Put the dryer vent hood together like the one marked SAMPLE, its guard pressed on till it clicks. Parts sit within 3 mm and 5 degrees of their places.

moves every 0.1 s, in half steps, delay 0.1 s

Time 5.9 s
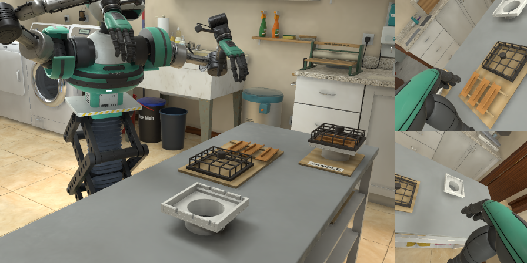C518 R445539570500600500554500416096t515488623i521606624m504606625r487607622l472604602e354518564 L532563628500600501445499584096t515512623i521394624m504394625r487393622l472396602e525564717

hold
B501499504
B504498513
R500500500 B509496526
B513494539
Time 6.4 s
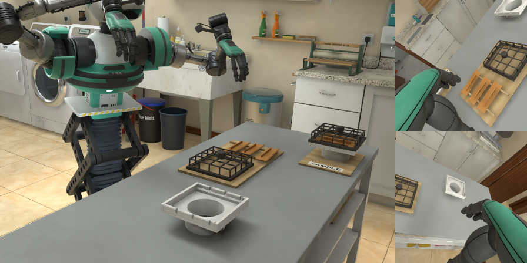C518 R447539571501600500556500417096t515488623i521606624m504606625r487607622l472604602e356518562 L533563631500600501443499582096t515512623i521394624m504394625r487393622l472396602e525564719

B517492551
B520490561
B523489569
B525489575
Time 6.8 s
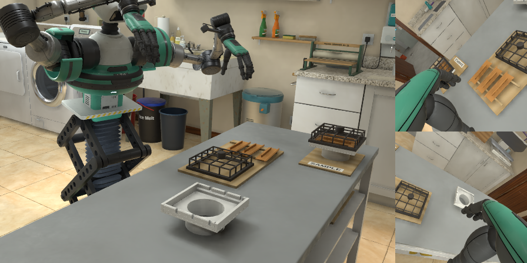C518 R464539570500600500569500427096t515488623i521606624m504606625r487607622l472604602e373518549 L539563642500600501431499572096t515512623i521394624m504394625r487393622l472396602e518564727

B526489578
B526488578
B525488576
L498498501 B524489572
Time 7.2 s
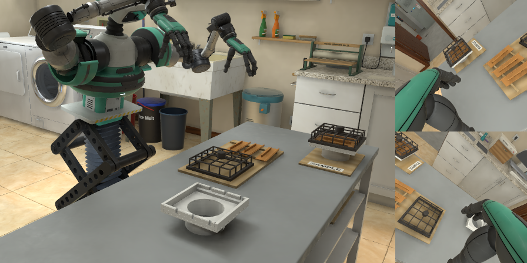C518 R488540574500600500583500445096t515488623i521606624m504606625r487607622l472604602e403518533 L545564661499600501416499555096t515512623i521394624m504394625r487393622l472396602e505564739

B522491565
B519492556
B515493546
B511494534
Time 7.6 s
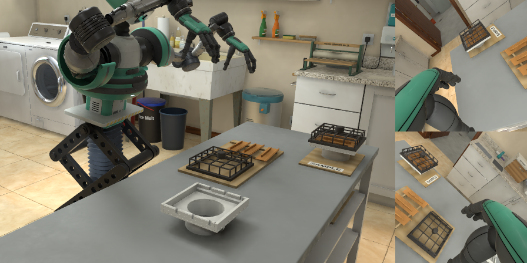C518 R506540581500600500592500461096t515488623i521606624m504606625r487607622l472604602e432518525 L546563677499600501408499539096t515512623i521394624m504394625r487393622l472396602e492564747

B506496520
hold
hold
hold
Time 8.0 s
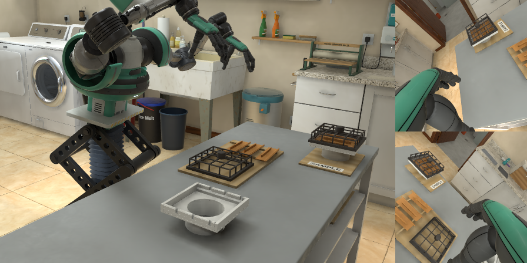C518 R510540583500600500594500465096t515488623i521606624m504606625r487607622l472604602e442518524 L545563682499600501406499534096t515512623i521394624m504394625r487393622l472396602e486564749

hold
hold
hold
hold
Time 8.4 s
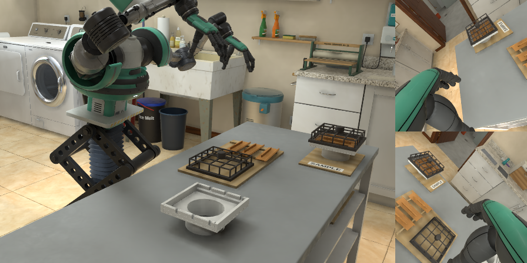C518 R510540583500600500594500465096t515488623i521606624m504606625r487607622l472604602e441518524 L545563682499600501406499534096t515512623i521394624m504394625r487393622l472396602e487564749

hold
hold
E488500
E461502
E428503
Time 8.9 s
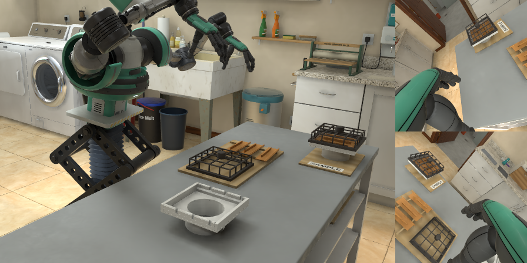C518 R510539583500600500594500465096t515488623i521606624m504606625r487607622l472604602e441518524 L545563682499600501406499534096t515512623i521394624m504394625r487393622l472396602e487564749

E400504
E389504
E398504
E426503
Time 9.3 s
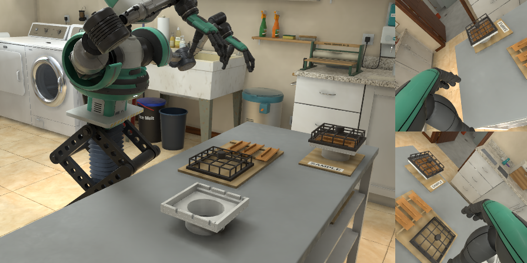C518 R510539583500600500594500465096t515488623i521606624m504606625r487607622l472604602e441518524 L545563682499600501406499534096t515512623i521394624m504394625r487393622l472396602e487564749

hold
hold
hold
hold
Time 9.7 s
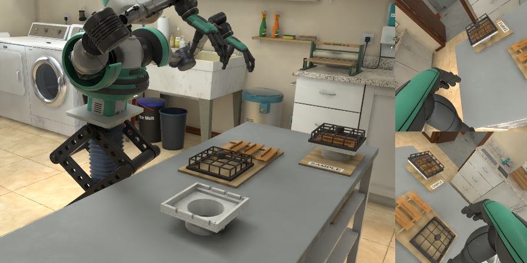C518 R510539583500600500594500465096t515488623i521606624m504606625r487607622l472604602e441518524 L545563682499600501406499534096t515512623i521394624m504394625r487393622l472396602e487564749

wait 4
Ri501500500r500489501l500498501
Ri502500500m501500500r500458494l502476507
Ri502500500m502500500r502437467l506446496
Rm502500500r503451448l507440468
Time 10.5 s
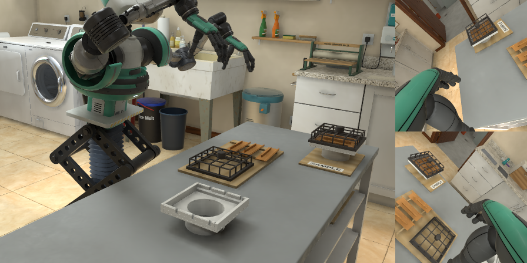C518 R510539583500600500594500465096t515488623i522605624m504606625r487589622l472597606e441518524 L545563682499600501406499534096t515512623i521394624m504394625r487393622l472396602e487564749

Rl505463455
Rl501490466
Rl500500486
Ri500498501r500501495l500501494
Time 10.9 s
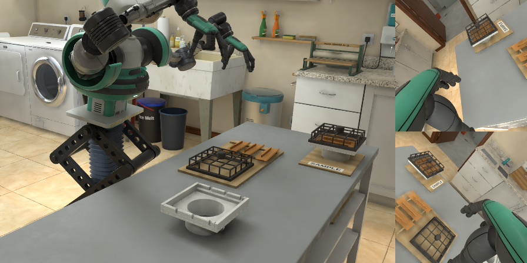C518 R510539583500600500594500465096t515488623i523606624m506606625r490540571l479538566e441518524 L545563682499600501406499534096t515512623i521394624m504394625r487393622l472396602e487564749

R504508505t500506501i500491501m500494500
R510524510500502500500t500511501i500486501m500488500
R521550519500504500500t500512501i501488500m500488500r500500499
R534574529500506500500t500513500i501490500m500488500
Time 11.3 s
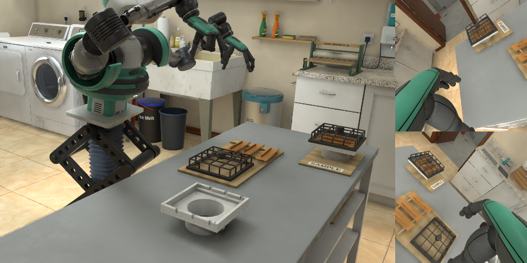C518 R511542584500600500594500465089t515494624i523596626m506600625r490541566l479539560e443518524 L545563682499600501406499534096t515512623i521394624m504394625r487393622l472396602e487564749

R543592537500508500500t500512500i500489500m500488500
R547604542500508500500t500513500i500489500m500488500
R548608543500508500500t500512500i500489500m500488500
R548608543500510500500t500511500i500488500m500488500
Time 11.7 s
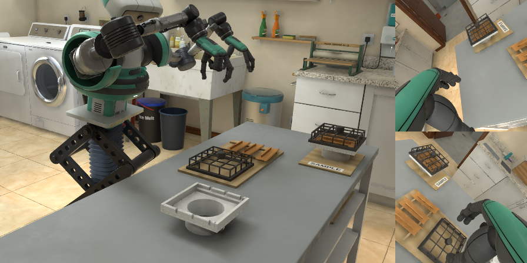C518 R519560592500600500592500460058t515510624i524581626m506584625r490540566l479539560e453523528 L545563682499600501406499534096t515512623i521394624m504394625r487393622l472396602e487564749

R547606545500510497500t500510500i500487500m500488500e558528543
R548606543500510497500t500509500i500488500m500488500
R548608543500508500500t500510500i500494500m500489500
R548608543500508500500t500509500i500496500m500494500
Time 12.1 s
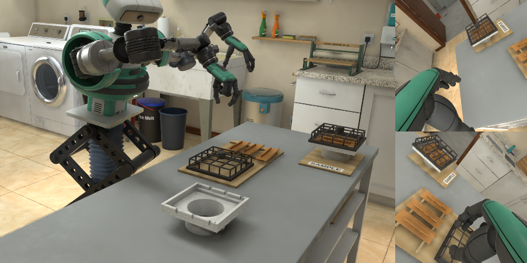C518 R530583601500600500589500454030t515523624i524566626m506569626r490540566l479539560e465529537 L545563682499600501406499534096t515512623i521394624m504394625r487393622l472396602e487564749

R547604542500508497500t500504500m500497500
R544598539500508497500t500500499i500498500
R536580532500508500500t501510497i499494498m500494498r500500498l500500499
R526556523t500502500i500500499m500499500r500499500l501500500
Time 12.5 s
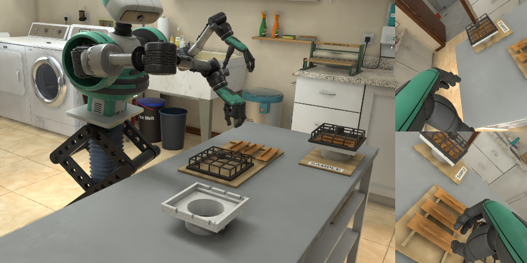C518 R539605610499600500586500449017t515530624i524562626m506562626r490540566l479539560e476540549 L545563682499600501406499534096t515512623i521394624m504394625r487393622l472396602e487564749

R514530511500504497500m500501500r500500501
R505510503500502497500i500503501r500500501
hold
hold
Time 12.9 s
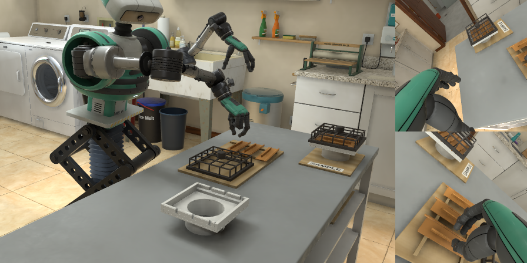C518 R543613613500600500584500446014t515532624i524562625m506561625r490540566l479539560e479544554 L545563682499600501406499534096t515512623i521394624m504394625r487393622l472396602e487564749

R500500500
R499508498
R499518498
R500528497
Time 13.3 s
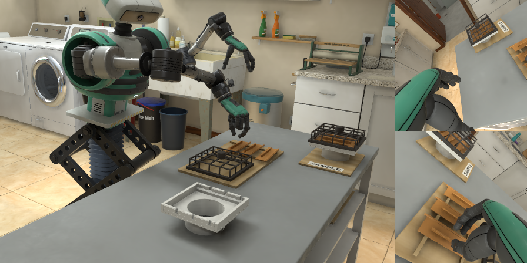C518 R543614613500600500584500446015t515532624i523562625m506562625r490540566l479539560e479545554 L545563682499600501406499534096t515512623i521394624m504394625r487393622l472396602e487564749

R500534497
R500534497
R499528498
R499518498
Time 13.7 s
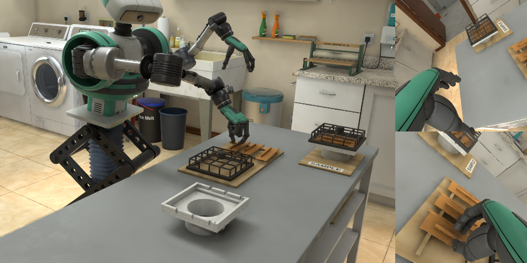C518 R543621612500600500584500446015t515532624i523562625m506562625r490540566l479539560e479548555 L545563682499600501406499534096t515512623i521394624m504394625r487393622l472396602e487564749

R500510500
R500504500
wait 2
Rt500505500i500495500m500495500
hold
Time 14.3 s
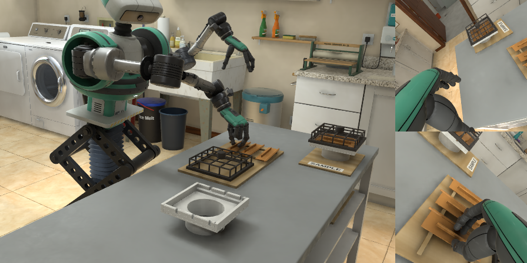C518 R543623612500600500584500446015t515532624i523562625m506562625r490540566l479539560e480549555 L545563682499600501406499534096t515512623i521394624m504394625r487393622l472396602e487564749

Rt500505500i500495500m500495500
Rt500506500i500494500m500495500
Rt500500499i500495500m500495500
Rt500503499i500498499m500499499
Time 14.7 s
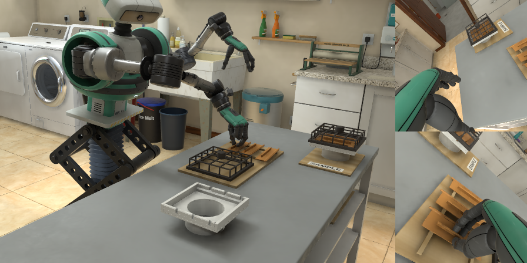C518 R543623612500600500584500446006t515535625i524556626m506556626r490540566l479539560e480549555 L545563682499600501406499534096t515512623i521394624m504394625r487393622l472396602e487564749

Rt501509497i499497498m500498498r500500498l500500499
Rt501509497m500498498r500500497l500500498
R499496498t501509497i499496498m500497498r500500497l500500497
R500484500i499495498m500496498r500500497
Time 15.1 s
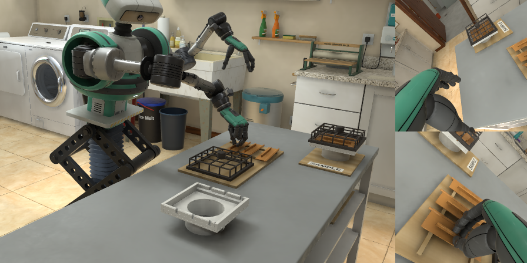C518 R543623612500600500584500446001t515538624i523554625m506554625r490540565l479539559e480549555 L545563682499600501406499534096t515512623i521394624m504394625r487393622l472396602e487564749

R499466493t501509497m500495498r500500497l501500497
R494448479t501510497i499494498r500500497
R485438456t501511496m499495498r500500497l501501498
R476442429t501512496r500500497l500501498
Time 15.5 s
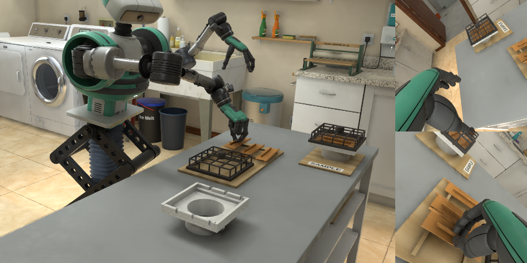C518 R543617610500600500584500446000t515539624i523554625m507554624r491540561l479539555e478546553 L545563682499600501406499534096t515512623i521394624m504394625r487393622l472396602e487564749

R470452406
R463466391r499501498l500501498
R461478385
R461488382
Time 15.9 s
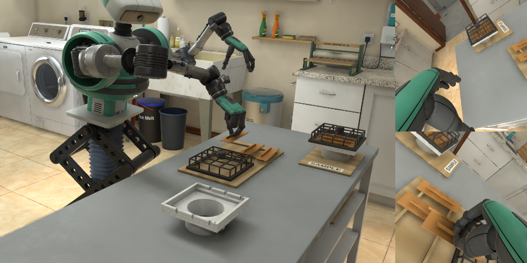C518 R537607592500600500584500446000t515539624i524554625m506554625r490540558l479540553e467539536 L545563682499600500406499534096t515512623i521394624m504394625r487393622l472396602e487564749

R460494381m500494497r500501499l500501499
R460498381
R461496382
R460498381r500501499
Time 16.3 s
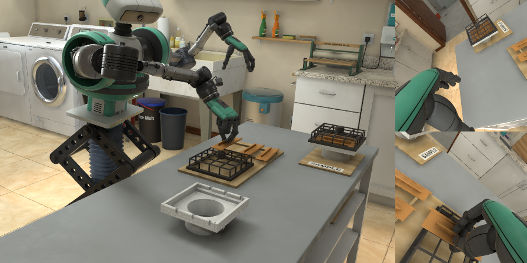C518 R528605567500600500584500446000t515539624i524554625m506554624r490541557l478541552e447539520 L545563682499600500406499534096t515512623i521394624m504394625r487393622l472396602e487564749

R460498381
R461498382500502500500
R461496382
R460498381
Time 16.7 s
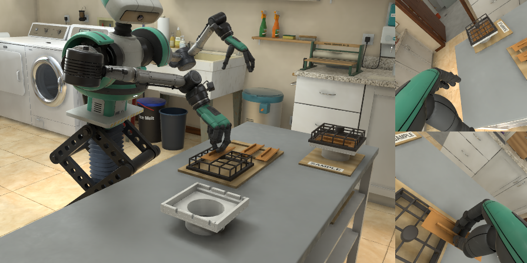C518 R520604542500600500584500446000t515539624i524554625m507554624r490542556l478542551e425542512 L545563682499600500406499534096t515512623i521394624m504394625r487393622l472396602e487564749

R460498381
R461498382
R461498382
R460500381
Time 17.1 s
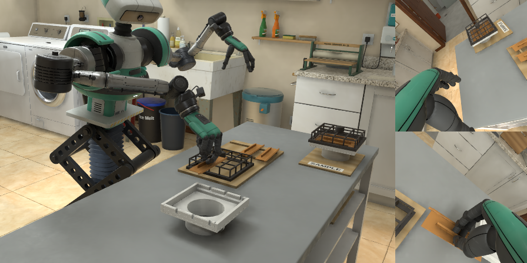C518 R511604517500600500584500446000t515539624i524554625m507554624r490542556l478542551e407546511 L545563682499600500406499534096t515512623i521394624m504394625r487393622l472396602e487564749

R461500385
R463500391
R470500409
R478500435
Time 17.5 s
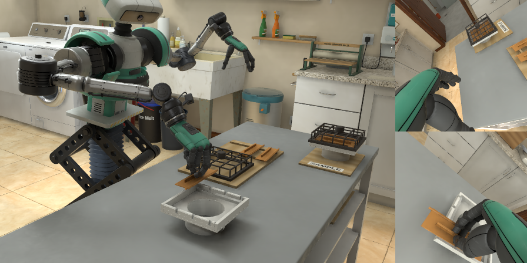C518 R503604492500600500584500446000t515539624i524554625m507554624r490542556l478542551e398548512 L545563682499600501406499534096t515512623i521394624m504394625r487393622l472396602e487564749

R488498463
hold
hold
hold
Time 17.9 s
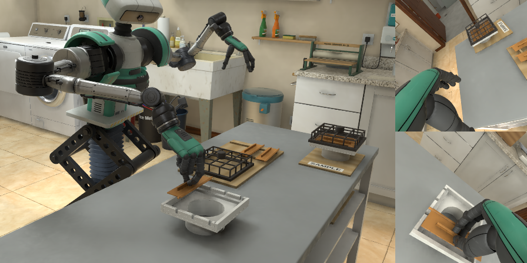C518 R500604483500600500584500446000t515539624i524554625m507554624r490542556l478542551e396548512 L545563682499600501406499534096t515512623i521394624m504394625r487393622l472396602e487564749

hold
R500506500
R499514498
R499524496503500500500
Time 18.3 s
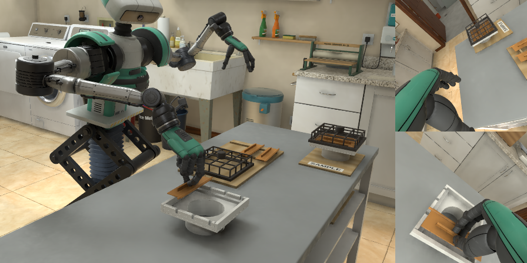C518 R500605483500600500584500446000t515539624i524554625m507554624r490542556l478542551e396548512 L545563682499600501406499534096t515512623i521394624m504394625r487393622l472396602e487564749

R499528496
R499526498
R500522500
R500516500
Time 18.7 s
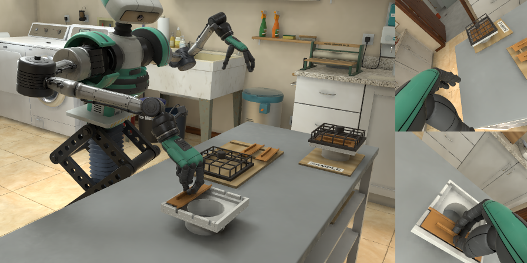C518 R500611482500600501584501446000t515539624i524554625m507554624r490542556l478542551e397548512 L545563682499600501406499534096t515512623i521394624m504394625r487393622l472396602e487564749

R500512500
hold
hold
hold
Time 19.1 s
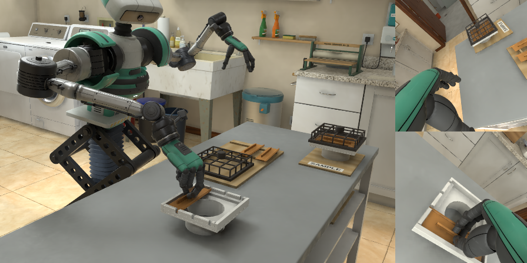C518 R500613482500600501584500446000t515539624i524554625m507554624r490542556l478542551e397549512 L545563682499600501406499534096t515512623i521394624m504394625r487393622l472396602e487564749

Rt500506498i499497499m500497498
Rt501500500i500499500m500499500
Rt500499500i500501500m500501500
Rt500499500i500502500m500502500
Rt500499500
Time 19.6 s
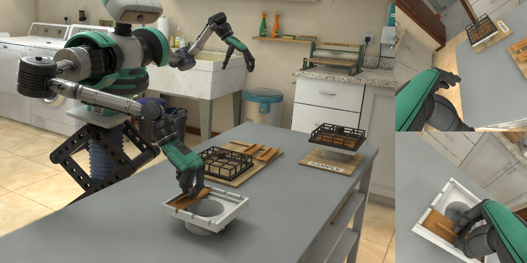C518 R500613482500600501584500446003t515537624i524555625m507555625r490542556l478542551e397549512 L545563682499600501406499534096t515512623i521394624m504394625r487393622l472396602e487564749

hold
R500494500
R502486499i500501500m500502500r500500503l500499501
R506474508i500502500r500499504l500498505
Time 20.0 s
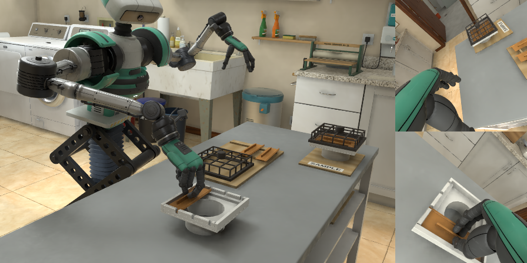C518 R500612482500600501584500446005t515537624i523556625m507556624r490542556l478542551e397549512 L545563682499600501406499534096t515512623i521394624m504394625r487393622l472396602e487564749

R513466523497500500500t500499500m500502501r500497505l500499504
R525468547r500499505
R536478573r500500504l500500502
R545490597r500501503
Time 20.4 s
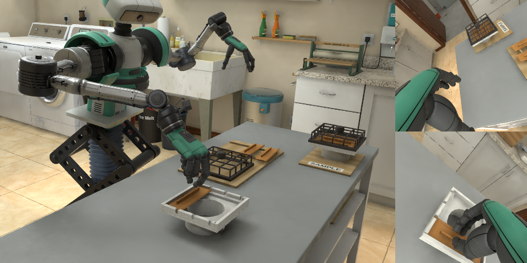C518 R504606489500600500584500446007t515536624i523558625m507558625r490540563l478540556e398548512 L545563682499600501406499534096t515512623i521394624m504394625r487393622l472396602e487564749

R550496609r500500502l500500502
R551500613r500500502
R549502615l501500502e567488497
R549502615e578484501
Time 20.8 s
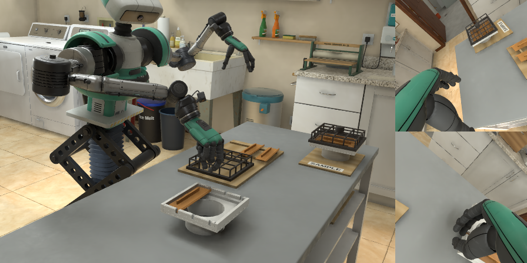C518 R514606512500600500584500446007t515536624i523558625m507558625r490540565l478540558e407547511 L545563682499600501406499534096t515512623i521394624m504394625r487393622l472396602e487564749

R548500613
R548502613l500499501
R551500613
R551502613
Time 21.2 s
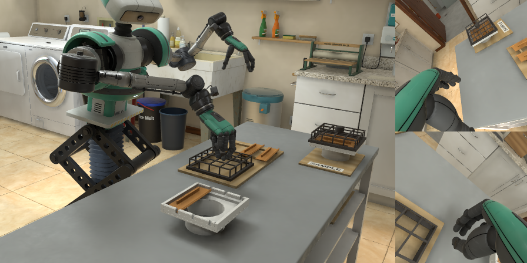C518 R525606536500600500584500446007t515536624i523558625m507558625r490541566l479539560e424545512 L545563682499600501406499534096t515512623i521394624m504394625r487393622l472396602e487564749

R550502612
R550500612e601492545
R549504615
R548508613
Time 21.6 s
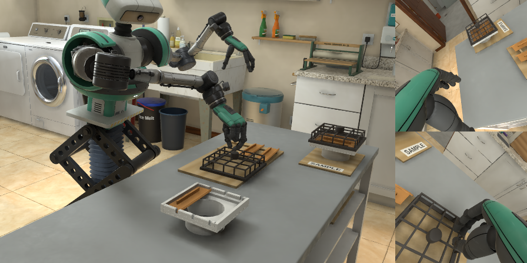C518 R535606560500600500584500446007t515536624i523558625m507558625r490541566l479539560e445544519 L545563682499600501406499534096t515512623i521394624m504394625r487393622l472396602e487564749

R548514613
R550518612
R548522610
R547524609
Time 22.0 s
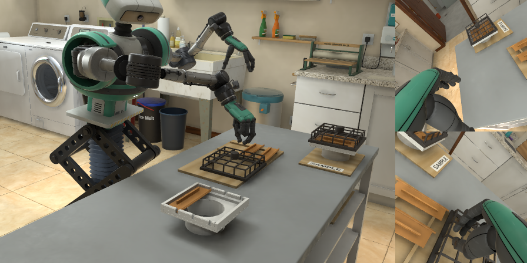C518 R546610584500600500584500446007t515536624i523558625m507558625r490541566l479539560e465545533 L545563682499600501406499534096t515512623i521394624m504394625r487393622l472396602e487564749

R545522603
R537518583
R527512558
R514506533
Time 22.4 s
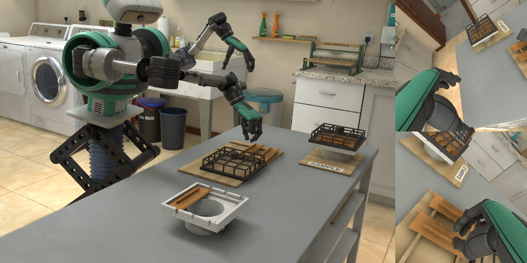C518 R554614603499600500584500446007t515536624i523558625m507558625r490541566l479539560e478549551 L545563682499600501406499534096t515512623i521394624m504394625r487393622l472396602e487564749

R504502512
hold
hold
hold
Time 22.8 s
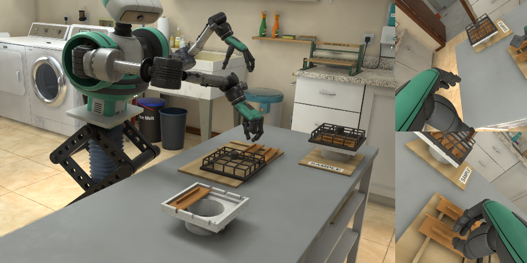C518 R555615606500600500584500446007t515536624i523558625m507558625r490541566l479539560e479550555 L545563682499600501406499534096t515512623i521394624m504394625r487393622l472396602e487564749

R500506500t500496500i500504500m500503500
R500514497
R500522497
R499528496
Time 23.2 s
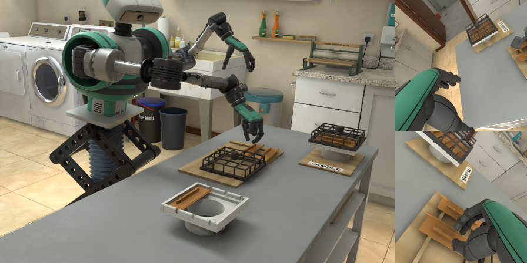C518 R556617606500600500584500446014t515533624i523561625m507561625r490541566l479539560e479551555 L545563682499600501406499534096t515512623i521394624m504394625r487393622l472396602e487564749

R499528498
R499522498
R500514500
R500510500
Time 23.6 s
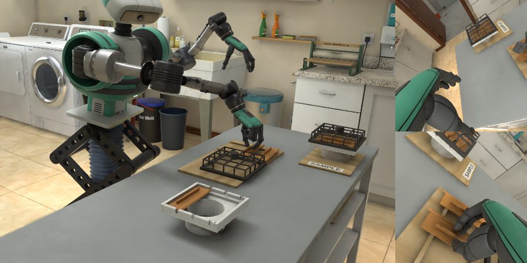C518 R556622605500600500584500446015t515532624i524562625m507561625r490541566l479539560e479553555 L545563682499600501406499534096t515512623i521394624m504394625r487393622l472396602e487564749

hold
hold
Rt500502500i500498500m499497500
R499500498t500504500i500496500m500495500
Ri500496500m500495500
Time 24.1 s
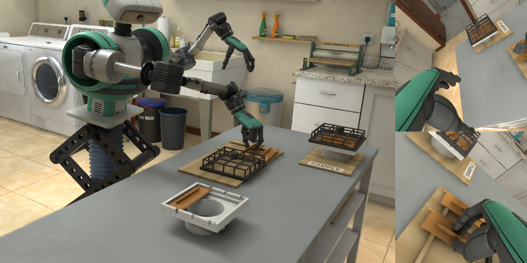C518 R556623605500600500584500446014t515532624i523561625m507561625r490541566l479539560e480554556 L545563682499600501406499534096t515512623i521394624m504394625r487393622l472396602e487564749

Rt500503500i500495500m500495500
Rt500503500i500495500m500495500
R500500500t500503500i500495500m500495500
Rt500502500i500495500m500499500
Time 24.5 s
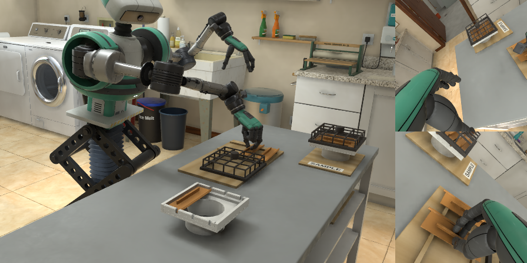C518 R556623605500600500584500446004t515536624i524556625m506554625r490541566l479539560e479554556 L545563682499600501406499534096t515512623i521394624m504394625r487393622l472396602e487564749

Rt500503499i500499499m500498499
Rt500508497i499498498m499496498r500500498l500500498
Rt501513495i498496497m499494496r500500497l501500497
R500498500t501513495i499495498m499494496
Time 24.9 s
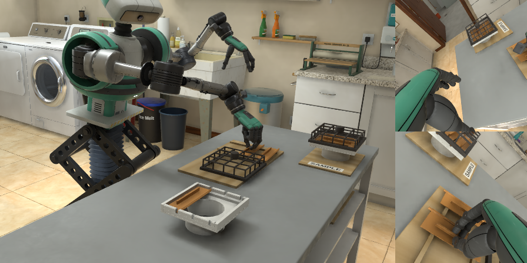C518 R556623605500600500584500446001t515537624i524553625m506553625r490541566l478539559e479554556 L545563682499600501406499534096t515512623i521394624m504394625r487393622l472396602e487564749

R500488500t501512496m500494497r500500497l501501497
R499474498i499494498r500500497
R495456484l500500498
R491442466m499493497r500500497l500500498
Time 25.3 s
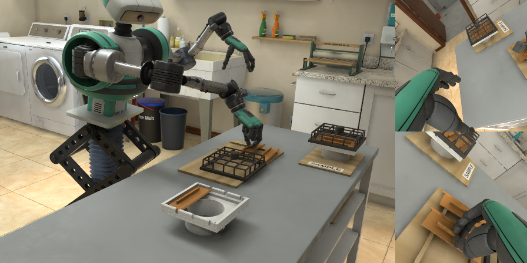C518 R556620605500600500584500446000t515538624i524553625m507553625r490540562l479540555e479553555 L545563682499600501406499534096t515512623i521394624m504394625r487393622l472396602e487564749

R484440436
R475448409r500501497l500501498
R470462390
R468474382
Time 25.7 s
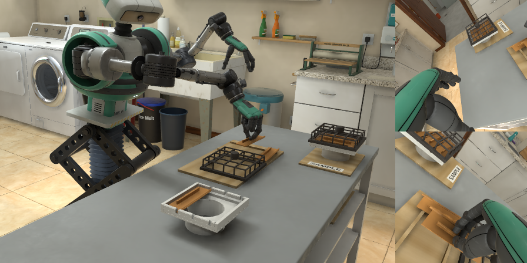C518 R552609593500600500584500446000t515538624i523553625m506552625r491541559l479540553e473546544 L545563682499600500406499534096t515512623i521394624m504394625r487393622l472396602e487564749

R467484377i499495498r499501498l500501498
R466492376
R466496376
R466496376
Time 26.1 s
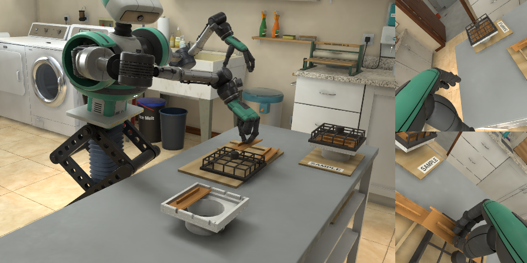C518 R545605567500600500584500446000t515538624i523553625m506552625r490542556l478541551e458544527 L545563682499600500406499534096t515512623i521394624m504394625r487393622l472396602e487564749

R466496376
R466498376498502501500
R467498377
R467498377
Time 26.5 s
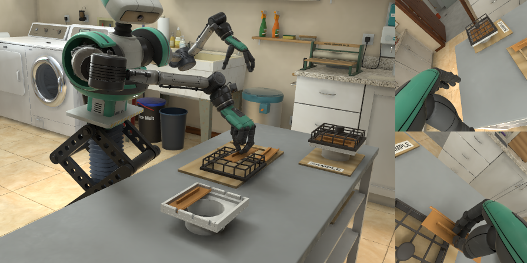C518 R538605541500600500584500445000t515538624i523553625m506552625r490542556l478541551e441545516 L545563682499600500406499534096t515512623i521394624m504394625r487393622l472396602e487564749

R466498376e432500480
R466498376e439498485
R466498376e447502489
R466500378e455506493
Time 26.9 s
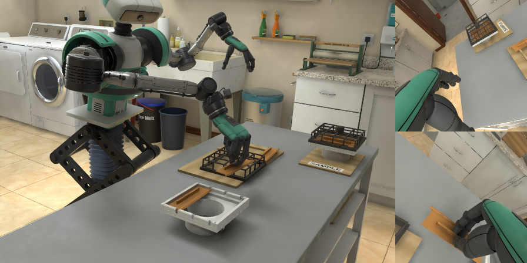C518 R531604515500600500584500445000t515538624i523553625m506552625r490542556l478541551e427545512 L545563682499600500406499534096t515512623i521394624m504394625r487393622l472396602e487564749

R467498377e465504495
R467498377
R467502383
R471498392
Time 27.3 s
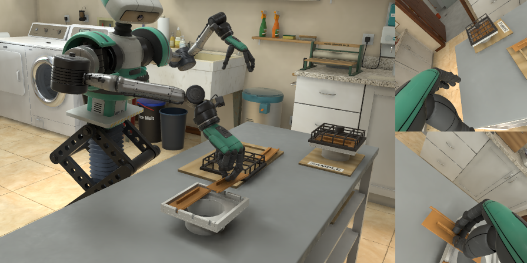C518 R524604489500600500584500445000t515538624i523553625m506552625r490542556l478541551e419546511 L545563682499600501406499534096t515512623i521394624m504394625r487393622l472396602e487564749

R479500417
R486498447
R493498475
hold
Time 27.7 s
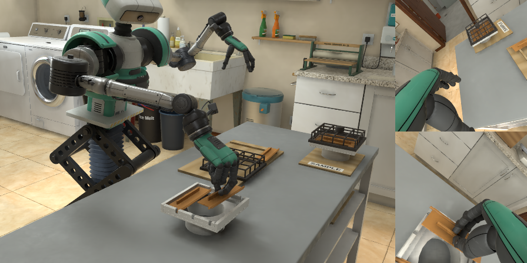C518 R519604471500600500584500445000t515538624i523553625m506552625r490542556l478541551e419547511 L545563682499600501406499534096t515512623i521394624m504394625r487393622l472396602e487564749

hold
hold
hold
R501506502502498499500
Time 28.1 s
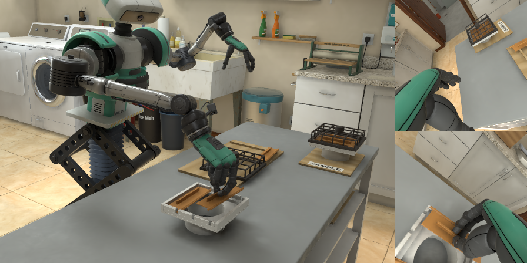C518 R519604470500600499584500445000t515538624i523553625m506552625r490542556l478541551e419547511 L545563682499600501406499534096t515512623i521394624m504394625r487393622l472396602e487564749

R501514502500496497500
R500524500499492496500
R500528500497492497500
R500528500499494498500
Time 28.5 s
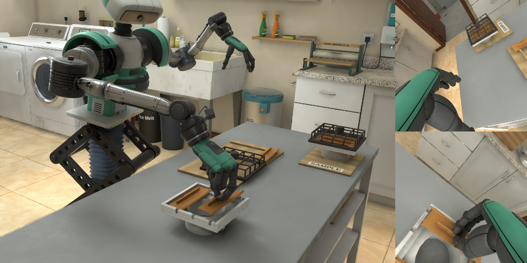C518 R519608470502600499586498449000t515538624i523553625m506552625r490542556l478541551e419548511 L545563682499600501406499534096t515512623i521394624m504394625r487393622l472396602e487564749

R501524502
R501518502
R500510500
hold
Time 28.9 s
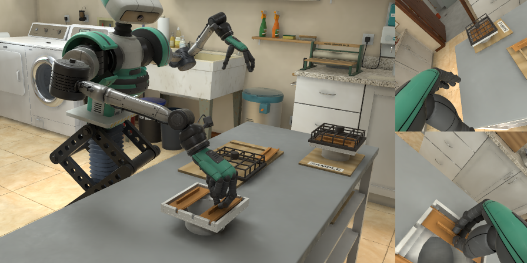C518 R520613470502600499587498450000t515538624i523553625m506552625r490542556l478541551e419549511 L545563682499600501406499534096t515512623i521394624m504394625r487393622l472396602e487564749

hold
R500500500
hold
Rt500509497i499497499m499495497r500501500
Rt500503499i500499500m500498499
Rt500499500i500501500m500501500r500499500
Rt500499500i500501500m500501500r500499500
Rt500498500i500502500m500502500
hold
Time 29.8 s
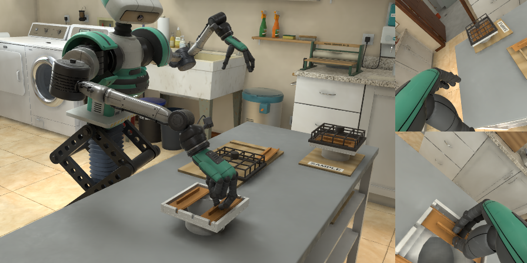C518 R520613470502600499587497450003t515536624i524555625m506554625r490541556l478541551e419550511 L545563682499600501406499534096t515512623i521394624m504394625r487393622l472396602e487564749

R500498500
R500490500
R501478504501500502500l500500501
R509466521t500501500i500501500m500503500r500499504l500499503
R518464545501500504500i500502500r500499503
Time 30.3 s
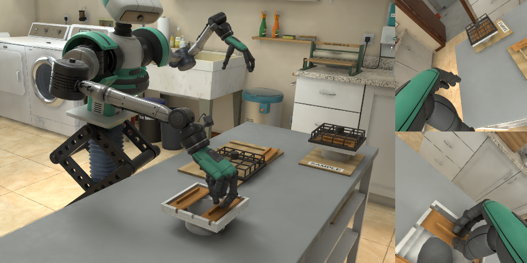C518 R520611470502600499587498450005t515535624i524556625m506555625r490541556l478541551e419549511 L545563682499600501406499534096t515512623i521394624m504394625r487393622l472396602e487564749

R530474578t500500501r500499506l501498505e511484501
R542486605m500501500l500499504e520484502
R547496619l500500503
R548502623r500500502l501500502
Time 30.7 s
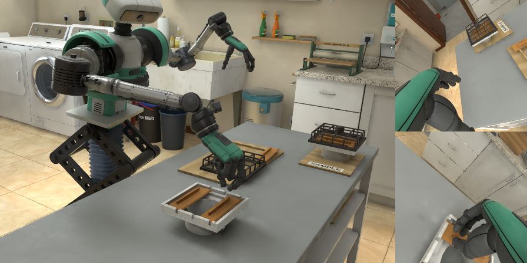C518 R526605485500600500587500450007t515536624i524558625m506558625r490540562l478539556e421546511 L545563682499600501406499534096t515512623i521394624m504394625r487393622l472396602e487564749

R550504625r500500502l501500502
R548508626r500500502
R548508626r500500502l500500501
R548508626e570494523
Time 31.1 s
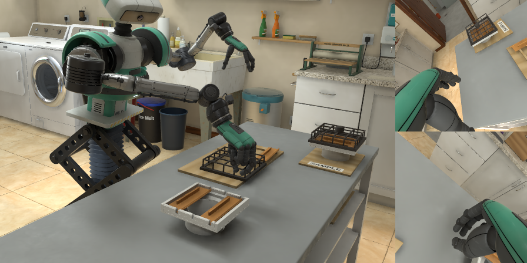C518 R536607511500600500587500450007t515535625i524558625m506558625r490540565l479539559e430546513 L545563682499600501406499534096t515512623i521394624m504394625r487393622l472396602e487564749

R550508625
R548506623500498500500
R548506623
R548508623
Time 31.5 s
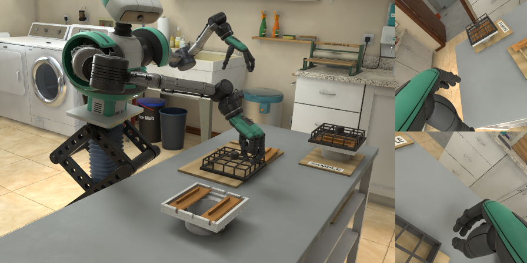C518 R546608537500600500587500450007t515535625i524558625m506558625r490540566l478539559e446545519 L545563682499600501406499534096t515512623i521394624m504394625r487393622l472396602e487564749

R548508626
R548508626
R550510625
R548512623
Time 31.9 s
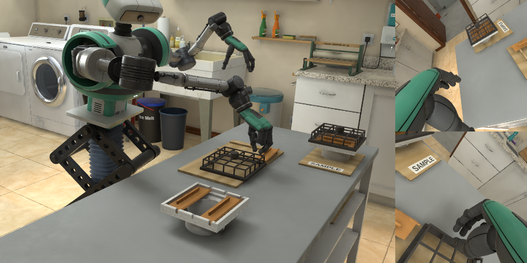C518 R557610564500600500587500451007t515535625i524558625m506558625r490540566l478539559e463547531 L545563682499600501406499534096t515512623i521394624m504394625r487393622l472396602e487564749

R546514617
R541518608
R531516583
R521510555500498497500
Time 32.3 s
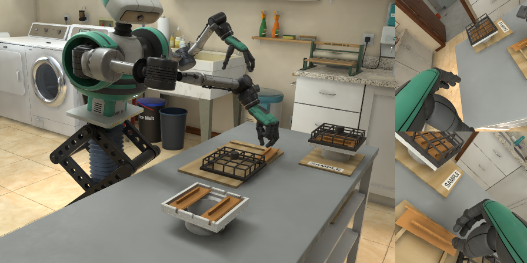C518 R566613588499600500587501451007t515535625i524558625m506558625r490540566l478539559e477550550 L545563682499600501406499534096t515512623i521394624m504394625r487393622l472396602e487564749

R510504525
hold
hold
hold
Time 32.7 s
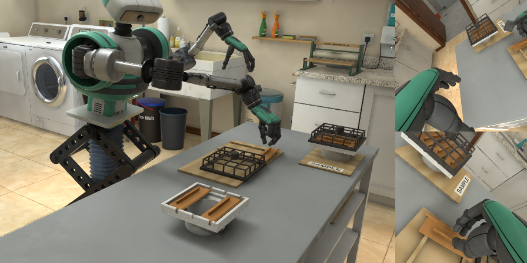C518 R569615596500600500587500451007t515535625i524558625m506558625r490540566l478539559e480551556 L545563682499600501406499534096t515512623i521394624m504394625r487393622l472396602e487564749

R499506498t500498500i500503500m500503500
R497514497t500496500i500504500m500504500
R497524497
R499528496
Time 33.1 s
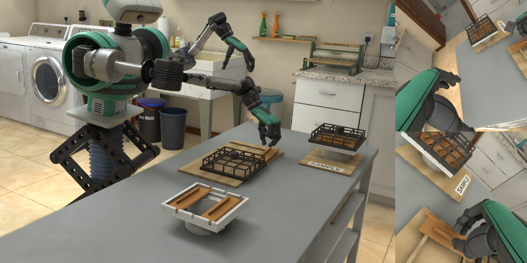C518 R569616596500600500587500451012t515534625i524560625m506560625r490540566l478539559e480552556 L545563682499600501406499534096t515512623i521394624m504394625r487393622l472396602e487564749

R499528498
R499524498
R499516498
R500508500
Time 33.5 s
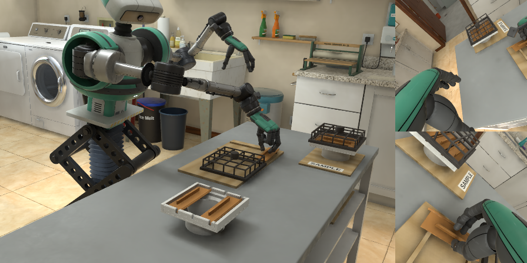C518 R569622595500600500587500451015t515532625i524562625m506562625r490540566l478539559e480555557 L545563682499600501406499534096t515512623i521394624m504394625r487393622l472396602e487564749

hold
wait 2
Rt500507499i500496500m500495500
hold
Rt500502499i500496500m500495500
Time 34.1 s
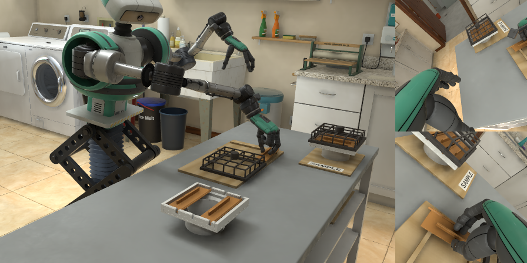C518 R569623595501600500587499451014t515532625i524561625m506561625r490540566l478539559e480555557 L545563682499600501406499534096t515512623i521394624m504394625r487393622l472396602e487564749

Rt500499500i500496500m500495500
Ri500496500m500501500
Ri500496500m500501500
Ri500495500
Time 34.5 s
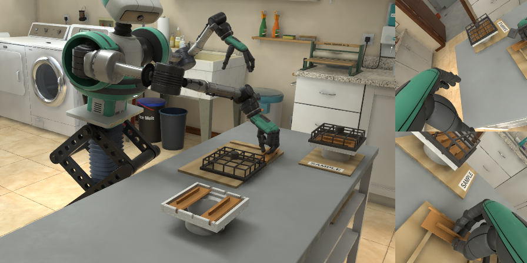C518 R569623595500600500587500451007t515534624i524555625m506556625r490540566l478539559e480555557 L545563682499600501406499534096t515512623i521394624m504394625r487393622l472396602e487564749

Rt501506498i499499499m500497499
Rt501509498i499499499m500495499r500501498l501500498
Rr500500497
R499496498r500500497l500500497
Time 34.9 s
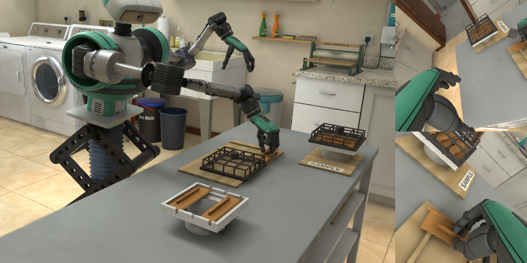C518 R569623595500600500587500451006t515534624i523554625m506555625r490540565l479539559e480555557 L545563682499600501406499534096t515512623i521394624m504394625r487393622l472396602e487564749

R500484497r500500497
R497464490t501506498i500496499m499496498l500501498
R488442476500502500500t501507498r500501498
R474438452t501508497i499495498m500495498r500501498l500501498
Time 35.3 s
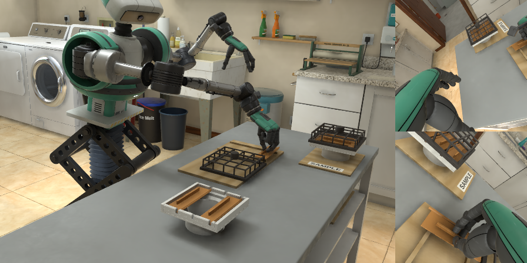C518 R569620594500600500587500451001t515538624i523554625m506554625r490540562l478540556e479553555 L545563682499600501406499534096t515512623i521394624m504394625r487393622l472396602e487564749

R461450423t501510497i499495498m500495498r500501498l500501498
R451468398t501511497i498494498r500501498l500501498
R444482386501502502500t501512496m499494497r500501498
R440490381
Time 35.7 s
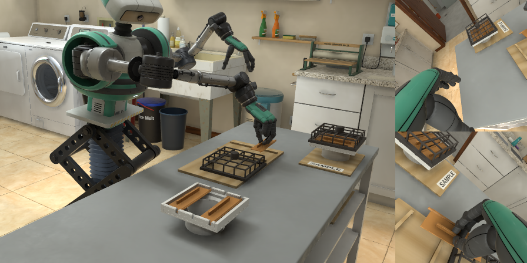C518 R561609580501600500587499451000t515538624i524553625m506553625r490542559l478541553e471547541 L545563682499600500406499534096t515512623i521394624m504394625r487393622l472396602e487564749

R440492381500502503500t501513495i499493497m500493497r499501498l500500498
R440490381498502501500e413486431
R440490381500502500500
R438492380
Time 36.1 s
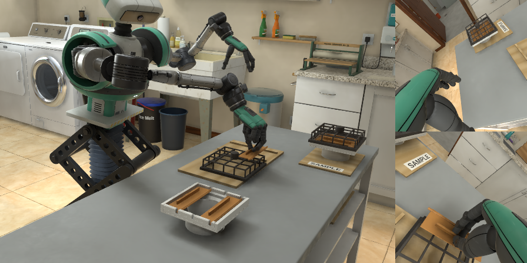C518 R549607555500600500586500449000t515538624i524553625m507553625r490543557l478542551e454545524 L545563682499600500406499534096t515512623i521394624m504394625r487393622l472396602e487564749

R440492379501502502500
R441492380
R441492383498504501500
R440494381
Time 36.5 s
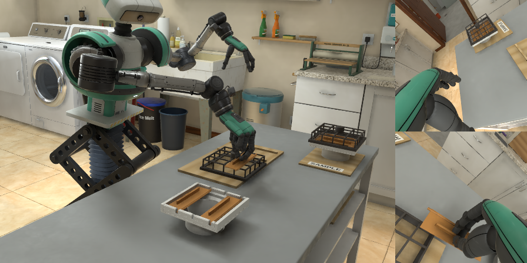C518 R536605529500600501586500448000t515538624i524552625m507553625r490543557l478541551e434545514 L545563682499600500406499534096t515512623i521394624m504394625r487393622l472396602e487564749

R441494380
R441498380500502500500
R440498381
R441498383500502500500
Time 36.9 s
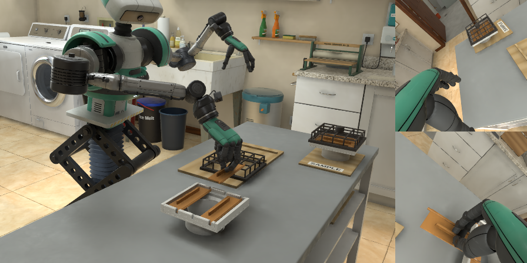C518 R524604504500600500585500447000t515538624i524552625m507553625r490543557l478541551e418546511 L545563682499600500406499534096t515512623i521394624m504394625r487393622l472396602e487564749

R445498388500502500500
R454500406500502500500
R466500432e484496500
R480500462
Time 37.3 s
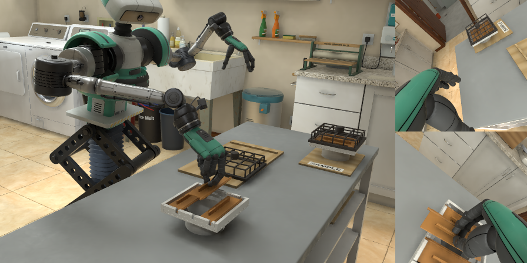C518 R512604481500600500584500446000t515538624i524552625m507553625r490543557l478541551e408548511 L545563682499600501406499534096t515512623i521394624m504394625r487393622l472396602e487564749

R493498485
hold
hold
hold
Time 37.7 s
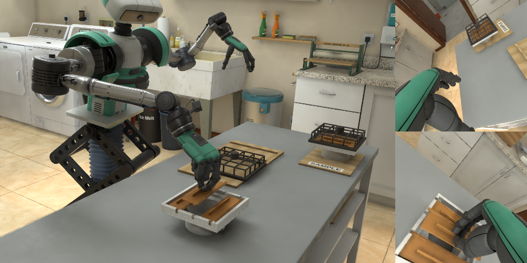C518 R510604476500600500584500446000t515538624i524552625m507553625r490543557l478541551e407547511 L545563682499600501406499534096t515512623i521394624m504394625r487393622l472396602e486564749

hold
R500504500500502500500
R499512498
R499522498499502498500
R499526498
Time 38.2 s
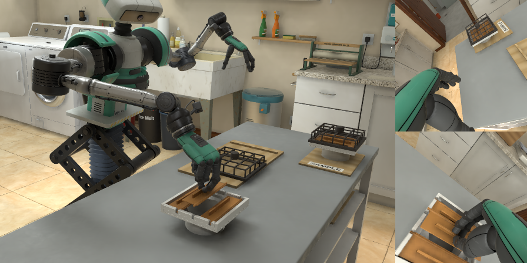C518 R510606476500600500583500445000t515538624i524552625m507553625r490543557l478541551e407547511 L545563682499600501406499534096t515512623i521394624m504394625r487393622l472396602e487564749

R498526501500502497500
R500522500
R498516501
R500508500
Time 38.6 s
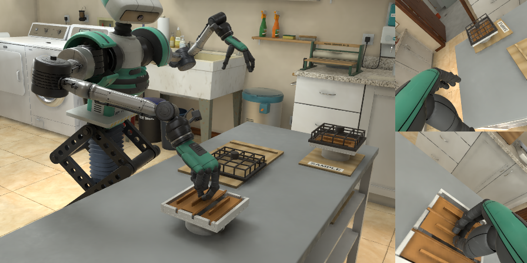C518 R510611476502600500583499444000t515538624i524552625m507553625r490543557l478541551e407548511 L545563682499600501406499534096t515512623i521394624m504394625r487393622l472396602e487564749

hold
hold
hold
Rt501506498i499497499m499496498
Rt500499500i500499500m500499500
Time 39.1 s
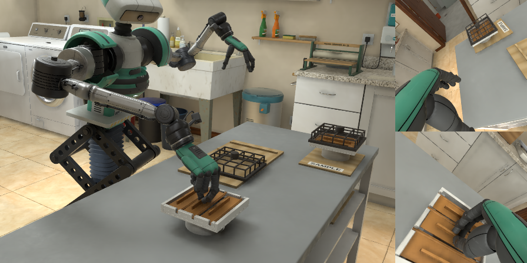C518 R510612476502600500583499444000t515538624i524553625m507553625r490543557l478541551e408548511 L545563682499600501406499534096t515512623i521394624m504394625r487393622l472396602e486564749

Ri500501500m500501500
Rt500499500i500502500m500502500
Rt500499500i500502500m500502500
R500500500
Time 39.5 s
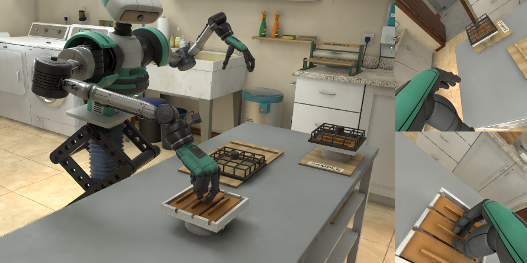C518 R510612476502600500583499444003t515536624i524554625m507555625r490543557l478541551e408548511 L545563682499600501406499534096t515512623i521394624m504394625r487393622l472396602e487564749

Ri500502500m500502500r500500501l500500501
Rt500501500i500502500m500503500r500500503l500500503
Rt500501500i500502500r500500504l500499503
Rt500500501i500502500m499502500r500498506l501498505
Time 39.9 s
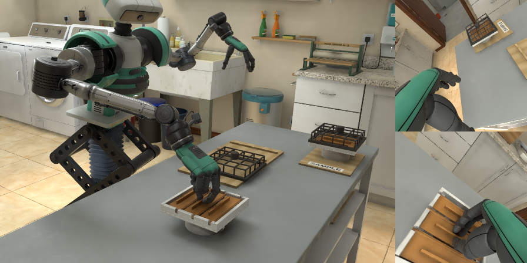C518 R510612476502600500583499444006t515536624i524557625m507557625r490543559l478541553e408548511 L545563682499600501406499534096t515512623i521394624m504394625r487393622l472396602e486564749

Rt500499500r500497504
Rr500498503l501499504
Rr500500502
R498494501t500495500i500505500m500505500r500500502
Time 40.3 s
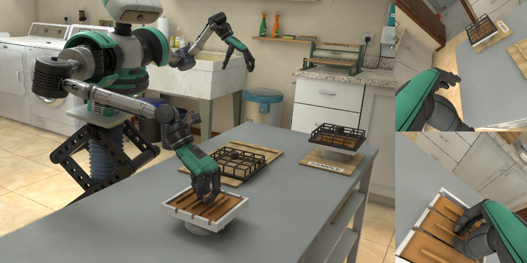C518 R510612476502600500583499444008t515535624i524558625m506559625r490540564l479539558e408548511 L545563682499600501406499534096t515512623i521394624m504394625r487393622l472396602e486564749

R498484501500500503500t500489500i500511500m500510500l500500501
R503472513t500485500i500515500m500515500
R509466534t500488500i500512500
R512470562
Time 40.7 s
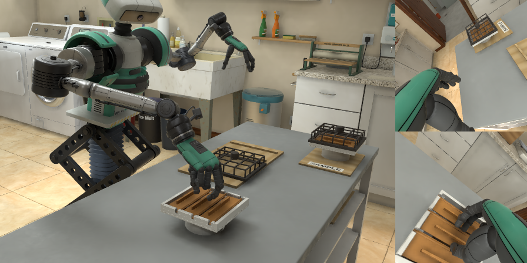C518 R510609478501600500583499444033t515523624i524571625m506571625r490540566l478539559e407548511 L545563682499600501406499534096t515512623i521394624m504394625r487393622l472396602e487564749

R514482594501500502500
R519492616m500501500
R523498626500498500500
R523500630e530494499
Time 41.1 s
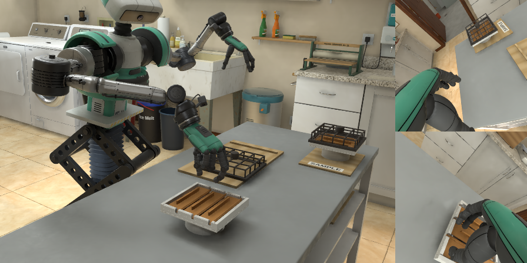C518 R513605498500600500583500444041t515519624i524575625m506575625r490540566l478539559e407547511 L545563682499600501406499534096t515512623i521394624m504394625r487393622l472396602e487564749

R522500632501498502500e540486498
R522500629e552490501
R522502629e562494504
R522500629500498500500
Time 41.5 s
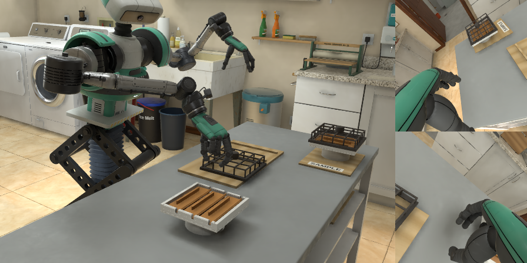C518 R518605525500600500583500445042t515519624i524575625m506575625r490540566l478539559e415546511 L545563682499600501406499534096t515512623i521394624m504394625r487393622l472396602e487564749

R522502629
R523500626
R522500622
R515500601e575492526
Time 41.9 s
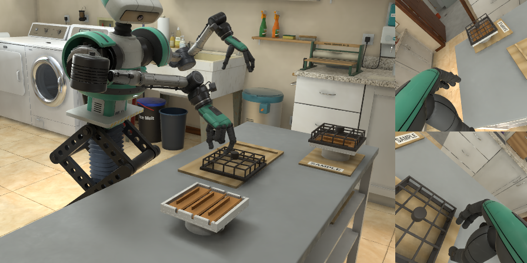C518 R523606552500600499584500445042t515519624i524575625m506575625r490540566l478539559e432545513 L545563682499600501406499534096t515512623i521394624m504394625r487393622l472396602e487564749

R511500571502498499500
R507500541
R503500516
R500500503
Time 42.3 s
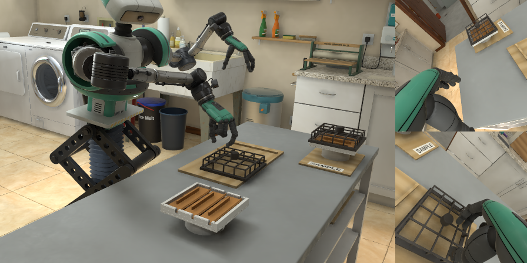C518 R525606566501600500584499446042t515519624i524575625m506575625r490540566l478539559e444544518 L545563682499600501406499534096t515512623i521394624m504394625r487393622l472396602e487564749

hold
hold
R512500498
R524500498500498500500
R540504498
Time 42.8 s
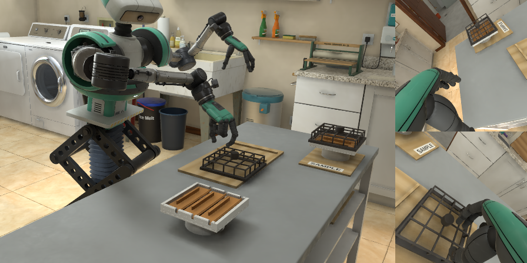C518 R526606566501600500584500446042t515519624i524575625m506575625r490540566l478539559e445544518 L545563682499600501406499534096t515512623i521394624m504394625r487393622l472396602e487564749

R550510498500498500500
R543520499500498500500
R527528499500498500500
R512532498
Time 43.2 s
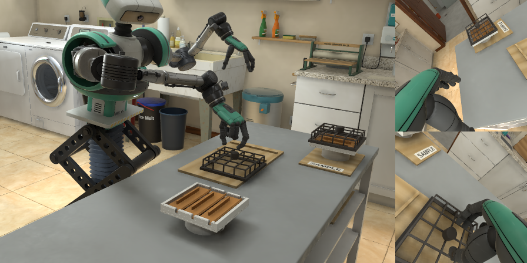C518 R535608566500600500585500447042t515519624i524575625m506575625r490540566l478539559e450545521 L545563682499600501406499534096t515512623i521394624m504394625r487393622l472396602e487564749

R503532500
R498524501
R500516500
R500508500
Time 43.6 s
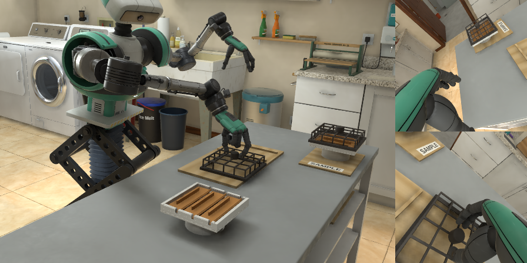C518 R536615565500600500585500448042t515519624i524575625m506575625r490540566l478539559e452548522 L545563682499600501406499534096t515512623i521394624m504394625r487393622l472396602e487564749

hold
hold
R499498498
Rt500503500i500498500m500497500
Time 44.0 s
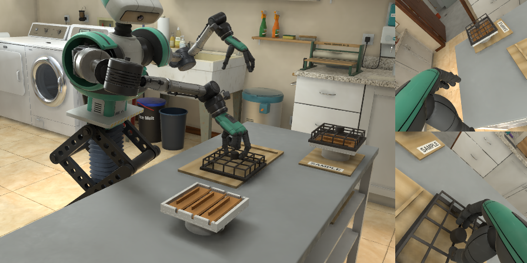C518 R536616565500600500585500448042t515519624i524575625m506575625r490540566l478539559e452549522 L545563682499600501406499534096t515512623i521394624m504394625r487393622l472396602e487564749

Rt500508500i500492500m500491500
Rt500512500i500489500m500488500
Rt500511500i500489500m500488500
Rt500509500i500493500m500494500
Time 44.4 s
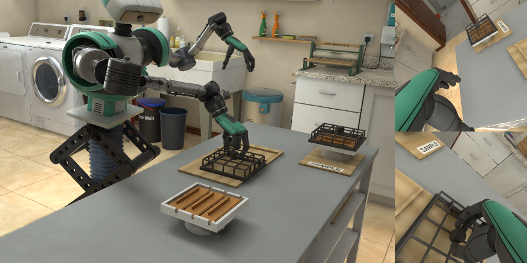C518 R536616565500600500585500448024t515527624i524566625m506566626r490540566l478539559e452548522 L545563682499600501406499534096t515512623i521394624m504394625r487393622l472396602e487564749

Rt500500499i499500500m500498499
Rt501507497i499498499m500496497
Rt501514495i499495498m500492496r500500497l501500497
R500498500t502518495i499493498m500491497
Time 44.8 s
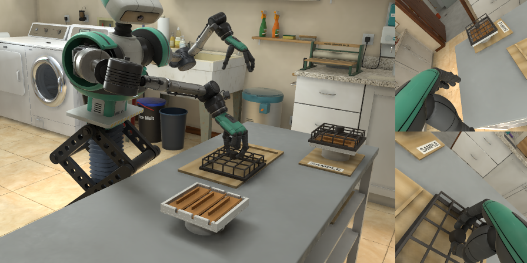C518 R536616565500600500585500448021t515528624i523564625m506564625r490540565l478539559e452548522 L545563682499600501406499534096t515512623i521394624m504394625r487393622l472396602e487564749

R500488500t501517495m499491497r500500497
R499476496i499493498r500500497l501501498
R495462481l501501498
R490454462r500500497l500501498
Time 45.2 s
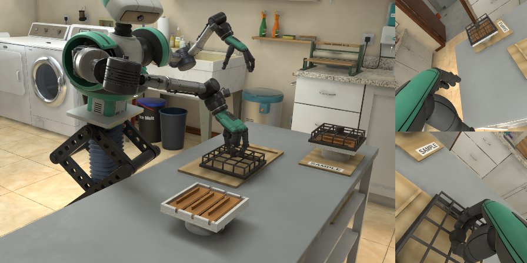C518 R536613565500600500585500448020t515529624i524564625m506564626r490540561l479540555e452548522 L545563682499600501406499534096t515512623i521394624m504394625r487393622l472396602e487564749

R480454434
R472458409m500490496r500501497l500500498
R468464394
R468466387500502500500r500501498l500501498e419488473
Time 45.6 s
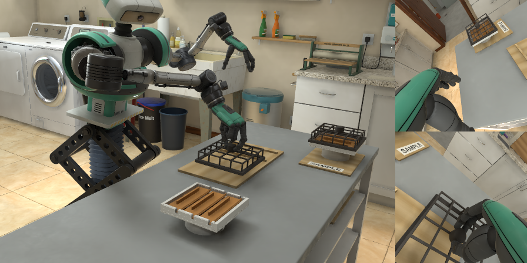C518 R532604549500600500585500448020t515529624i524563625m506564626r490540558l479540553e441545516 L545563682499600500406499534096t515512623i521394624m504394625r487393622l472396602e487564749

R466468386
R466468386
R466476386r500501499l500501499
R466482386
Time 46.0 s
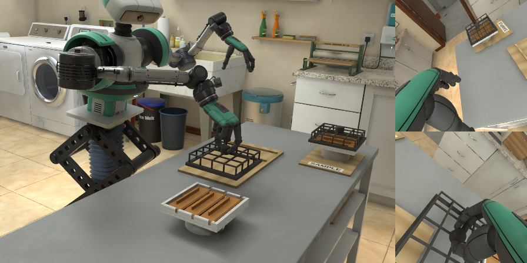C518 R525597525500600500585500447020t515529624i524563625m506564626r490541557l478541552e424543512 L545563682499600500406499534096t515512623i521394624m504394625r487393622l472396602e487564749

R467490383500502500500
R465496381t500516496r500502499
R465498381498502501500
R467500383
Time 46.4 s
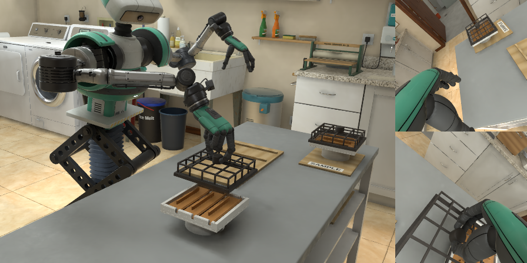C518 R518595500500600500584500446020t515529624i524563625m506564626r490543556l478542551e412545511 L545563682499600500406499534096t515512623i521394624m504394625r487393622l472396602e487564749

R469502392
R471504407
R480504434e494494499
R490506462
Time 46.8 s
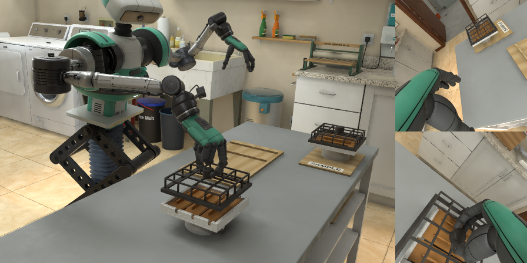C518 R511596479500600500584501446020t515529624i524563625m506564626r490543555l478542551e408546511 L545563682499600501406499534096t515512623i521394624m504394625r487393622l472396602e487564749

R497502484499502498500
hold
hold
hold
R500502500
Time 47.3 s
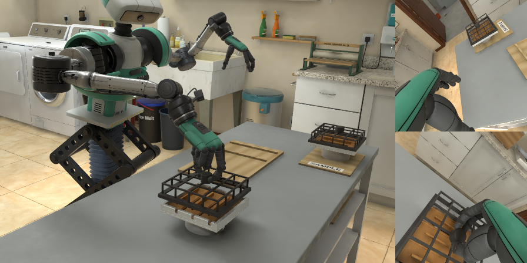C518 R511597476500600500584500445020t515529624i524563625m506564626r490543555l478542551e408546511 L545563682499600501406499534096t515512623i521394624m504394625r487393622l472396602e487564749

R500508500
R502514499498502501500
R502518499
R500518500500502500500
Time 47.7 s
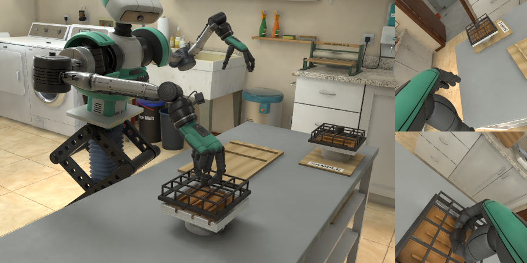C518 R511599475500600499583500445020t515529624i524563625m506564626r490543555l478542551e408546511 L545563682499600501406499534096t515512623i521394624m504394625r487393622l472396602e487564749

R499516498
R500510500
R500506500
hold
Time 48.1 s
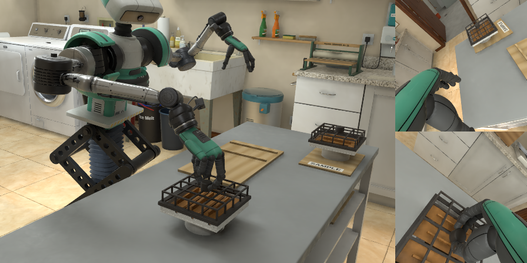C518 R511602475500600499583500444020t515529624i524563625m506564626r490543555l478542551e409546511 L545563682499600501406499534096t515512623i521394624m504394625r487393622l472396602e487564749

hold
R500502500
R500506500
R500510500
R498516501
R498524501
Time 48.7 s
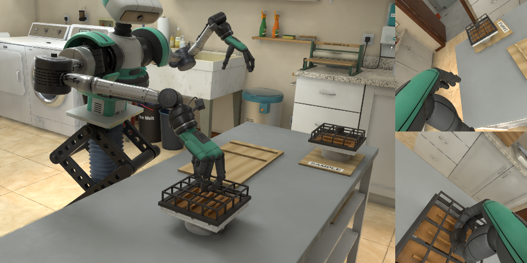C518 R511603475500600499583499444020t514529624i524563625m506564625r490543555l478542551e409546511 L545563682499600501406499534096t515512623i521394624m504394625r487393622l472396602e487564749

R499530498
R499534498t502516495
R499538498
R499538498
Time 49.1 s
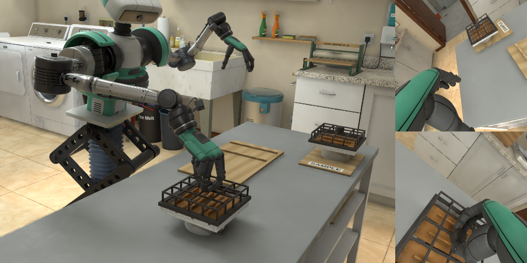C518 R511603475501600499583499444019t514529624i524563625m506564625r490543555l478542551e409547511 L545563682499600500406499534096t515512623i521394624m504394625r487393622l472396602e487564749

hold
R497534500
R497530500
R499522498
R499512498
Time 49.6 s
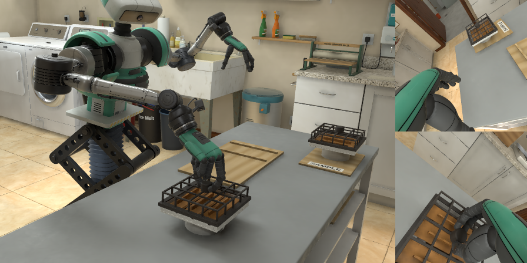C518 R511603475501600499583499444020t514529623i524563625m505564625r490543555l478542551e409547511 L545563682499600500406499534096t515512623i521394624m504394625r487393622l472396602e487564749

R497500500
R498490501
R500486500
R500484500
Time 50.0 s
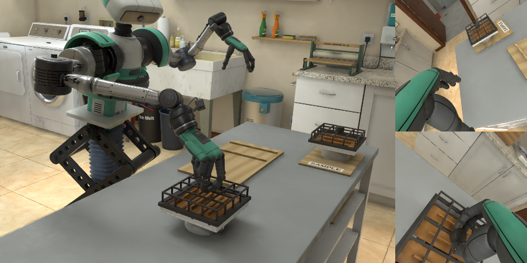C518 R511603475499600499583500444020t514529624i524563625m506564625r490543555l478542551e409547511 L545563682499600501406499534096t515512623i521394624m504394625r487393622l472396602e487564749

R498486501
hold
hold
hold
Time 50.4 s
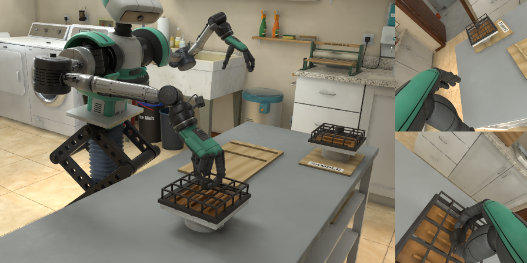C518 R511601475500600499583500444020t515529624i524563625m506564626r490543555l478542551e408546511 L545563682499600501406499534096t515512623i521394624m504394625r487393622l472396602e487564749

hold
hold
R500498500
R500502500
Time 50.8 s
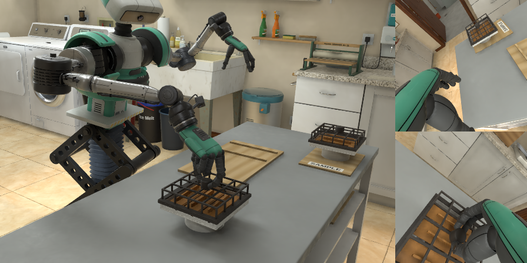C518 R511601475500600499583500444020t515529624i524563625m506564626r490543555l478542551e408546511 L545563682499600501406499534096t515512623i521394624m504394625r487393622l472396602e487564749

R500504500
R498506501
R500504503
R500502503
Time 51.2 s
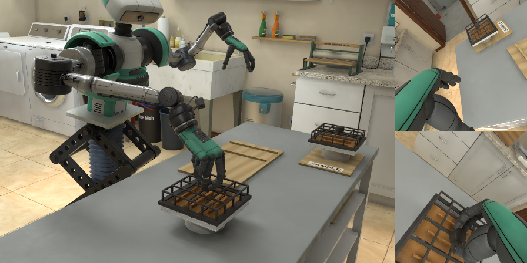C518 R511602475500600499583500444020t515529624i524563625m506564626r490543555l478542551e408547511 L545563682499600501406499534096t515512623i521394624m504394625r487393622l472396602e487564749

hold
hold
R500500500t500512497i499495499m500493498
Rt500504499i500498499m500498499
Rt500499500i500501500m500501500
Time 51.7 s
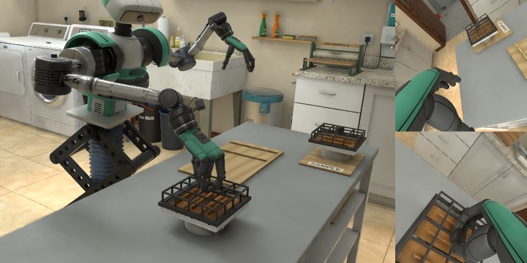C518 R511603475500600499583500444021t515528624i524563625m506564626r490543555l478542551e409547511 L545563682499600501406499534096t515512623i521394624m504394625r487393622l472396602e487564749

Rt500499500i500501500m500501500
R498490501t500498500i500502500m500502500
R498478501t500498500i500503500m500502500
R496460501t500495500i500506500m500507500r500499501l500499501
R491446502500498500500t500490500i500511500m500511499r500499502l500500503
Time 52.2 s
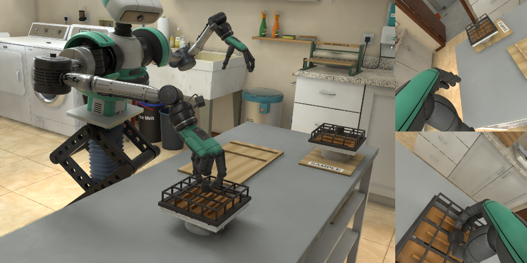C518 R511600475500600499583500444026t514526624i524567625m506567626r490543556l478542551e408546511 L545563682499600501406499534096t515512623i521394624m504394625r487393622l472396602e487564749

R479434506500494500500t500485500i500515500m500515499r500498506l500499504
R469424512501490502500t500487500i500514500m500513500r500499504l501498506
R459424516501488502500r500499506
R457428517500488500500m501503500r500499505l500500502
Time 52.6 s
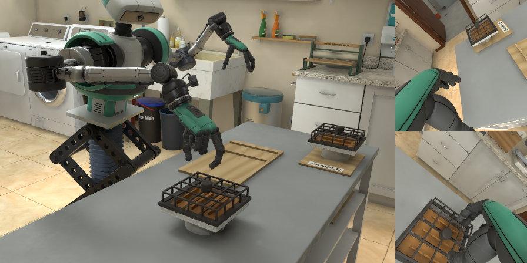C518 R506585477500600499586500448058t514511624i524583625m506584625r490541561l478540556e404545511 L545563682499600501406499534096t515512623i521394624m504394625r487393622l472396602e487564749

R464444513502490499500r500498503l500500502
R476464509503492500500r500500502
R490484503l501499502
hold
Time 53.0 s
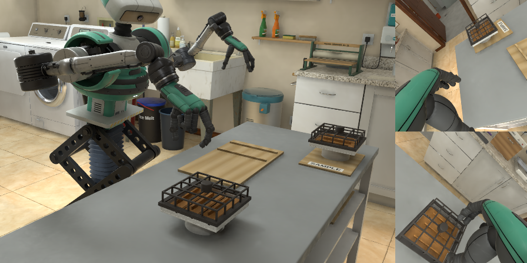C518 R499575480500600500589500454062t514509624i524585625m507585625r490540565l478540559e398545512 L545563682499600501406499534096t515512623i521394624m504394625r487393622l472396602e487564749

hold
hold
hold
hold
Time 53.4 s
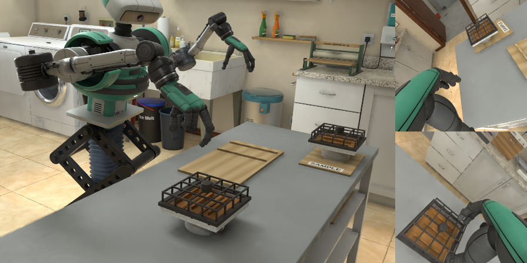C518 R499575480500600500589500454062t514509624i524585625m507585625r490540566l479539560e398545512 L545563682499600501406499534096t515512623i521394624m504394625r487393622l472396602e487564749

hold
hold
hold
hold
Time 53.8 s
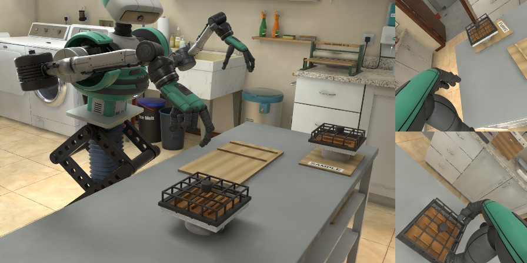C518 R499575480500600500589500454062t514509624i524585625m507585625r490540566l479539560e398545512 L545563682499600501406499534096t515512623i521394624m504394625r487393622l472396602e487564749

hold
hold
hold
hold
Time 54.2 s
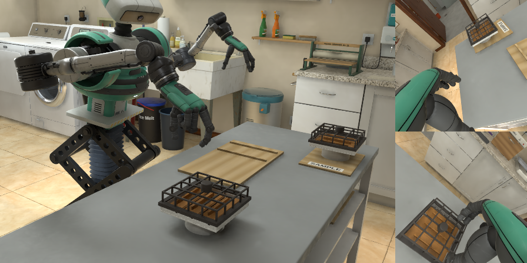C518 R499575480500600500589500454062t514509624i524585625m507585625r490540566l479539560e398545512 L545563682499600501406499534096t515512623i521394624m504394625r487393622l472396602e487564749

done
